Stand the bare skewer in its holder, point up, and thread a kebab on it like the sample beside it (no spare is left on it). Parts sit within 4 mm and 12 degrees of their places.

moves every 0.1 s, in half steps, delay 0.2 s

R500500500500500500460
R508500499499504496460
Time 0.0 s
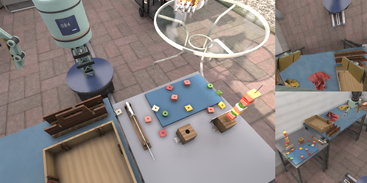C555 R376586339483596480598518505176e381412429

R523502499497510493460
R540506499497518488460
R555508498497526482460
R563510497496530478460
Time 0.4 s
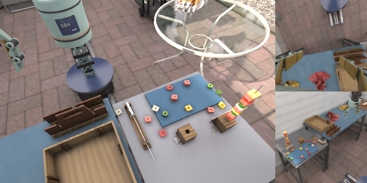C555 R379586339485597480599515500152e381412430

R568508497496532478460
R570508498496532478460
R570510498497530475460
R568510499497530475460
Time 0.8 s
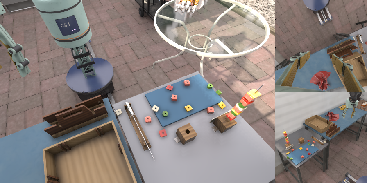C555 R393588339494598479597501477094e385413429

R568510497499532477473
R572510497499532477500
R572510497499532477500
R570510498499532477500
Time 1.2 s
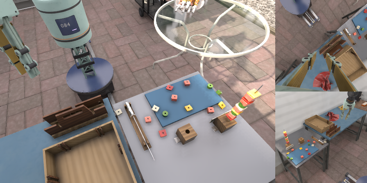C555 R407590339503598478588487455046e388414428

R572508497499532477500
R572508497500534478500
R574508497500534478500
R574510497502534478500
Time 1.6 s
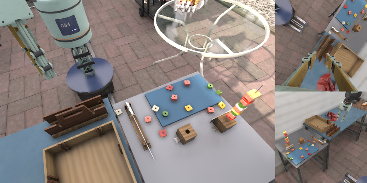C555 R422592338512596476572475436046e393416426

R574510497503532480500
R574510497503532480500
R574510497503534480500
R571512495503534480500
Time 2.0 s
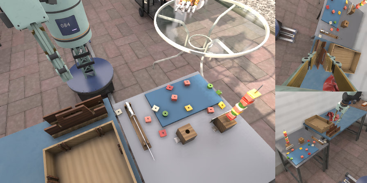C555 R438595338519595474550468420046e399418425

R571514494503534481500
R568518492504534483500
R565520491504534483500
R564524492505534485500
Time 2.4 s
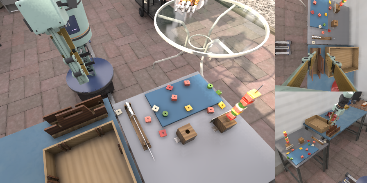C555 R452598338523593471524466409046e406421423

R559528492506534487500
R558530488506536487500
R555532487506536487500
R551536486506536487500
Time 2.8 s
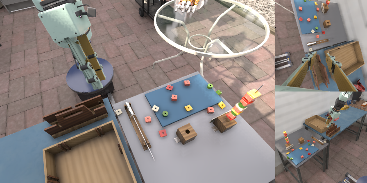C555 R465604337524592469496469405046e415426420

R551538486506536489500
R547538483506536489500
R545542482506534489500
R540546482506536489500
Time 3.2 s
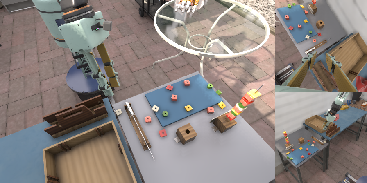C555 R475613335523592467468475409046e424433415

R538548483506536489500
R538550481506536489500
R537550479504536490500
R538552481504536490500
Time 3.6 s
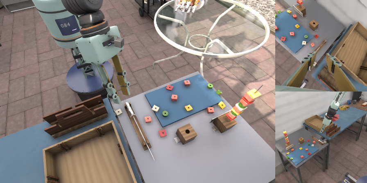C555 R483624332521592466443484419046e433442410

R538550481504536488500
R536552482503536486500
R535552480501534487500
R533550480499532487500
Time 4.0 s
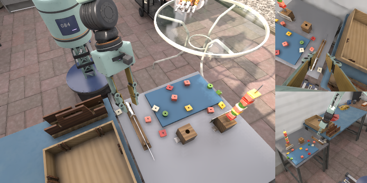C555 R490636329519592465423492437046e442453405

R528550485500526489500
R520544490499518492500
R512534493
R507518497
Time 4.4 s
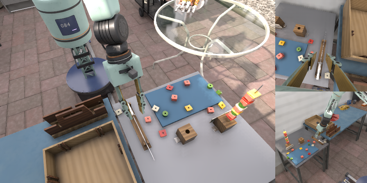C555 R495648326518591463411499455046e449463401

R501506497
hold
R500500500
hold
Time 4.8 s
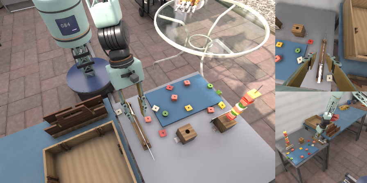C555 R496651326518591462410500457046e452468399

hold
R498502501
R493508505
R488518513502502499500
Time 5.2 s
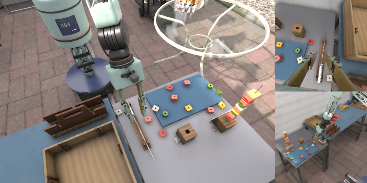C555 R497651326518591462410500457046e452468399

R480532525
R473546534500504500500
R477552529
R487550516
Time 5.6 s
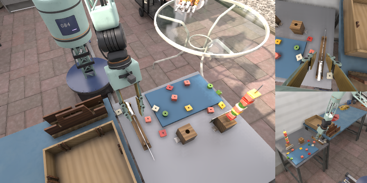C555 R492658330518591462409500458046e453471397

R494540507
R499526503
R500512500
hold
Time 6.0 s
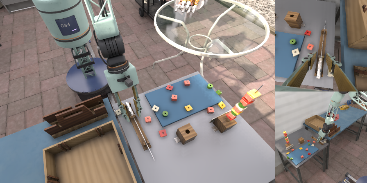C555 R491666332518591461409500459046e455477395

hold
R500498500500500500482
R500500500
hold
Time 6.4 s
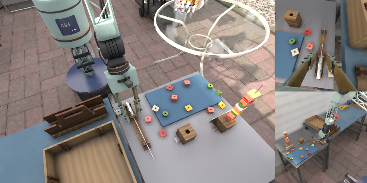C555 R491667332517591461409500459046e455478394

hold
hold
hold
hold
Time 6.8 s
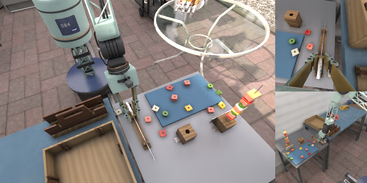C555 R491667332517591461409500459028e455478394

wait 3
R498478505497500499500
R494454513495500498500
R489432526492500497500
R484426536491500495500
R479426545490500496500
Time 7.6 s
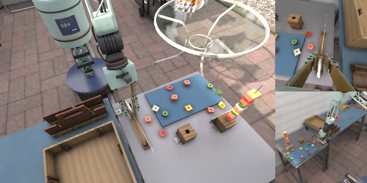C555 R490660334519589459409500459028e454474396

R480428547490500496500
R493426531491500499500
R511424506494498500500
R543444479497490508500
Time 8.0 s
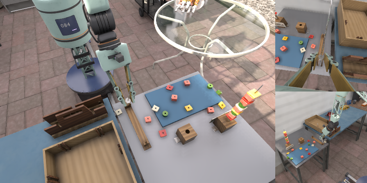C555 R486643343523585452409500459028e450457407

R569470458499484513500
R589486448501480513500
R595488447501480508500
R595488445501478504500
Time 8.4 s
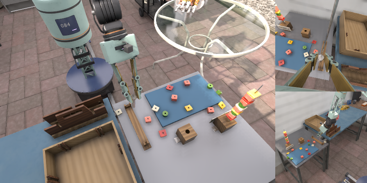C555 R496635338521585452413494451028e450452411

R598488444503476501500
R598486442500476496500
R599486441502476493500
R586486446502478493500
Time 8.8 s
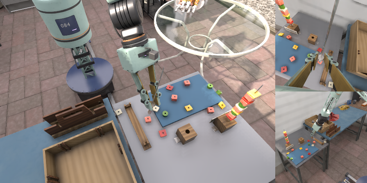C555 R518633326527587459423493436028e456459409

R574484453500482494500
R573480456500484494500
R577488455499482492500
R586494446498478490500
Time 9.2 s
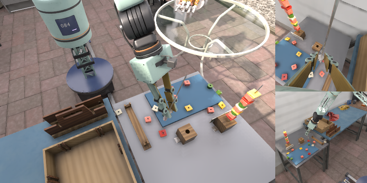C555 R531632319534587464431496427028e457464406

R584500452498478490500
R563504462498482490500
R536502477
R518500486498496494500
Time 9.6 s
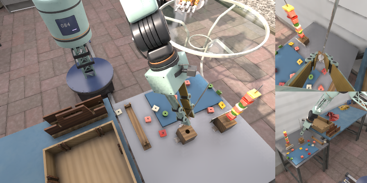C555 R546632311542586469442499418028e459473401

hold
hold
R500500500
hold
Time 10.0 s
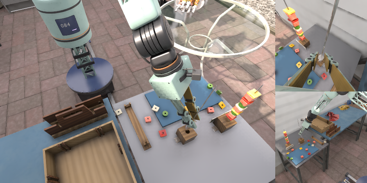C555 R549632309545584470445500417028e460477399

R500500500
hold
hold
R502504499499500498500
R503506497499500496500
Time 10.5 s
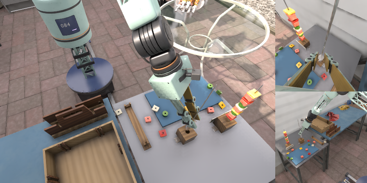C555 R549632309545584470445500417028e460477399

R505510496499500496500
R507512495499500496500
R506518498
R502522499
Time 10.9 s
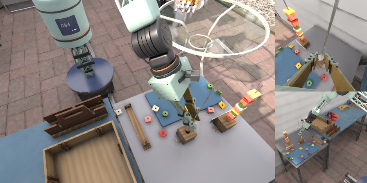C555 R550633308547583470445500417028e460478398

R500518500
R499514498
R500510500
hold
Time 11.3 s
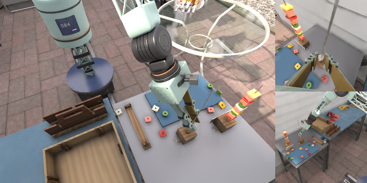C555 R551637308547582469445501417028e461481397

hold
hold
hold
R500520500
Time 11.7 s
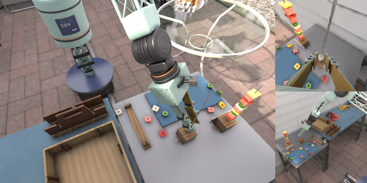C555 R551639308548582469445501417028e461482397

R499538498
R499550498
R501540497
R500528500
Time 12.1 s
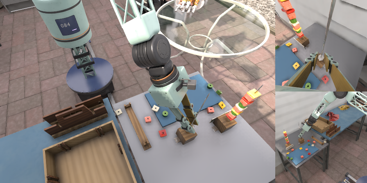C555 R550644308547583469445501417028e462484396

R502520499
R502508499
hold
hold
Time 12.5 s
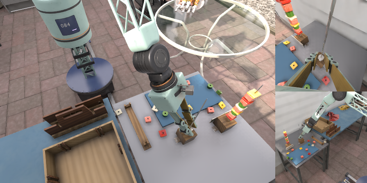C555 R551650308548582469445501416028e463489394

hold
hold
R500502500500500500518
hold
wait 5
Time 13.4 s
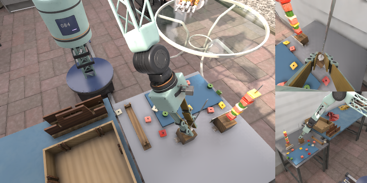C555 R551650308548582469445501417028e463490394

hold
R495498504
R485496510
R473492519
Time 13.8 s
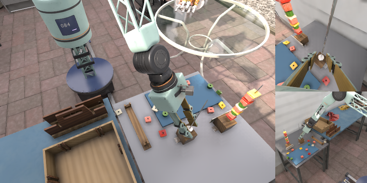C555 R551650308548582469445501417046e463490394

R464492529
R466492533501500502500
R474498532504498505500
R484500530505498507500
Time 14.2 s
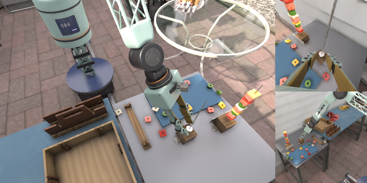C555 R545648312548582469445500417046e461484395

R490504530506500509500
R495502530506502510500
R497502531504502511500
R496502545503500512500
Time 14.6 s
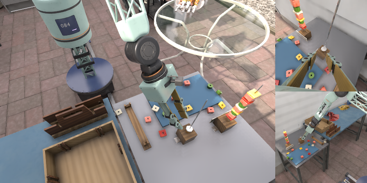C555 R542648317545584471445500416046e461481397

R496504562501500513500
R496504581499502513500
R495506601497502514500
R494508614495502515500
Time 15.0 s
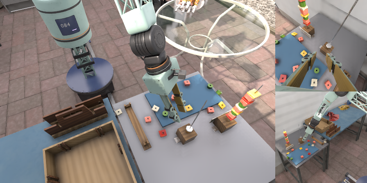C555 R542648328537588472445497417046e466476404

R491508620494500513500
R488512617494498513500
R488512606495498509500
R487512587496498506500
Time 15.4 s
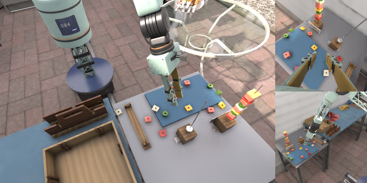C555 R542648347530590468444490417046e472470415

R490510562498498501500
R493506542501498497500
R495504532505498496500
R498500527506498493500
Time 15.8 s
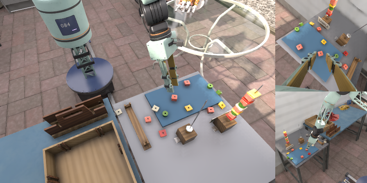C555 R540650365528589464446484417046e478466426

R499502524508498493500
R501500523508498493500
R501502523510498492500
R501502523510500492500
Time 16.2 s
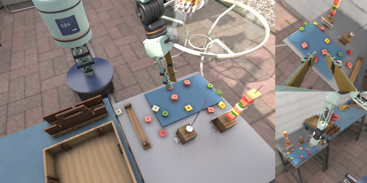C555 R539650370532589467446489416046e478465426

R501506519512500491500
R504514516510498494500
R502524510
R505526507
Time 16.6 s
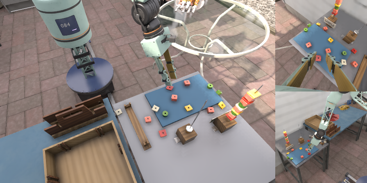C555 R540650375537589473446497416046e476465424

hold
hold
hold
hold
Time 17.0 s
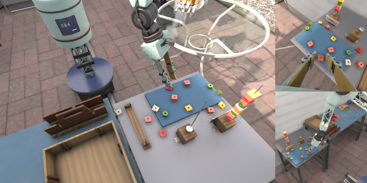C555 R540654377539589475447500415046e477468423

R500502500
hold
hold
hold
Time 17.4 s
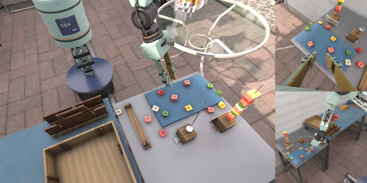C555 R540654377539589476447500415046e477468423

R484500491499504498500
R467500483502510499500
R451500474502516499500
R448500471500518500500
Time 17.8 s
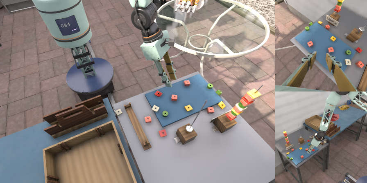C555 R538655375539589475445500416046e476468421

R454500475498514501500
R467500481498510501500
R484500491
hold
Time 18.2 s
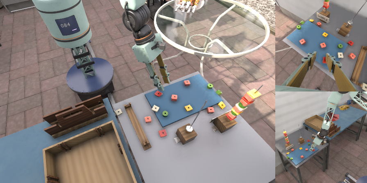C555 R529654370537589471437501422046e472467418

R499500498501502502500
hold
R502500499
hold
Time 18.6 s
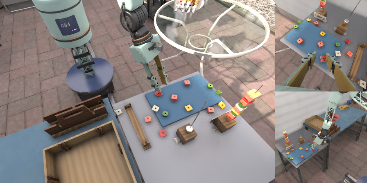C555 R527655369536589470435501424046e472467418

hold
hold
R491500495
R484500491500502500500
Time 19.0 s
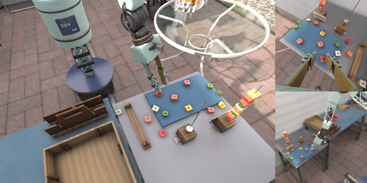C555 R527655369535589470435500424046e472467418

R483500490
R488500492
R491500495
hold
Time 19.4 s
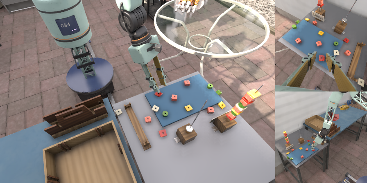C555 R525655368535589470434501425046e470466416

R499500498
hold
hold
hold
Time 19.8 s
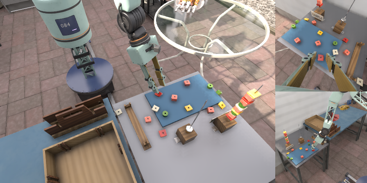C555 R524655367535589470434501425046e470466416

R502516499500504500500
R505532496500508500500
R506546493
R504544494498504501500
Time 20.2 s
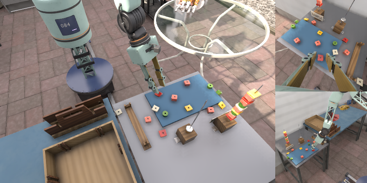C555 R524657367534589470433501426046e471469415

R504532494
R504522499500500500483
R501510497
hold
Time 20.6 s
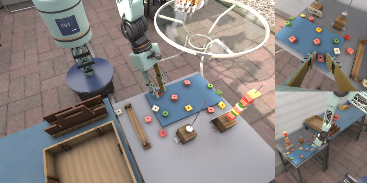C555 R525664365533589468431500428046e474475413

hold
hold
hold
R500500500500500500497
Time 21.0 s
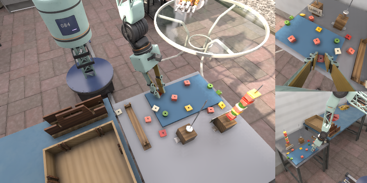C555 R525666365533589469431500428031e475476413

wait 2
R500478500
R502454495
R507428480501504497500
R513418463504508499500
R518412448504510499500
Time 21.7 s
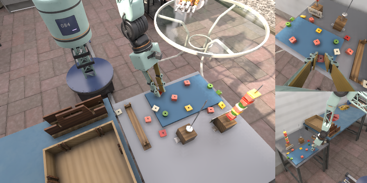C555 R525661365534589468431500428031e473472414

R520410443504510499500
R522414442504510499500
R521412440502510499500
R521412440502510499500
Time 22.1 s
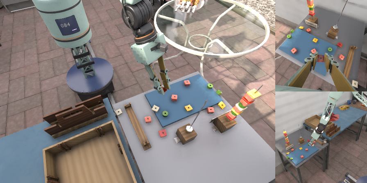C555 R529643355533589469426503432031e466461417

R521412438502510499500
R519412439502510499500
R519412439499510498500
R520412441497512499500
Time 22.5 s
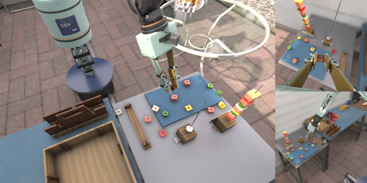C555 R534625343530590469422505438031e460453419

R521414440498512501500
R523414439498512501500
R523414437496512501500
R524416437494514502500
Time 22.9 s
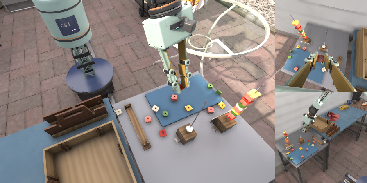C555 R538606331528590467417505444031e456448421

R528422435494516502500
R537442431493516503500
R542468432493514503500
R536498449
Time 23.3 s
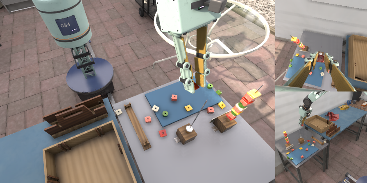C555 R544588318523590464412503453031e456448421

R521518472494504500500
R509520490493502498500
hold
hold
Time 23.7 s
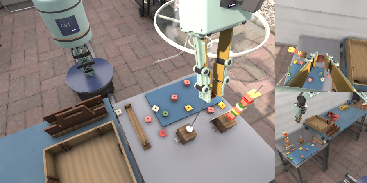C555 R551586307518590460409500459031e462457417

hold
hold
hold
hold
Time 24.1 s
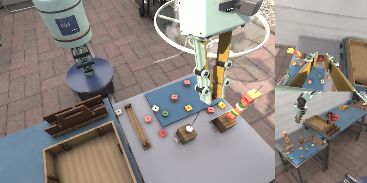C555 R551587307518589459409500459031e462457417

R502508499
R503516501
R503524501
R500528500
R500544500
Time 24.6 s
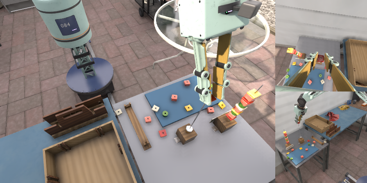C555 R551588307518589459409500459031e463458417

R500568500
R500590500
R500602500
R500610500
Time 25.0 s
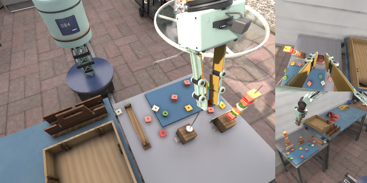C555 R551598307518589459409500459031e465462415

R500610500
R500608500
R498604501
R500594500
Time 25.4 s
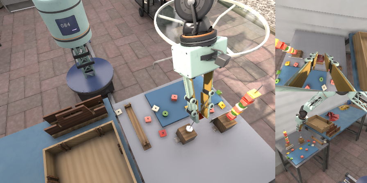C555 R552620307518589459409500459031e470474410

R500578500
R501552502
R500530500499500498516
R500514500
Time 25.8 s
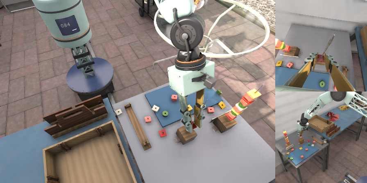C555 R551640307518589459409500459031e474486405

hold
hold
R498500501
hold
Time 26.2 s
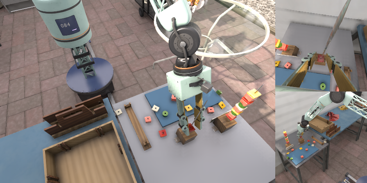C555 R551645307519589458409500459047e475489404

R500500500
hold
hold
hold
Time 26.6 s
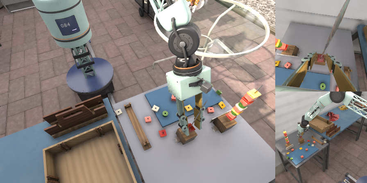C555 R551644307519589458409500459047e475489404

R492496523
R479492545
R462492556499504503500
R450502552500506504500
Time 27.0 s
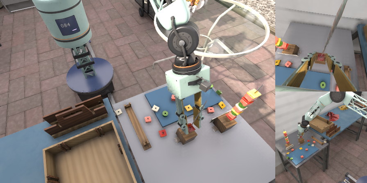C555 R550644310519589458409500459047e475488405

R440512543500510504500
R434516535500512504500
R433520526500512504500
R433520526500512504497
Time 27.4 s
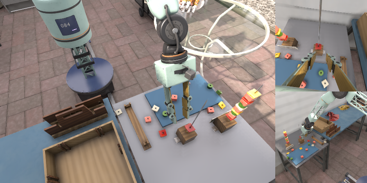C555 R539644320516588456407499464047e473479409

R433520526501512504500
R433520526501512502500
R432520525501512502500
R433520526502512499500
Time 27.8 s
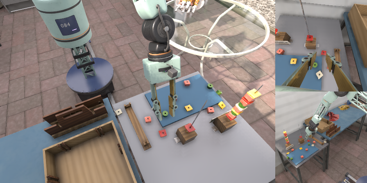C555 R524649326511588454404498472044e470474410

R438520527501512497500
R444524522503510497500
R462532513
R477534503503504501500
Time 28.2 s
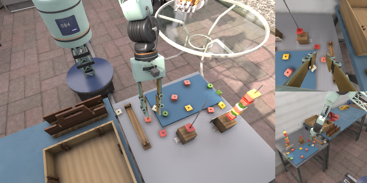C555 R512653331510588454402501479044e467472408

R492526501
R498508501
hold
hold
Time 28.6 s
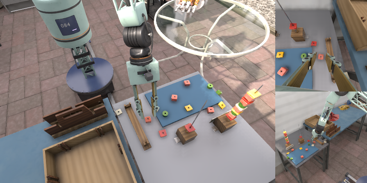C555 R509658331509589455402501481044e467475406

hold
R501518497
R502534493
R501546491
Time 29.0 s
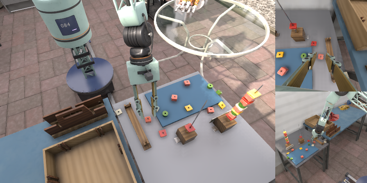C555 R509657331509589455402500481044e467475406

R501542491
R502532493
R502522495
R501508497
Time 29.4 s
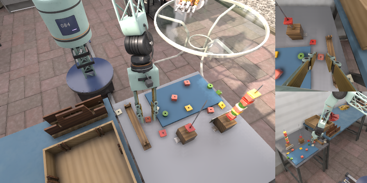C555 R509666329509589455402500481044e469482403

R502502499
hold
R500500500500500500481
hold
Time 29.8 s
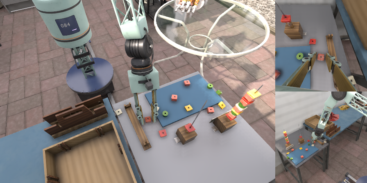C555 R509668329509589455402500481044e470485402

R500502500
hold
hold
hold
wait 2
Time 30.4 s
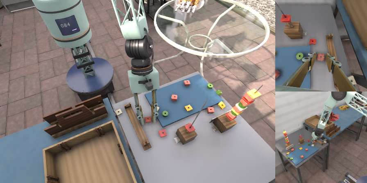C555 R509669329509589455402500481041e470485402

hold
hold
R502476499
R506448498
R517418493495496504500
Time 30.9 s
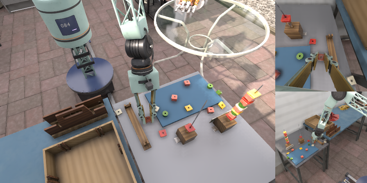C555 R509669329509589455402500481026e470485402

R528406489492494507500
R540400486491494510500
R543396483491494510500
R546398482493494509500
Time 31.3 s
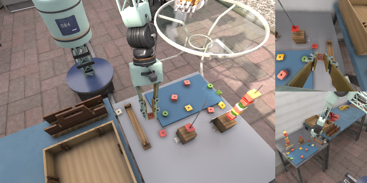C555 R513654327509587452402498478026e468475407

R545396482494496507500
R545398482496496506500
R546398482498494505500
R546398482500494504500
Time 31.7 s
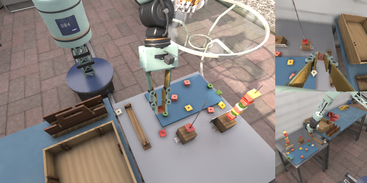C555 R522632324505585448404491475026e468464416

R546398482501494502500
R546398482504492499500
R546400480505492496500
R548402475506490493500
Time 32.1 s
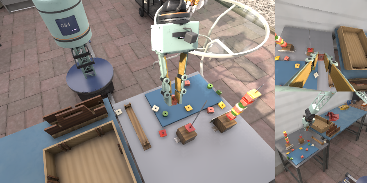C555 R532610321505585448405488471026e466456422

R551408471507488491500
R552430462509488490500
R553456453511488489500
R540494460507490491500
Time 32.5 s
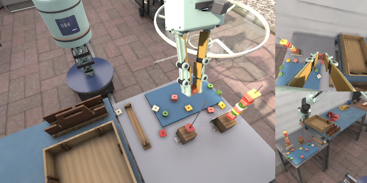C555 R542590316511588453407493464026e462450424

R521520472502494493500
R507522486
hold
hold
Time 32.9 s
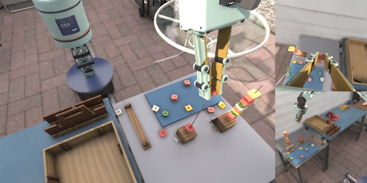C555 R550586309518590460409499458026e462456418

hold
hold
hold
hold
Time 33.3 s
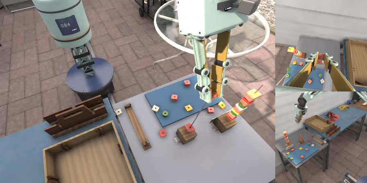C555 R551587308519589459409500458026e462456418

R502508499
R502516499
R502524499
R500526500
R500540500
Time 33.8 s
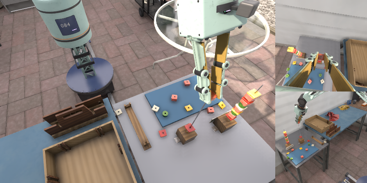C555 R551589308519589459409500458026e462457417

R500560500
R500584500
R500600500
R500606500
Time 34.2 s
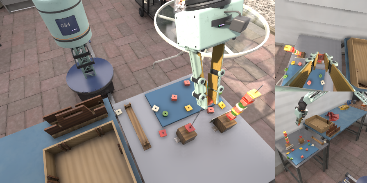C555 R551597308519589459409500458026e464461415

R500608500
R501606502
R501604502
R501592502
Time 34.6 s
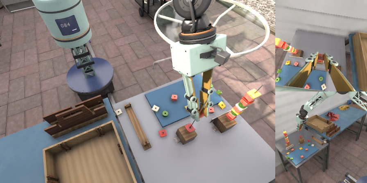C555 R551619308519589459409500458026e469472410

R500574500
R500548500
R498530501499498498516
R498514501
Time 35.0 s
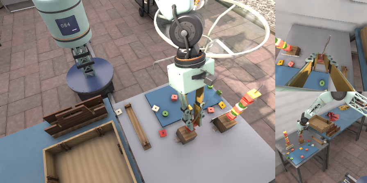C555 R551638308519589459409500458026e474484406

R498506501500500500500
R500502500
hold
hold
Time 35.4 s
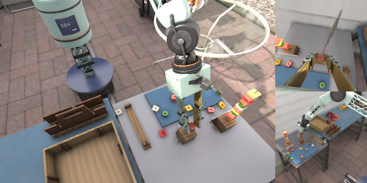C555 R551643308520589459409500458043e474487405

hold
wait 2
R491496521
R481492540
R476490553502498499500
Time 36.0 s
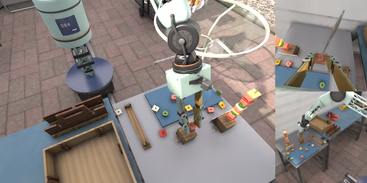C555 R551642308519589459409500458043e474487405

R472498550506494498500
R473506541507490497500
R478506530509488496500
R480510525509488496500
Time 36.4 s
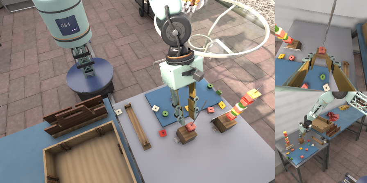C555 R546641317521589460410501456043e472479408

R476514527505488496500
R464520540499482498500
R452526553496476500500
R446532560492474501500
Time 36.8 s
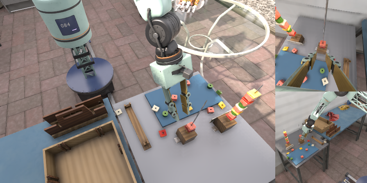C555 R541644324528590465415506447043e467474407

R450538558490474502500
R469542542493484503500
R488538520
R500524504501498504500
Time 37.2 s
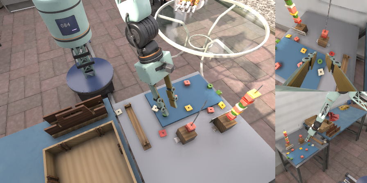C555 R530650335534587464426501433043e465473406

hold
R502498499
hold
R500502500
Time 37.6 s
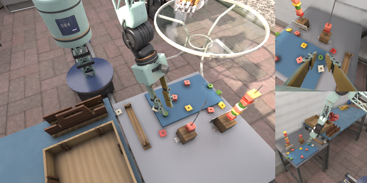C555 R529654336533587464427500431043e466475405

hold
hold
hold
R501516497
R505532496
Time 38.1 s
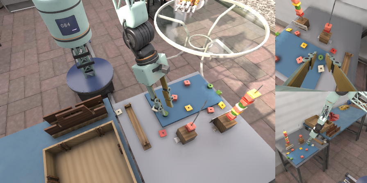C555 R529655336533588465427500431043e466475405

R506546493
R506544493500502500500
R504532494
R504522499500500500482
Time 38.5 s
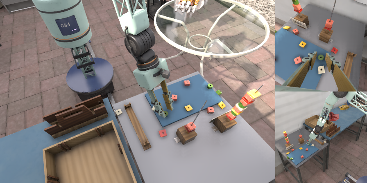C555 R530661335533588465427500432043e468480403

R502510499
hold
R500500500
hold
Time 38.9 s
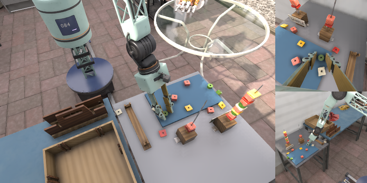C555 R531666335533588465427500432040e469484402

hold
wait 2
R499476498
R501448497
R506414489
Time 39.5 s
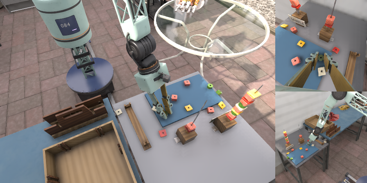C555 R531666335533588465427500432026e469484402

R514400481
R518390474501502502500
R519388471
R521390470501502502500
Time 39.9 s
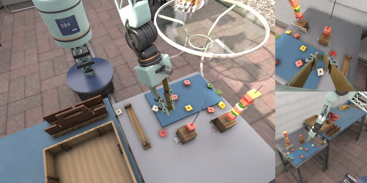C555 R532650332533588465427500432026e465473406

R519390471
R521388470
R521388470
R521390470
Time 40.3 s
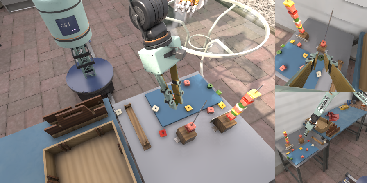C555 R536627327531588465426499433026e460460412

R520392469497502499500
R524392467
R527396464
R535412452499500498500
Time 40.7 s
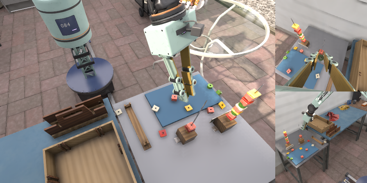C555 R541603320531588464426499433026e455451417

R540440448
R536484456499500498500
R525516471
R511522485
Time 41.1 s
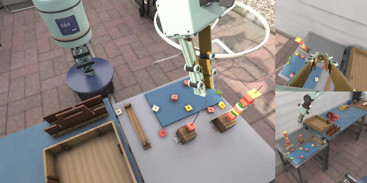C555 R547585312531588465425500433026e454449417

hold
hold
hold
hold
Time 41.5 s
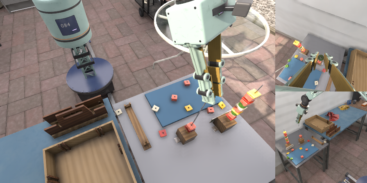C555 R551587308532588464425500433026e456454415

hold
hold
R500510500
R500518500
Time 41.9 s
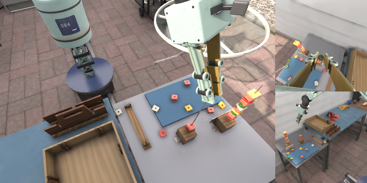C555 R551587308532588464425500433026e456454415

R502526499
R500530500
R500552500
R500576500
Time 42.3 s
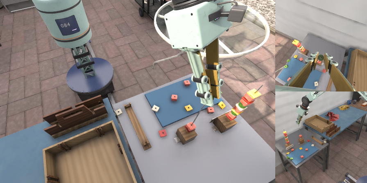C555 R551591308532588464425500433026e457455414

R500598500
R501608502
R500612500
R500612500
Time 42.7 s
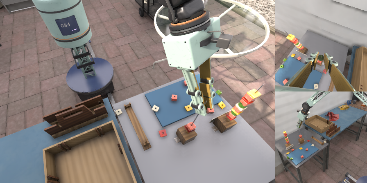C555 R551607308532588464425500433026e460462410

R500598500
R501582502
R501558502
R498534501500500500517
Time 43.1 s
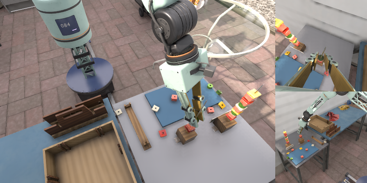C555 R551630308532588464425500433026e465475404

R500514500
R500506500
hold
hold
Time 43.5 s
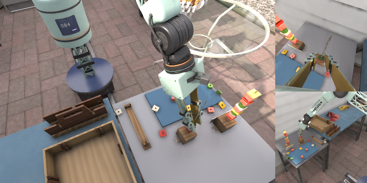C555 R551636308532588464425500433037e467481402

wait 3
R487496516
R475492534
R475486555502504499500
R488488567506508500500
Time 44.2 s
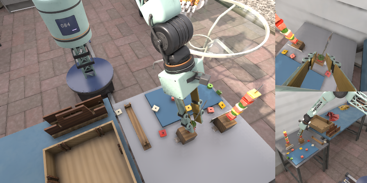C555 R550636309532588464425500433043e467480403

R508496568509512501500
R524504560510514503500
R531518552510516504500
R532526550509518505500
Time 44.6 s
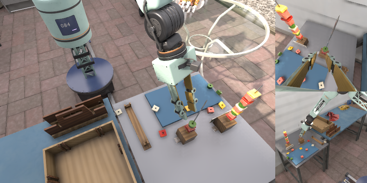C555 R547634321531588465422503437043e467471409

R530534548507518506500
R528540549504516505503
R527540545501516504500
R527538545500516504500
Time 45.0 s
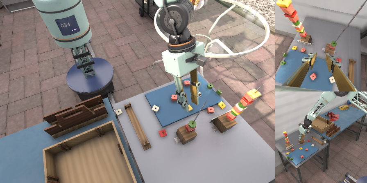C555 R553639332524591466415504448043e475474415

R525542542500516504500
R521542532499516503500
R514538520498510501500
R507536508
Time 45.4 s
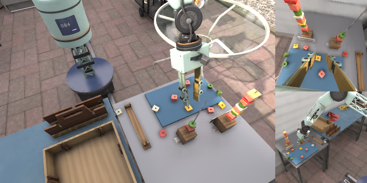C555 R559648342517592464409501458046e484480420

R503524501
hold
hold
hold
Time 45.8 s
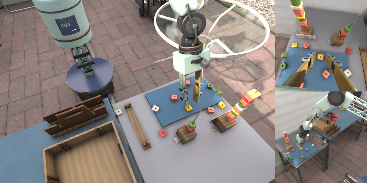C555 R561655344515592463407500462046e488486421

hold
R502516495
R503534492
R504548490
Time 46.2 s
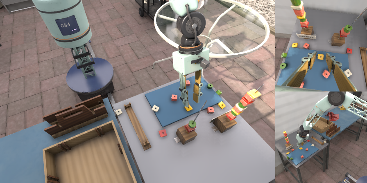C555 R561655344516592463407500462046e488486421

R503542492
R502532495
R502522495500500500482
R503510497
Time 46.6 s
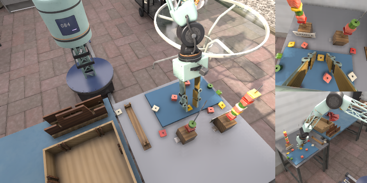C555 R561664343515592463407500462046e490494419

hold
R498502501
hold
hold
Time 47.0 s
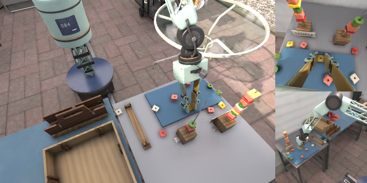C555 R562666342515592463407500462031e491496418

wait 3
R500480500
R499454496
R493424488498500501500
R486410475499500503500
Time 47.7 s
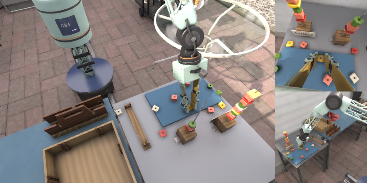C555 R561665342515592463407500462030e490495418

R479404469500500504500
R476402466500502504500
R478402466500502504500
R477402464
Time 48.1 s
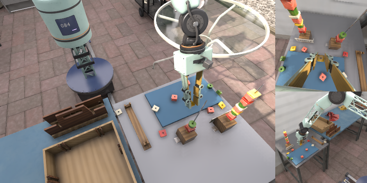C555 R559647338514591462408499462030e485482420

R476402462499502503500
R476402462499502503500
R480402465
R478402466
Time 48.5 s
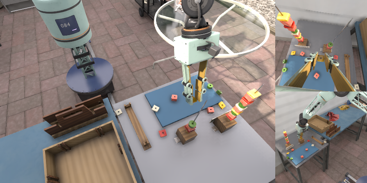C555 R554626330513591461407497463030e477470420

R476402462
R478404461502500499500
R482404460
R489408455501500497500
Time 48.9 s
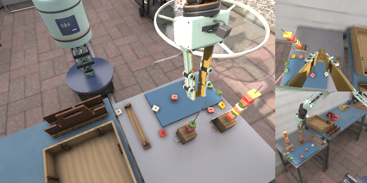C555 R550605323512591461407497463030e469460421

R504428449500498496500
R518454443500496496500
R523492454
R518518474499498498500
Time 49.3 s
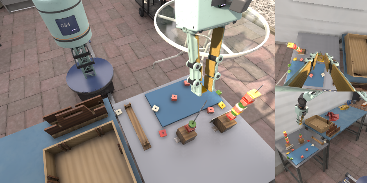C555 R548586314514592463407499462030e462455419

R511522489
hold
hold
R501500502497500499500
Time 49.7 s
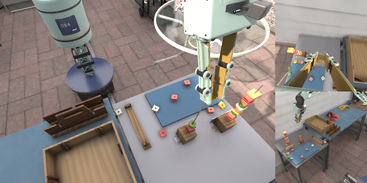C555 R551587307516592464408500461030e463460415

hold
hold
hold
R500508500
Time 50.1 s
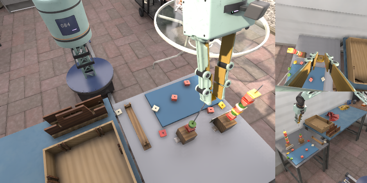C555 R551587307516591463408500461030e463459416

R500516500
R500524500
R500528500
R500544500
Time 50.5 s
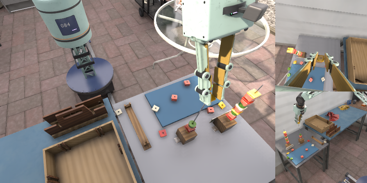C555 R551589307516591463408500461030e463460415

R502564499
R500588500
R500600500
R500606500
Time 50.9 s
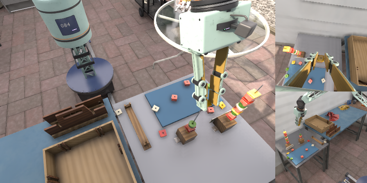C555 R551598307516591463408500461030e465464413

R500606500
R500594500
R500574500
R499550503
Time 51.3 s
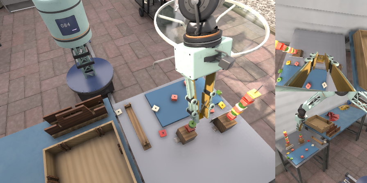C555 R551619307516592463408500461030e470476408

R501530502500500500516
R498516501
hold
R500500500
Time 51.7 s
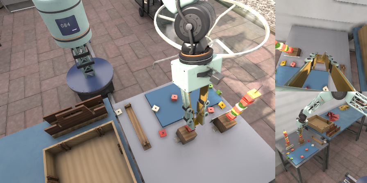C555 R551631307516591463408500461030e473482406

hold
hold
hold
hold
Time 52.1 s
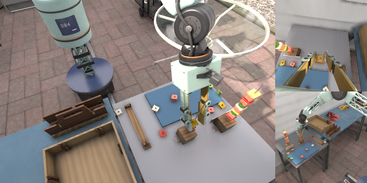C555 R551632307516591463408500461047e473483406

hold
R491496521
R483492543498498501500
R480492559494494502500
R482502559491488506500
R484512552490482508500
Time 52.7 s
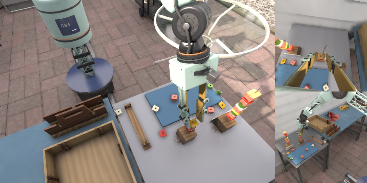C555 R550632311516591462408500460047e472479408

R491514542488478509500
R494518539490476508500
R497520540491474506500
R494518539495474504500
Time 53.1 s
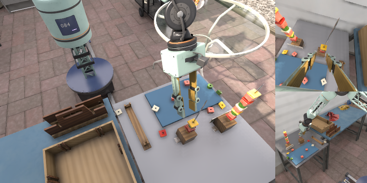C555 R546633322518588457414493450047e473472414

R495520543497472503500
R495526547503468501500
R492528555507464502497
R490528558509462501500
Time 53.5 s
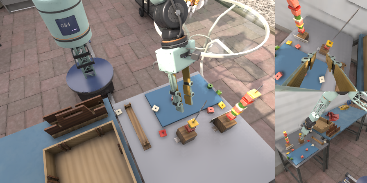C555 R546637330524587456425488435047e473470416

R489530560508462499500
R488532561507462497500
R488534563509462496500
R489532560509464496500
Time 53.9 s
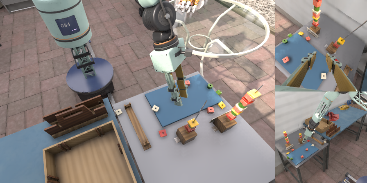C555 R545642341533588467445489417047e470468414

R490528551512466497500
R493526542513470499500
R494528533512474502500
R498530522509484501500
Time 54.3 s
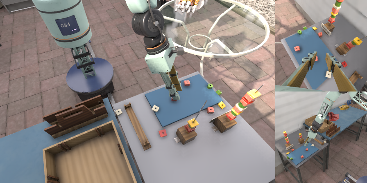C555 R543648354541589483470496405044e467470410

R501532513504492500500
R502524506
hold
hold
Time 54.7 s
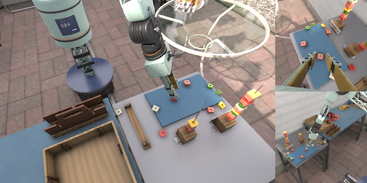C555 R542653358542590491480500402044e468474408

hold
hold
hold
R504518499500498500500
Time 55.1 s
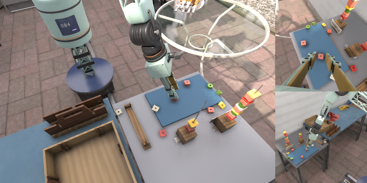C555 R543655358542590491480500402044e468475407

R507534497500496500500
R510546498
R510542498
R507532497500500500500
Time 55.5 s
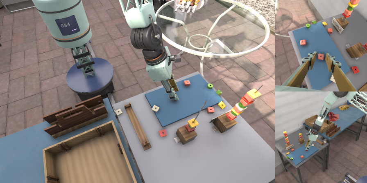C555 R544659358542591492482500402044e469478406

R504522499500500500481
R502510499
hold
hold
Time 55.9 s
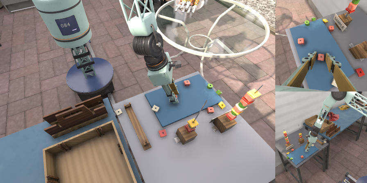C555 R545665358542591493482500402043e472484404

hold
hold
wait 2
R501478497
R500452496500502500500
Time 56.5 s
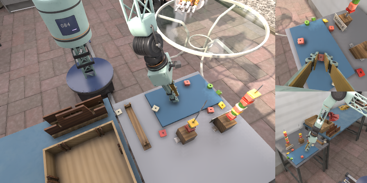C555 R545666357542590492482500402026e472485404

R502426484494510500500
R502418471487518501500
R503410460483526500500
R503406454484530502500
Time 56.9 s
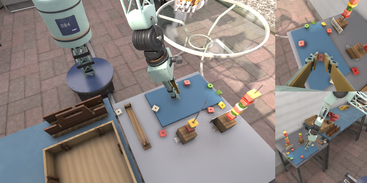C555 R545657356542590490479498402026e470478407

R506404450484532504500
R505402448483534505500
R505400448482536503500
R507402448483536500500
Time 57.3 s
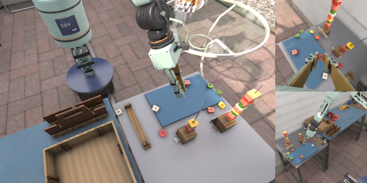C555 R546638346538588472460488409026e468464416

R507406448486534501500
R509412451489530500500
R508418456494530500500
R504416451497532499500
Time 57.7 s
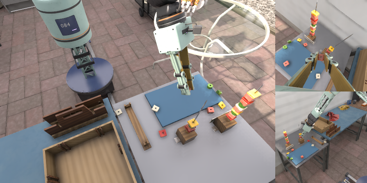C555 R547617336529584454439479423026e467455424

R507414452503532497500
R504418451507530495500
R505424448510528492500
R507430446513528489500
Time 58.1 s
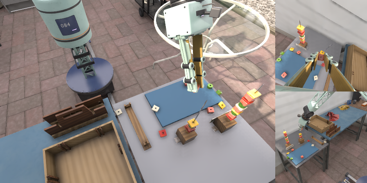C555 R548600326519584449424480439026e466451428

R505448442518526486500
R508472439520520486500
R505502448515514488500
R504520466507506491500
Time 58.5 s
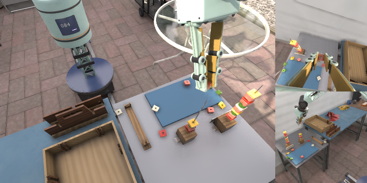C555 R550585316515588455412491454026e463452424

R501520487
R500510494
R500502500497500499500
hold
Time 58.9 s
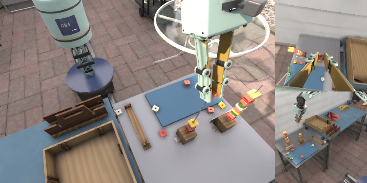C555 R551587308517591462409500459026e463458416

hold
R500508500
R500514500
R502522499
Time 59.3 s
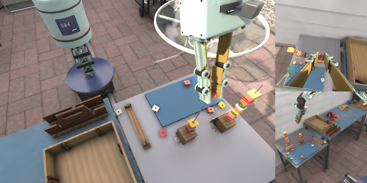C555 R551587308517590461409500459026e463458417

R500526500
R500542500
R500560500
R500582500
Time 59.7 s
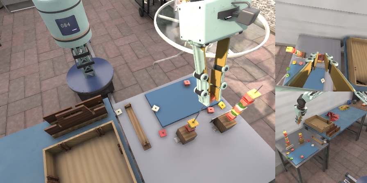C555 R551591308518590461409500459026e463460416

R500596500
R500604500
R501602502
R499588503
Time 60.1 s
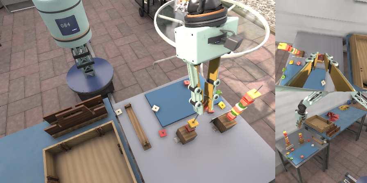C555 R551607308517591461409500459026e467467412

R501572502
R500548500
R498528501500500500516
R500512500
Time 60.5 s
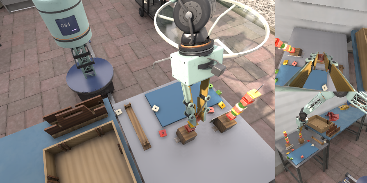C555 R551626308517590461409500459026e471478408

R500504500
hold
hold
R500500500
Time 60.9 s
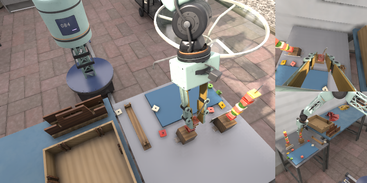C555 R551630308517590461409500459043e472480407

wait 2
R492496523
R481492544
R469494557494496502500
R462506556492490507500
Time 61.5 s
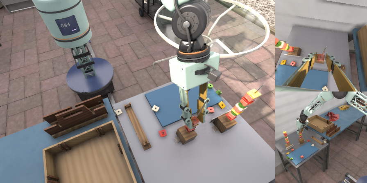C555 R550630311517590461409500459043e471476409

R461520548492484507500
R463524538493480509500
R462528534495478509500
R463530538498476505500
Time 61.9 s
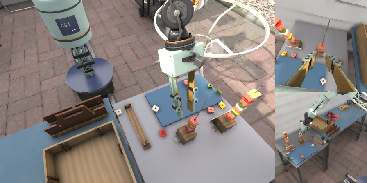C555 R543631321518589457412496453043e470470413

R455534544501474504500
R448542548506468504500
R440548556512466502500
R436550560515464500500
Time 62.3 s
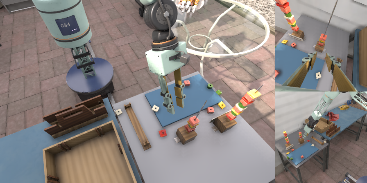C555 R535637328523588458421491439043e467467413

R439550558514466497500
R447548556513470495500
R457548543509478496500
R476544527506488500500
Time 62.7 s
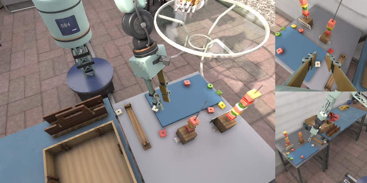C555 R524645338531591471439495421043e460466407

R492536512504496500500
R496522506
hold
hold
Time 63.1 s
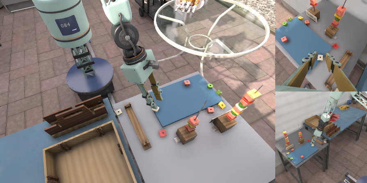C555 R518654343535591478447500415043e458470402

hold
hold
R504516499
R507534497
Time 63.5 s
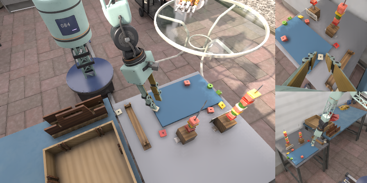C555 R518655344535591479447500415043e458471401

R509546494
R509542494
R507530495
R503522497
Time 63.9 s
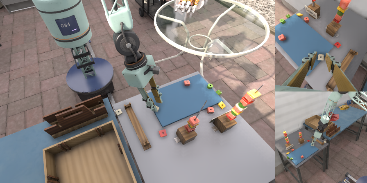C555 R519661343534592479447500415043e460476399

R501508497
R501502497
hold
R500500500500500500484
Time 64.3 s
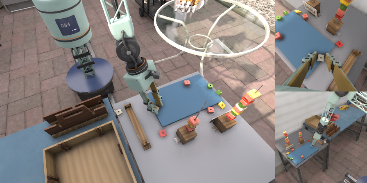C555 R520666343535591479447500415043e461480398

R500500500
hold
R500502500
hold
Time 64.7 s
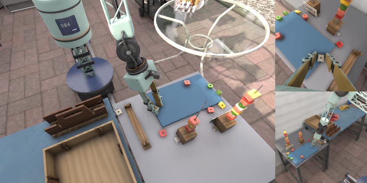C555 R520666343535591479447500415041e461480398

hold
hold
hold
R500482500
R503458497
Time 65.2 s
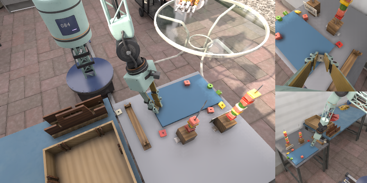C555 R520666343535591479447500415030e461480398

R508430488497506503500
R516416481491510506500
R527404470486516508500
R531400464484520508500
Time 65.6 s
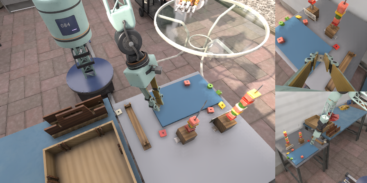C555 R521655341534591476445499416030e460474400

R534400461484522508500
R539394452481522507500
R527402466486524508500
R539390452487524505500
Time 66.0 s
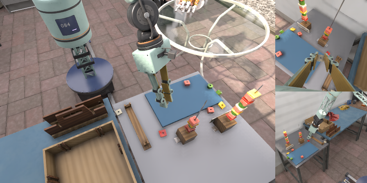C555 R526636335525590464435488425030e461462412

R537396453489526500500
R534398461496524500500
R533398459499524496500
R536400460502524495500
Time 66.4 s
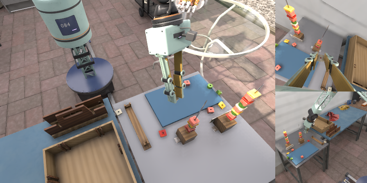C555 R534614326516587454423482438030e463454420

R537404457505522491500
R538410455509522490500
R543428446514520486500
R549454444517516483500
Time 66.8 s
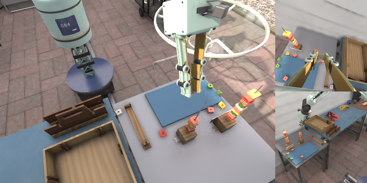C555 R542593318512588455413487452030e462451423

R538492455511510485500
R521516472
R509520486498500494500
hold
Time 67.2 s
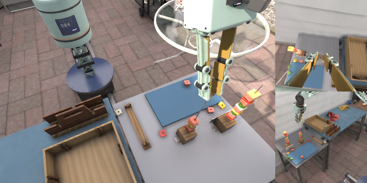C555 R551585308514592464408499461030e463458417

hold
hold
hold
hold
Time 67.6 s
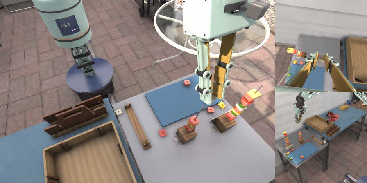C555 R551587307516591463408500461030e463460415

hold
R500510500
R500518500
R500526500
R500528500
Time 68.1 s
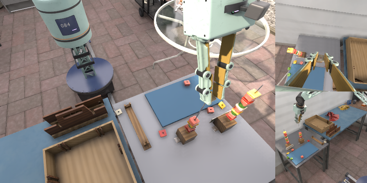C555 R551588307516592463408500461030e464460415

R500548500
R500572500
R500596500
R500606500
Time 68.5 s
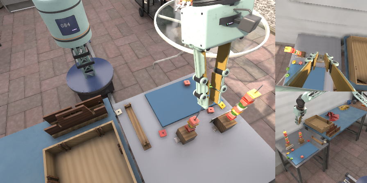C555 R551595307516592463408500461030e465463414

R500600500
R500584500
R501556502
R500532500499500498515
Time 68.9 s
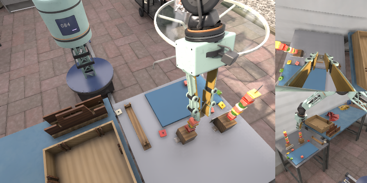C555 R551616307515592463408500461030e469473409

R499514503
R498506501500500500500
R500502500
hold
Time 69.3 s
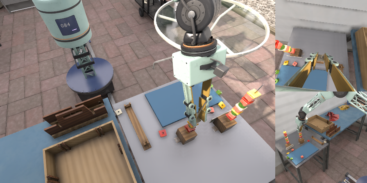C555 R551624307516591463408500461039e471478408

hold
hold
hold
R492496523
R487490548500498500500
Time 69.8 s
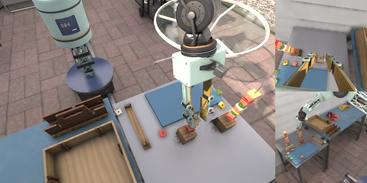C555 R551624307516591463408500461045e471478408

R502484577500492500500
R527488590502484499500
R550506594503478501500
R566518590503474501500
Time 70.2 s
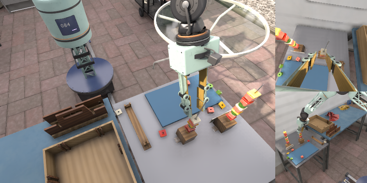C555 R552622321519591463411501455045e471469415

R571536586504474500500
R572542583504474499500
R569546582504474499500
R569548582502474499500
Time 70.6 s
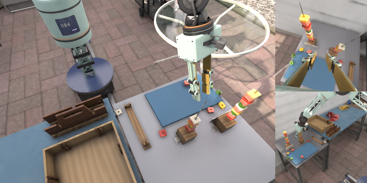C555 R564627338524591467419501442045e476469421

R567550583502474499500
R567552581501474497497
R568552580500474496500
R567548581499474496500
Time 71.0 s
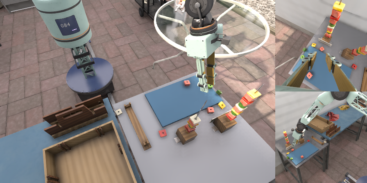C555 R578637355529592473431500428045e485474426

R566550579499474496500
R560550571499478496500
R542548546499486498500
R526540522499492498500
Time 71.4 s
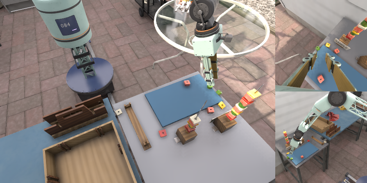C555 R591648372535591477445500417042e494482433

R510524504
hold
hold
hold
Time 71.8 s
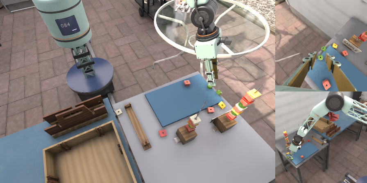C555 R596655376536591478449499414042e499489435

hold
R500500500
hold
hold
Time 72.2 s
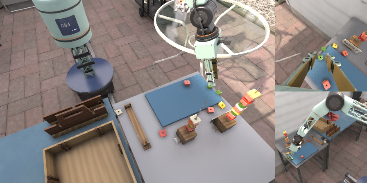C555 R596655376537590478449500414042e499489435

R504516499500498500500
R506534498
R507546495500498500500
R507544497
R505532496499498498500
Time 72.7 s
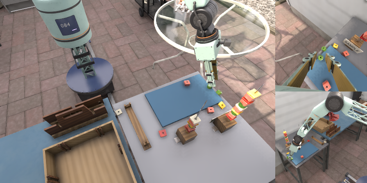C555 R596658376537591479450500413042e500491434

R504524499499498498483
hold
R502504499500500500500
hold
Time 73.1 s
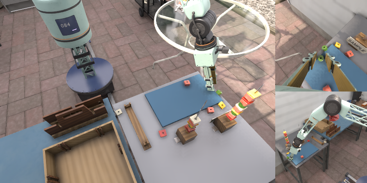C555 R597666375537590479451500413035e502498432

hold
hold
hold
hold
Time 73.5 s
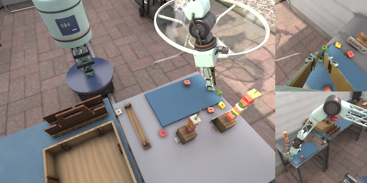C555 R598666375537590479451500413026e502498432

R500478500
R497454497
R486428480500504500500
R472420462503506501500
R464416447503508501500
R458416443503508503500
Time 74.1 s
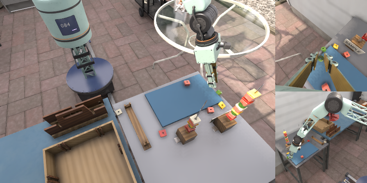C555 R596657374537590478450500413026e499492433

R458420442501508504500
R459418439501508502500
R459418439501508502500
R459420441501508502500
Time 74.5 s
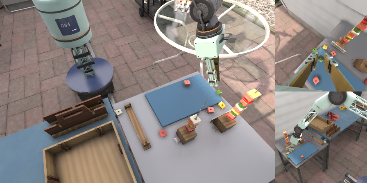C555 R587638361535591477445501417026e487477428

R459418441500508500500
R459416441500510500500
R459416441498510501500
R460418443498508501500
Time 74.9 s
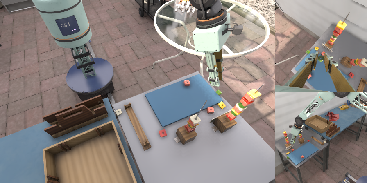C555 R580623349534591476441501420026e480469425

R459420441498508501500
R459422439498510501500
R458422437498510501500
R455424436497510499500
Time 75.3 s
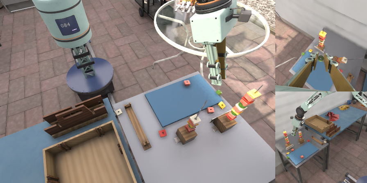C555 R572605337533591473436501423026e471460423

R452430433497510499500
R451440429498510501500
R448462424501510502500
R446488424501510502500
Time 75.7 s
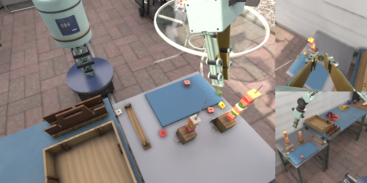C555 R563589323532590470430501428026e463454420

R461512445501508502500
R479524468498506501500
R493520488
hold
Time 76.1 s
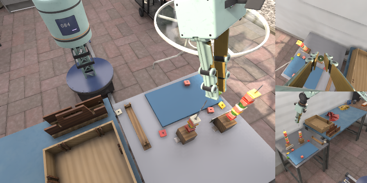C555 R553585308529591470426501433026e458456413

R500498500
hold
R500502500
hold
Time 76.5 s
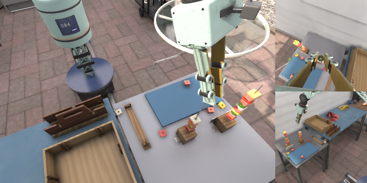C555 R552587307529590469425501434026e458457413

hold
R500508500
R500516500
R500524500
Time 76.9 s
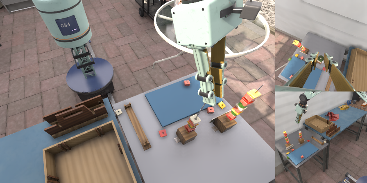C555 R552587307528590468425500434026e458457413

R498528501
R498546501
R500568500
R502590499
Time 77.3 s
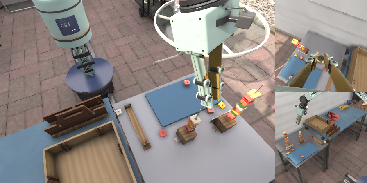C555 R551593307528590468425500434026e459459412

R502598499
R501592502
R501578502
R498552501
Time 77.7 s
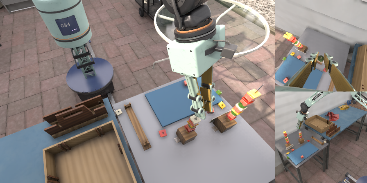C555 R552611307528591469425500434026e462468408

R498532501500500500516
R500514500
R500504500
hold
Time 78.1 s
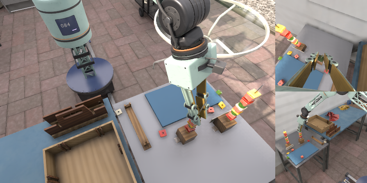C555 R552622307528591469425500434032e465474405

hold
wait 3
R486496519
R472490539500498500500
R472484565501490502500
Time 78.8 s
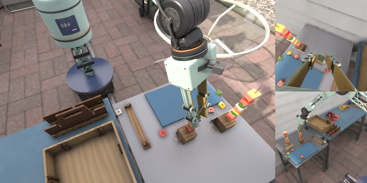C555 R551622307528591469425500434043e465473405

R485490581501480504500
R506504590504472505500
R520514589507466506500
R525530585507462508500
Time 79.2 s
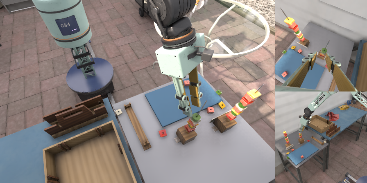C555 R547620319530590470430499429043e462465410

R526538582507460506500
R524542583507462502500
R526546582507462502500
R526548582506462500500
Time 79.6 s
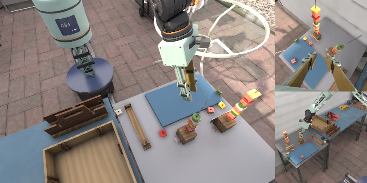C555 R550624337533592480450498413043e465463414

R527550580506462498500
R525550580504462499500
R524548583503462497500
R524548583502464495500
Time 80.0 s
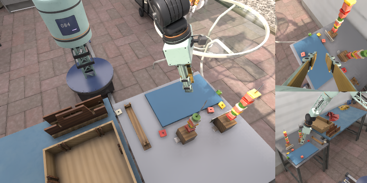C555 R555634354536593491475500403043e469466415

R522548577502466495500
R523548575500466494500
R524548566500468494500
R516546545500480496500
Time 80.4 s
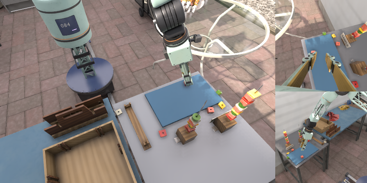C555 R559644371539592501500501400043e475471417

R511540523
R506524509502498499500
hold
hold
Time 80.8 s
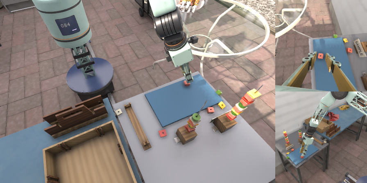C555 R563654381541591506515499401043e480477418

hold
hold
R504516500501498497500
R506534500501496497500
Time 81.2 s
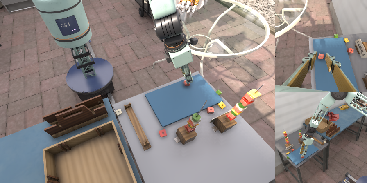C555 R563655381541591506516500401043e480478417

R508546499
R509542501
R507532502
R504522500500500500482
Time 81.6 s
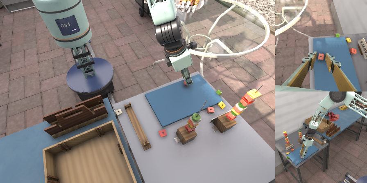C555 R564661381541591508518501402043e482484415

R502510499
R502504499
hold
R500500500
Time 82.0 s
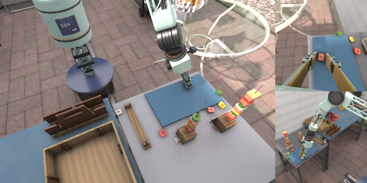C555 R565666381541591508518501402036e484488414

hold
hold
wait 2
R500478500
R499454496500502500500
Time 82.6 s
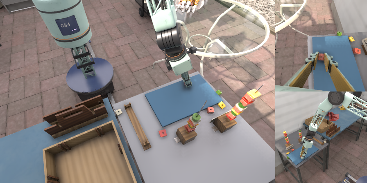C555 R565666381541591508518501402026e484488414

R494430479503510501500
R491426461505518502500
R488422449508524503500
R486420443509528505500
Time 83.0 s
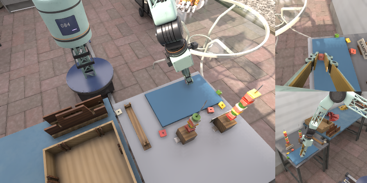C555 R565657380542591507515501401026e481482416

R486422439509530505500
R488422438507530506500
R487424441506530504500
R487424441504532505500
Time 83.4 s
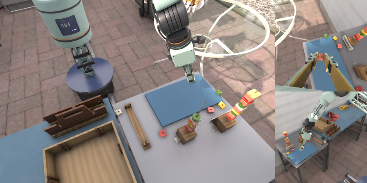C555 R563641368540591504495507400026e474472415

R485424439502532506500
R489422440500532506500
R487422441498532505500
R487424441498534505500
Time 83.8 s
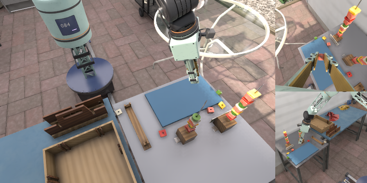C555 R560623354537593498470510405026e467462416

R487422441497534503500
R488424438495534504500
R486424439495536504500
R488426438493538503500
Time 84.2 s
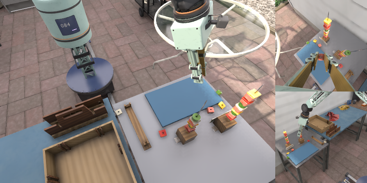C555 R558608343533594490450509414026e463457418

R486432437492538501500
R486438437490536502500
R487446434490536502500
R487458434489536500500
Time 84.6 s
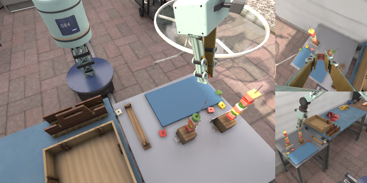C555 R555593329528594479429505429026e460453420

R486482432489536500500
R487502434489532500500
R494518451492522501500
R495524472494512500500
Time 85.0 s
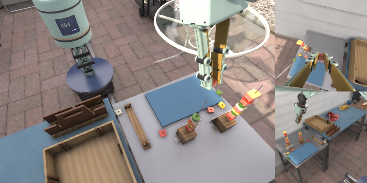C555 R552584315521592468414502450026e460454419

R497520488496506500500
R499510498
hold
hold
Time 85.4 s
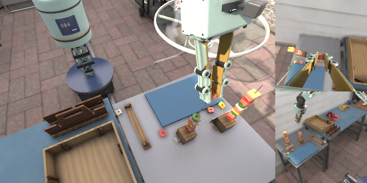C555 R551587308517591463409500460026e463459416

R500502500498500501500
hold
hold
hold
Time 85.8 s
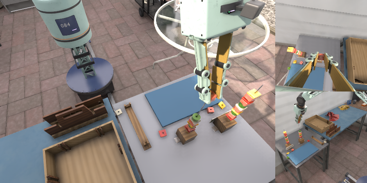C555 R551588308517591462408500460026e463458416

R500506500
R501514502
R500522500
R500526500
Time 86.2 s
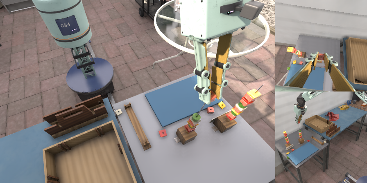C555 R551588308517591462408500460026e463458416

R500538500
R502554499
R500576500
R500590500
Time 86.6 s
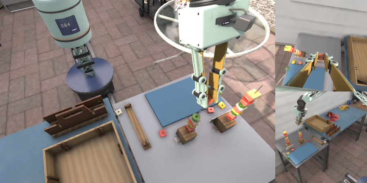C555 R551595308517591462408500460026e464461415

R501586502
R500568500
R498542501
R500526500499500498516
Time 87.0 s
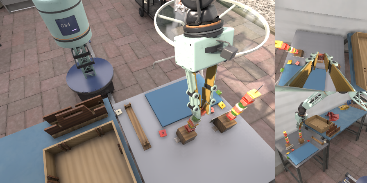C555 R551613308516591462408499460026e468469411

R501514502
hold
R500502500
hold
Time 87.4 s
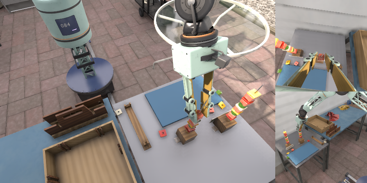C555 R551618308517591461408500460042e469473410

hold
hold
hold
R490496523
R477496546
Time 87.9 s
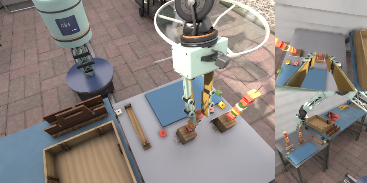C555 R551618308517591461408500460043e469473410

R464516562501504502500
R453548560502508506500
R445580545502510506500
R444590527500512504500
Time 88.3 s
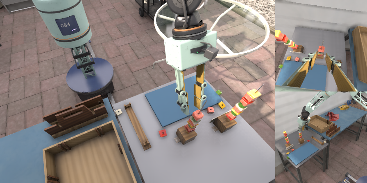C555 R545620318516591461408500461043e468467414

R443598503501514502500
R446602483501514502500
R447592465499516498500
R455586462500514496500
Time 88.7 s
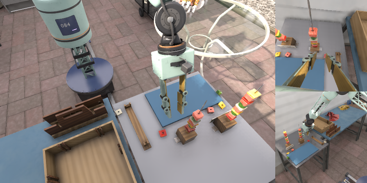C555 R532642320511591459404498471043e470475409

R472570472499510496500
R486548482
R500524494
hold
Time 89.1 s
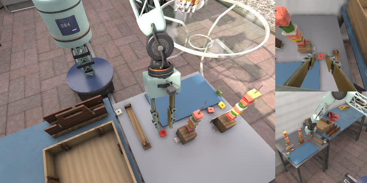C555 R525656314510591459402500478043e470484402

R500500500
hold
hold
hold
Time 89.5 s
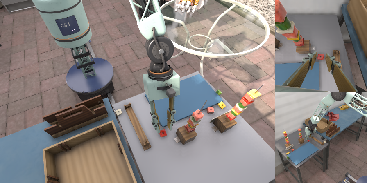C555 R526658314509590458402500478043e470486401

R502516499500498500500
R502532495499496498500
R503546492
R503542490497498499500
R502532493
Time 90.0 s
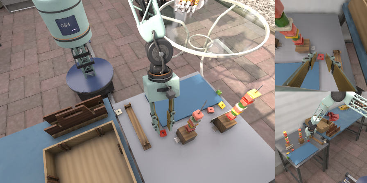C555 R526661313510590458403500477043e471489400

R502522493498500501486
R501508497
R502506499
hold
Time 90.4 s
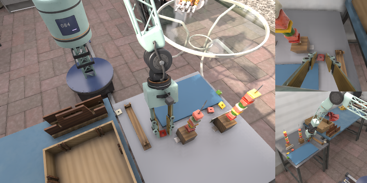C555 R526668312510590457403500476041e472495398

hold
hold
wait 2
R500480504
R499456509
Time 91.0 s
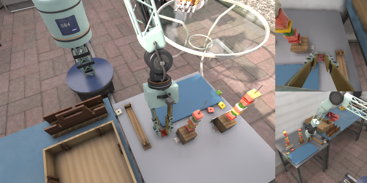C555 R526669312510590457403500476030e472496398

R504422509498498501500
R509406507499496503500
R514396507498496505500
R517394506498498507500
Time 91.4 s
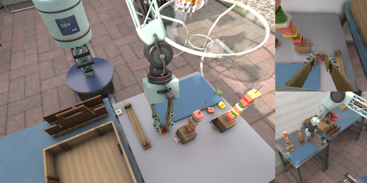C555 R526660313511589456403500475030e471489401

R519394505498498507500
R519394503500496504500
R519392503499496503500
R519394503499496503500
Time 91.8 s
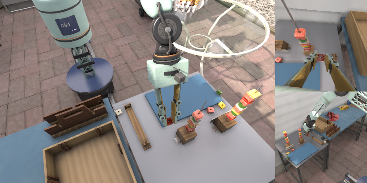C555 R530638314509589455404496473030e469474408

R519396505501496502500
R519394503501496502500
R520394501503496501500
R523396499502496499500
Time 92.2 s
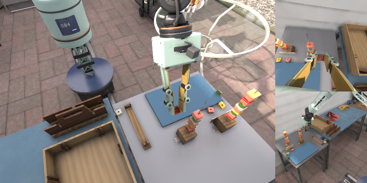C555 R534616315509589455405495470030e465461416

R528398495503494497500
R536404488502492495500
R549434472504492494500
R559470459504492494500
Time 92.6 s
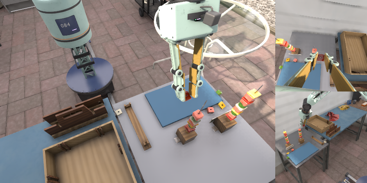C555 R540591315512589456406496465030e459450422

R549504461
R529520476
R513518489497498497500
hold
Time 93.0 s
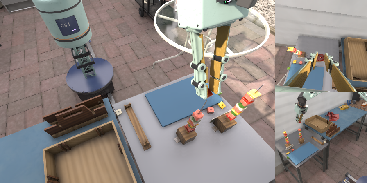C555 R550585309516590460408499462030e463457418

hold
R500498500499500498500
hold
R499502498
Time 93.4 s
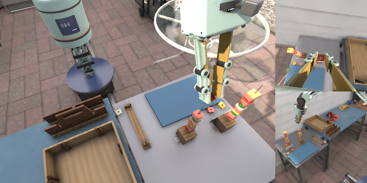C555 R551587308517590459408500461030e463457418

hold
hold
R500508500
R498516501
R500524500
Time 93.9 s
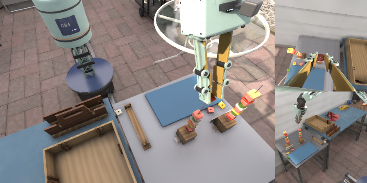C555 R551587308517590459408500461030e463457417

R500528500
R502548499
R500570500
R500582500
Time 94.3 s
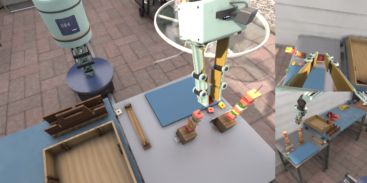C555 R551591308517590459408500461030e464459416

R500574500
R501554502
R501534502499500498516
R498514501
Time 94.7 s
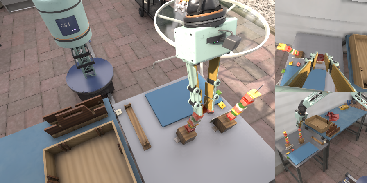C555 R551607308517590459408500461030e467467413

R498506501500500500500
R500502500
hold
hold
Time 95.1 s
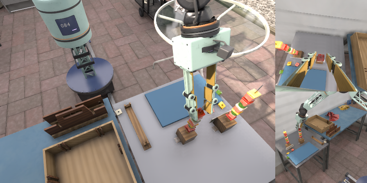C555 R551612308518589459408500461047e468468412

hold
hold
R491496521
R483496545
R483510571503506503500
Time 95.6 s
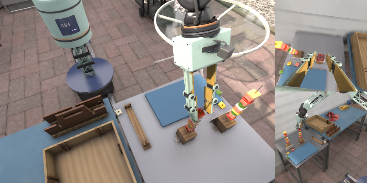C555 R551612308517590459408500461047e468467413

R491536581507512506500
R516564578507516508500
R538576564507518508500
R562580549505520507500
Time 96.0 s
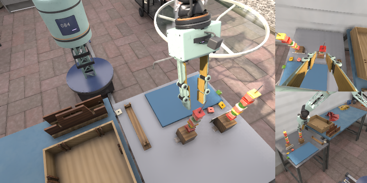C555 R548614321515590460407500465047e469463418

R575576537500520506497
R583570532496520501500
R586568526493520498500
R587566524492520497500
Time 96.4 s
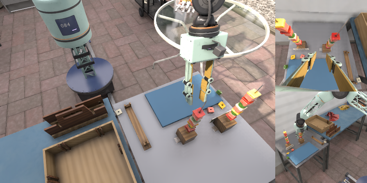C555 R559630332505592461403496478047e483477422

R589566523490518496500
R585566520486518493500
R576564517486516493500
R551554510491510493500
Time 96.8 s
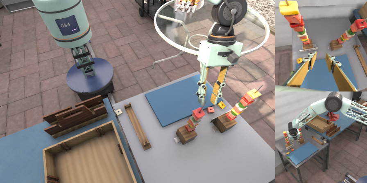C555 R577644338499591458400496493044e498497427

R526544500
R506524493
hold
R499500498
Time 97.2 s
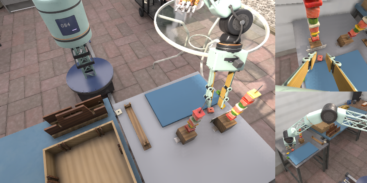C555 R588656341498588453400498502044e506514431

hold
hold
R500516496500502500500
R501534491500504500500
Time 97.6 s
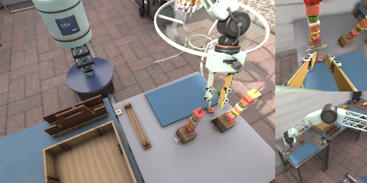C555 R588657340499588452400500501044e506514430

R500548489
R500544489
R500532494497500499500
R500522496
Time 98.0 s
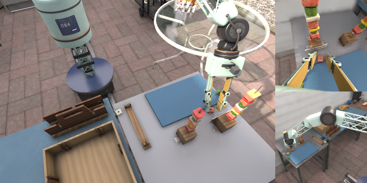C555 R588663339498588453400499503044e507521429

R500508500
hold
R500502500
R500500500500500500481
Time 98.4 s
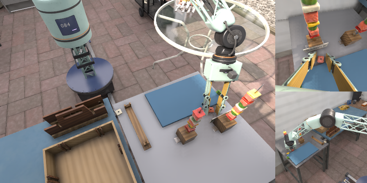C555 R588667338498588452400500503044e507525428

hold
R500502500
hold
hold
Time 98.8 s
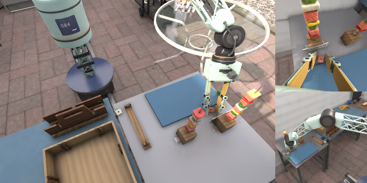C555 R588668338498588452400500503035e507525428

hold
R499478498
R497450497
R487418488503494501500
R474404478507488502500
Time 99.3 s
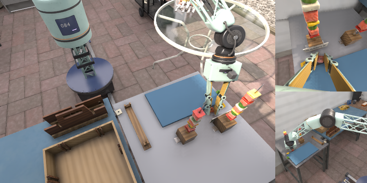C555 R588665338498587451400500503026e507521429

R465400471507484502500
R462396470507484502500
R460398471507484502500
R462398468507484502500
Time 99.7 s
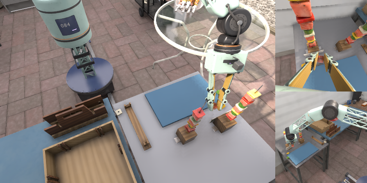C555 R583646333502588453400500494026e498501426

R461398466504484500500
R462398468503482501500
R462396468502482499500
R462398468502484499500
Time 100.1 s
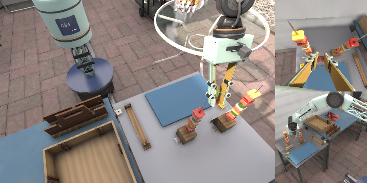C555 R576627327507590456401500483026e490487423

R461398466499484498500
R462400468497484499500
R457400468497484499500
R456408464497484499500
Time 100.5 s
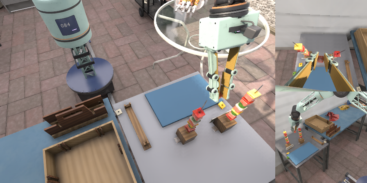C555 R567603319515589457405501469026e475466422

R446426457496484500500
R444448451496486500500
R457486461498490501500
R474516478
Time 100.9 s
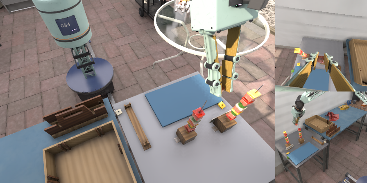C555 R558586312520588457409501459026e466457421

R490522491
hold
hold
hold
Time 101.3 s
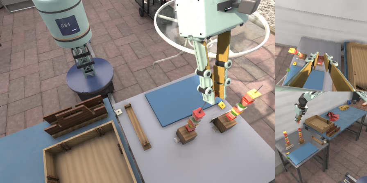C555 R552586306522588457411501455026e461456417

R500502500
hold
hold
R500508500
R501516497
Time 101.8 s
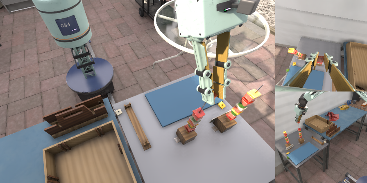C555 R552586307522588457411500455026e461456418

R501522497
R500526500
R498542501
R500560500
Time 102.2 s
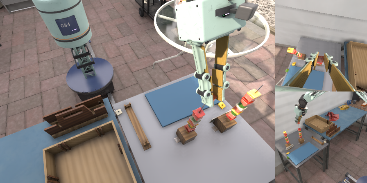C555 R552589306522588457411500455026e462457417

R502572499
R501568502
R500550500
R498532501500500500516
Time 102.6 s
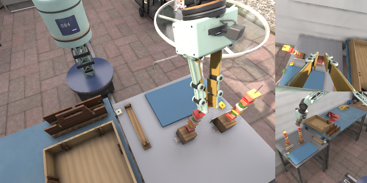C555 R552602306522588457411500455026e465464413

R500514500
hold
R500500500
hold
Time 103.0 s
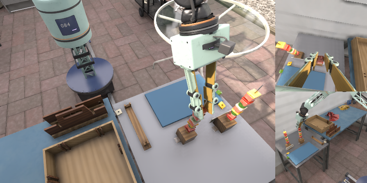C555 R552608306522588457411500455037e466466412

hold
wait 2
R490496519
R483492543
R486484572500498500500
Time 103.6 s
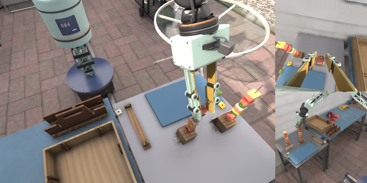C555 R552609306522588457411500455043e466466412

R498490587503496503500
R525508585505494507500
R552530572507492508500
R570554556507492508500
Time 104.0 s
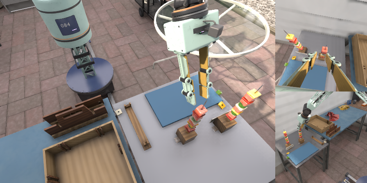C555 R550606322523588457412500453043e465457419

R576562545506492504503
R579566536505494502500
R579566531503494501500
R578568527503492501500
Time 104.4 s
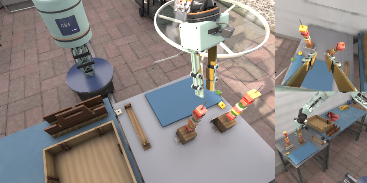C555 R564617333521590462414498448046e475464423

R578568527502492499500
R577570526501494497500
R579570527499494498500
R577568526499492498500
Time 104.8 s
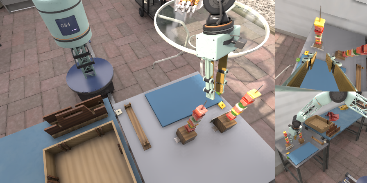C555 R580631340520592465417497445046e486479424

R577568526
R572568523500494496500
R566566519
R544554508498496494500
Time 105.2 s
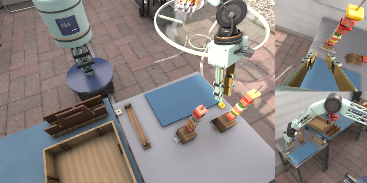C555 R596645346521592467419497442046e497497426

R522542502
R506522498
R501508497
R499500498
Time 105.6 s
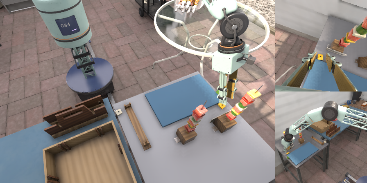C555 R604656348523592467420498440046e503511427

hold
hold
R501516497
R504534494498502501500
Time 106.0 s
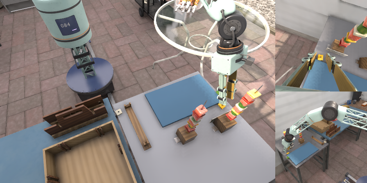C555 R604656348524591467420499440046e503511427

R505548491
R507542491
R504530494
R503522497499500498483
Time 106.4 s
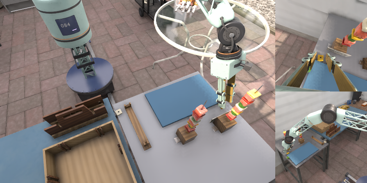C555 R605663346523591466420498441046e504516427

R500510500
R499506498
hold
hold
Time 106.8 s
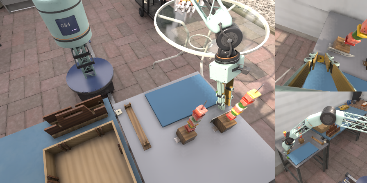C555 R605667346523591466420498441032e505521426

hold
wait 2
R500478500
R495452498498500501500
R477422490494504502500
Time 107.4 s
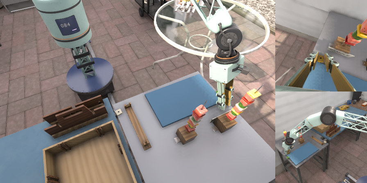C555 R605667346523591466420498441030e505521426

R458412482491506504500
R445408476488508503500
R438408475486510503500
R438408475486510503500
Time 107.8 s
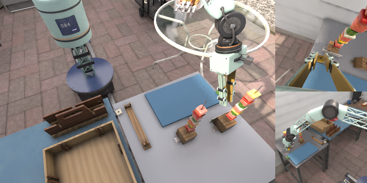C555 R600652343522589461418495443030e502508427

R438408475486508501500
R438408473487508501500
R438408473487508499500
R438408473488508498500
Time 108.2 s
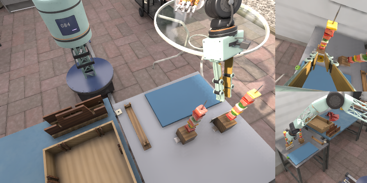C555 R585630337521584450415491448030e493483430

R436408474488508496500
R438410473490506496500
R438410475489506494500
R437410471491506493500
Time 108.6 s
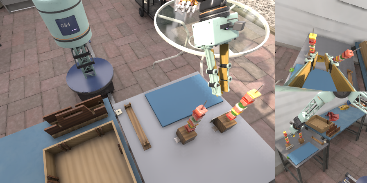C555 R573611331523578442412490453030e482465431

R438412469490506491500
R438416462492506490500
R439424455491506488500
R445446436493506488500
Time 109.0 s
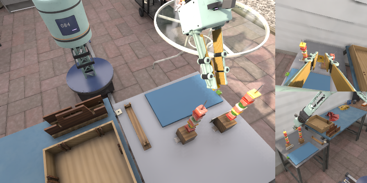C555 R561594325526573436411493456030e473454432

R457476424494506490500
R476506439495504493500
R488520464496502495500
R497516486
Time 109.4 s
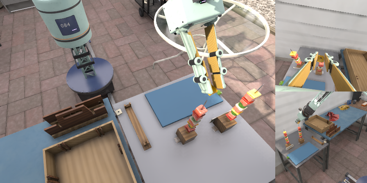C555 R551585312530568433409499459030e463447429

R500508496
hold
hold
hold
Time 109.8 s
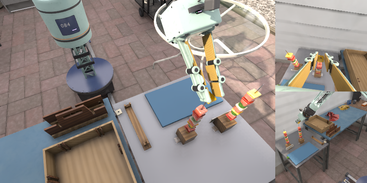C555 R551588309531566432409500459030e462450425

R500506500
R501514502
R500520500
R500522500
R500530500
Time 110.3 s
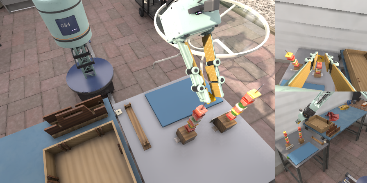C555 R550589309530566432409500460030e463451425

R500540500
R500546500
R500546500
R500538500
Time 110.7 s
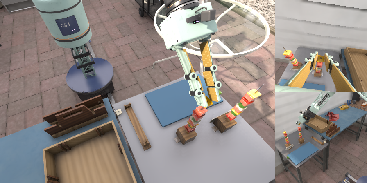C555 R550595309530566432408500460030e465454423

R500524500500500500516
R500510500
hold
hold
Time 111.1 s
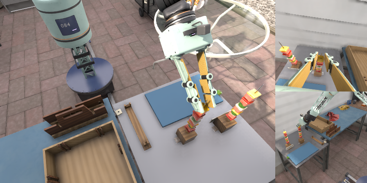C555 R550603309530566431408500460030e468459421

hold
hold
R500502500
hold
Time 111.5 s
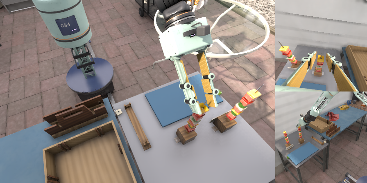C555 R550604309530566432409500460047e468459421

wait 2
R491496521
R480490542500500500504
R463478564
R450472574501502502507
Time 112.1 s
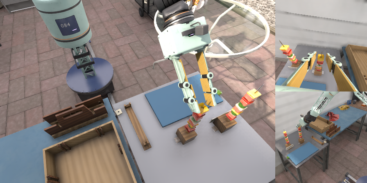C555 R549604312530566432409500460047e468458421

R435468575
R427464572501502502504
R422466565
R428468558
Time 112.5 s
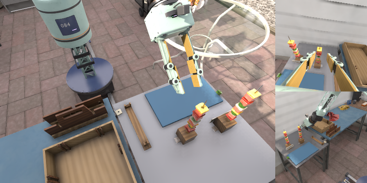C555 R538597326531565431409500460057e463447429

R445476545
R462484530
R480494514
R491498504503502501500
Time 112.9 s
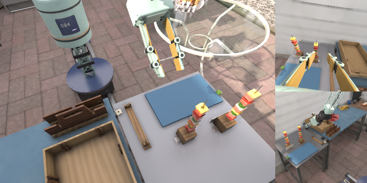C555 R525591337531565431409500460058e454435436

hold
R500502500
hold
hold
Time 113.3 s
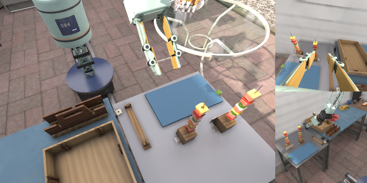C555 R523590338530566431408500460058e453433437

hold
hold
hold
hold
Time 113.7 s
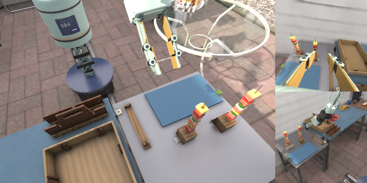C555 R523590339530566431408500460058e453433438

hold
hold
hold
hold
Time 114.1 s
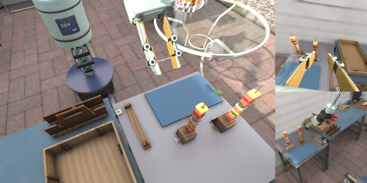C555 R523590339530566431408500460058e453433438

done
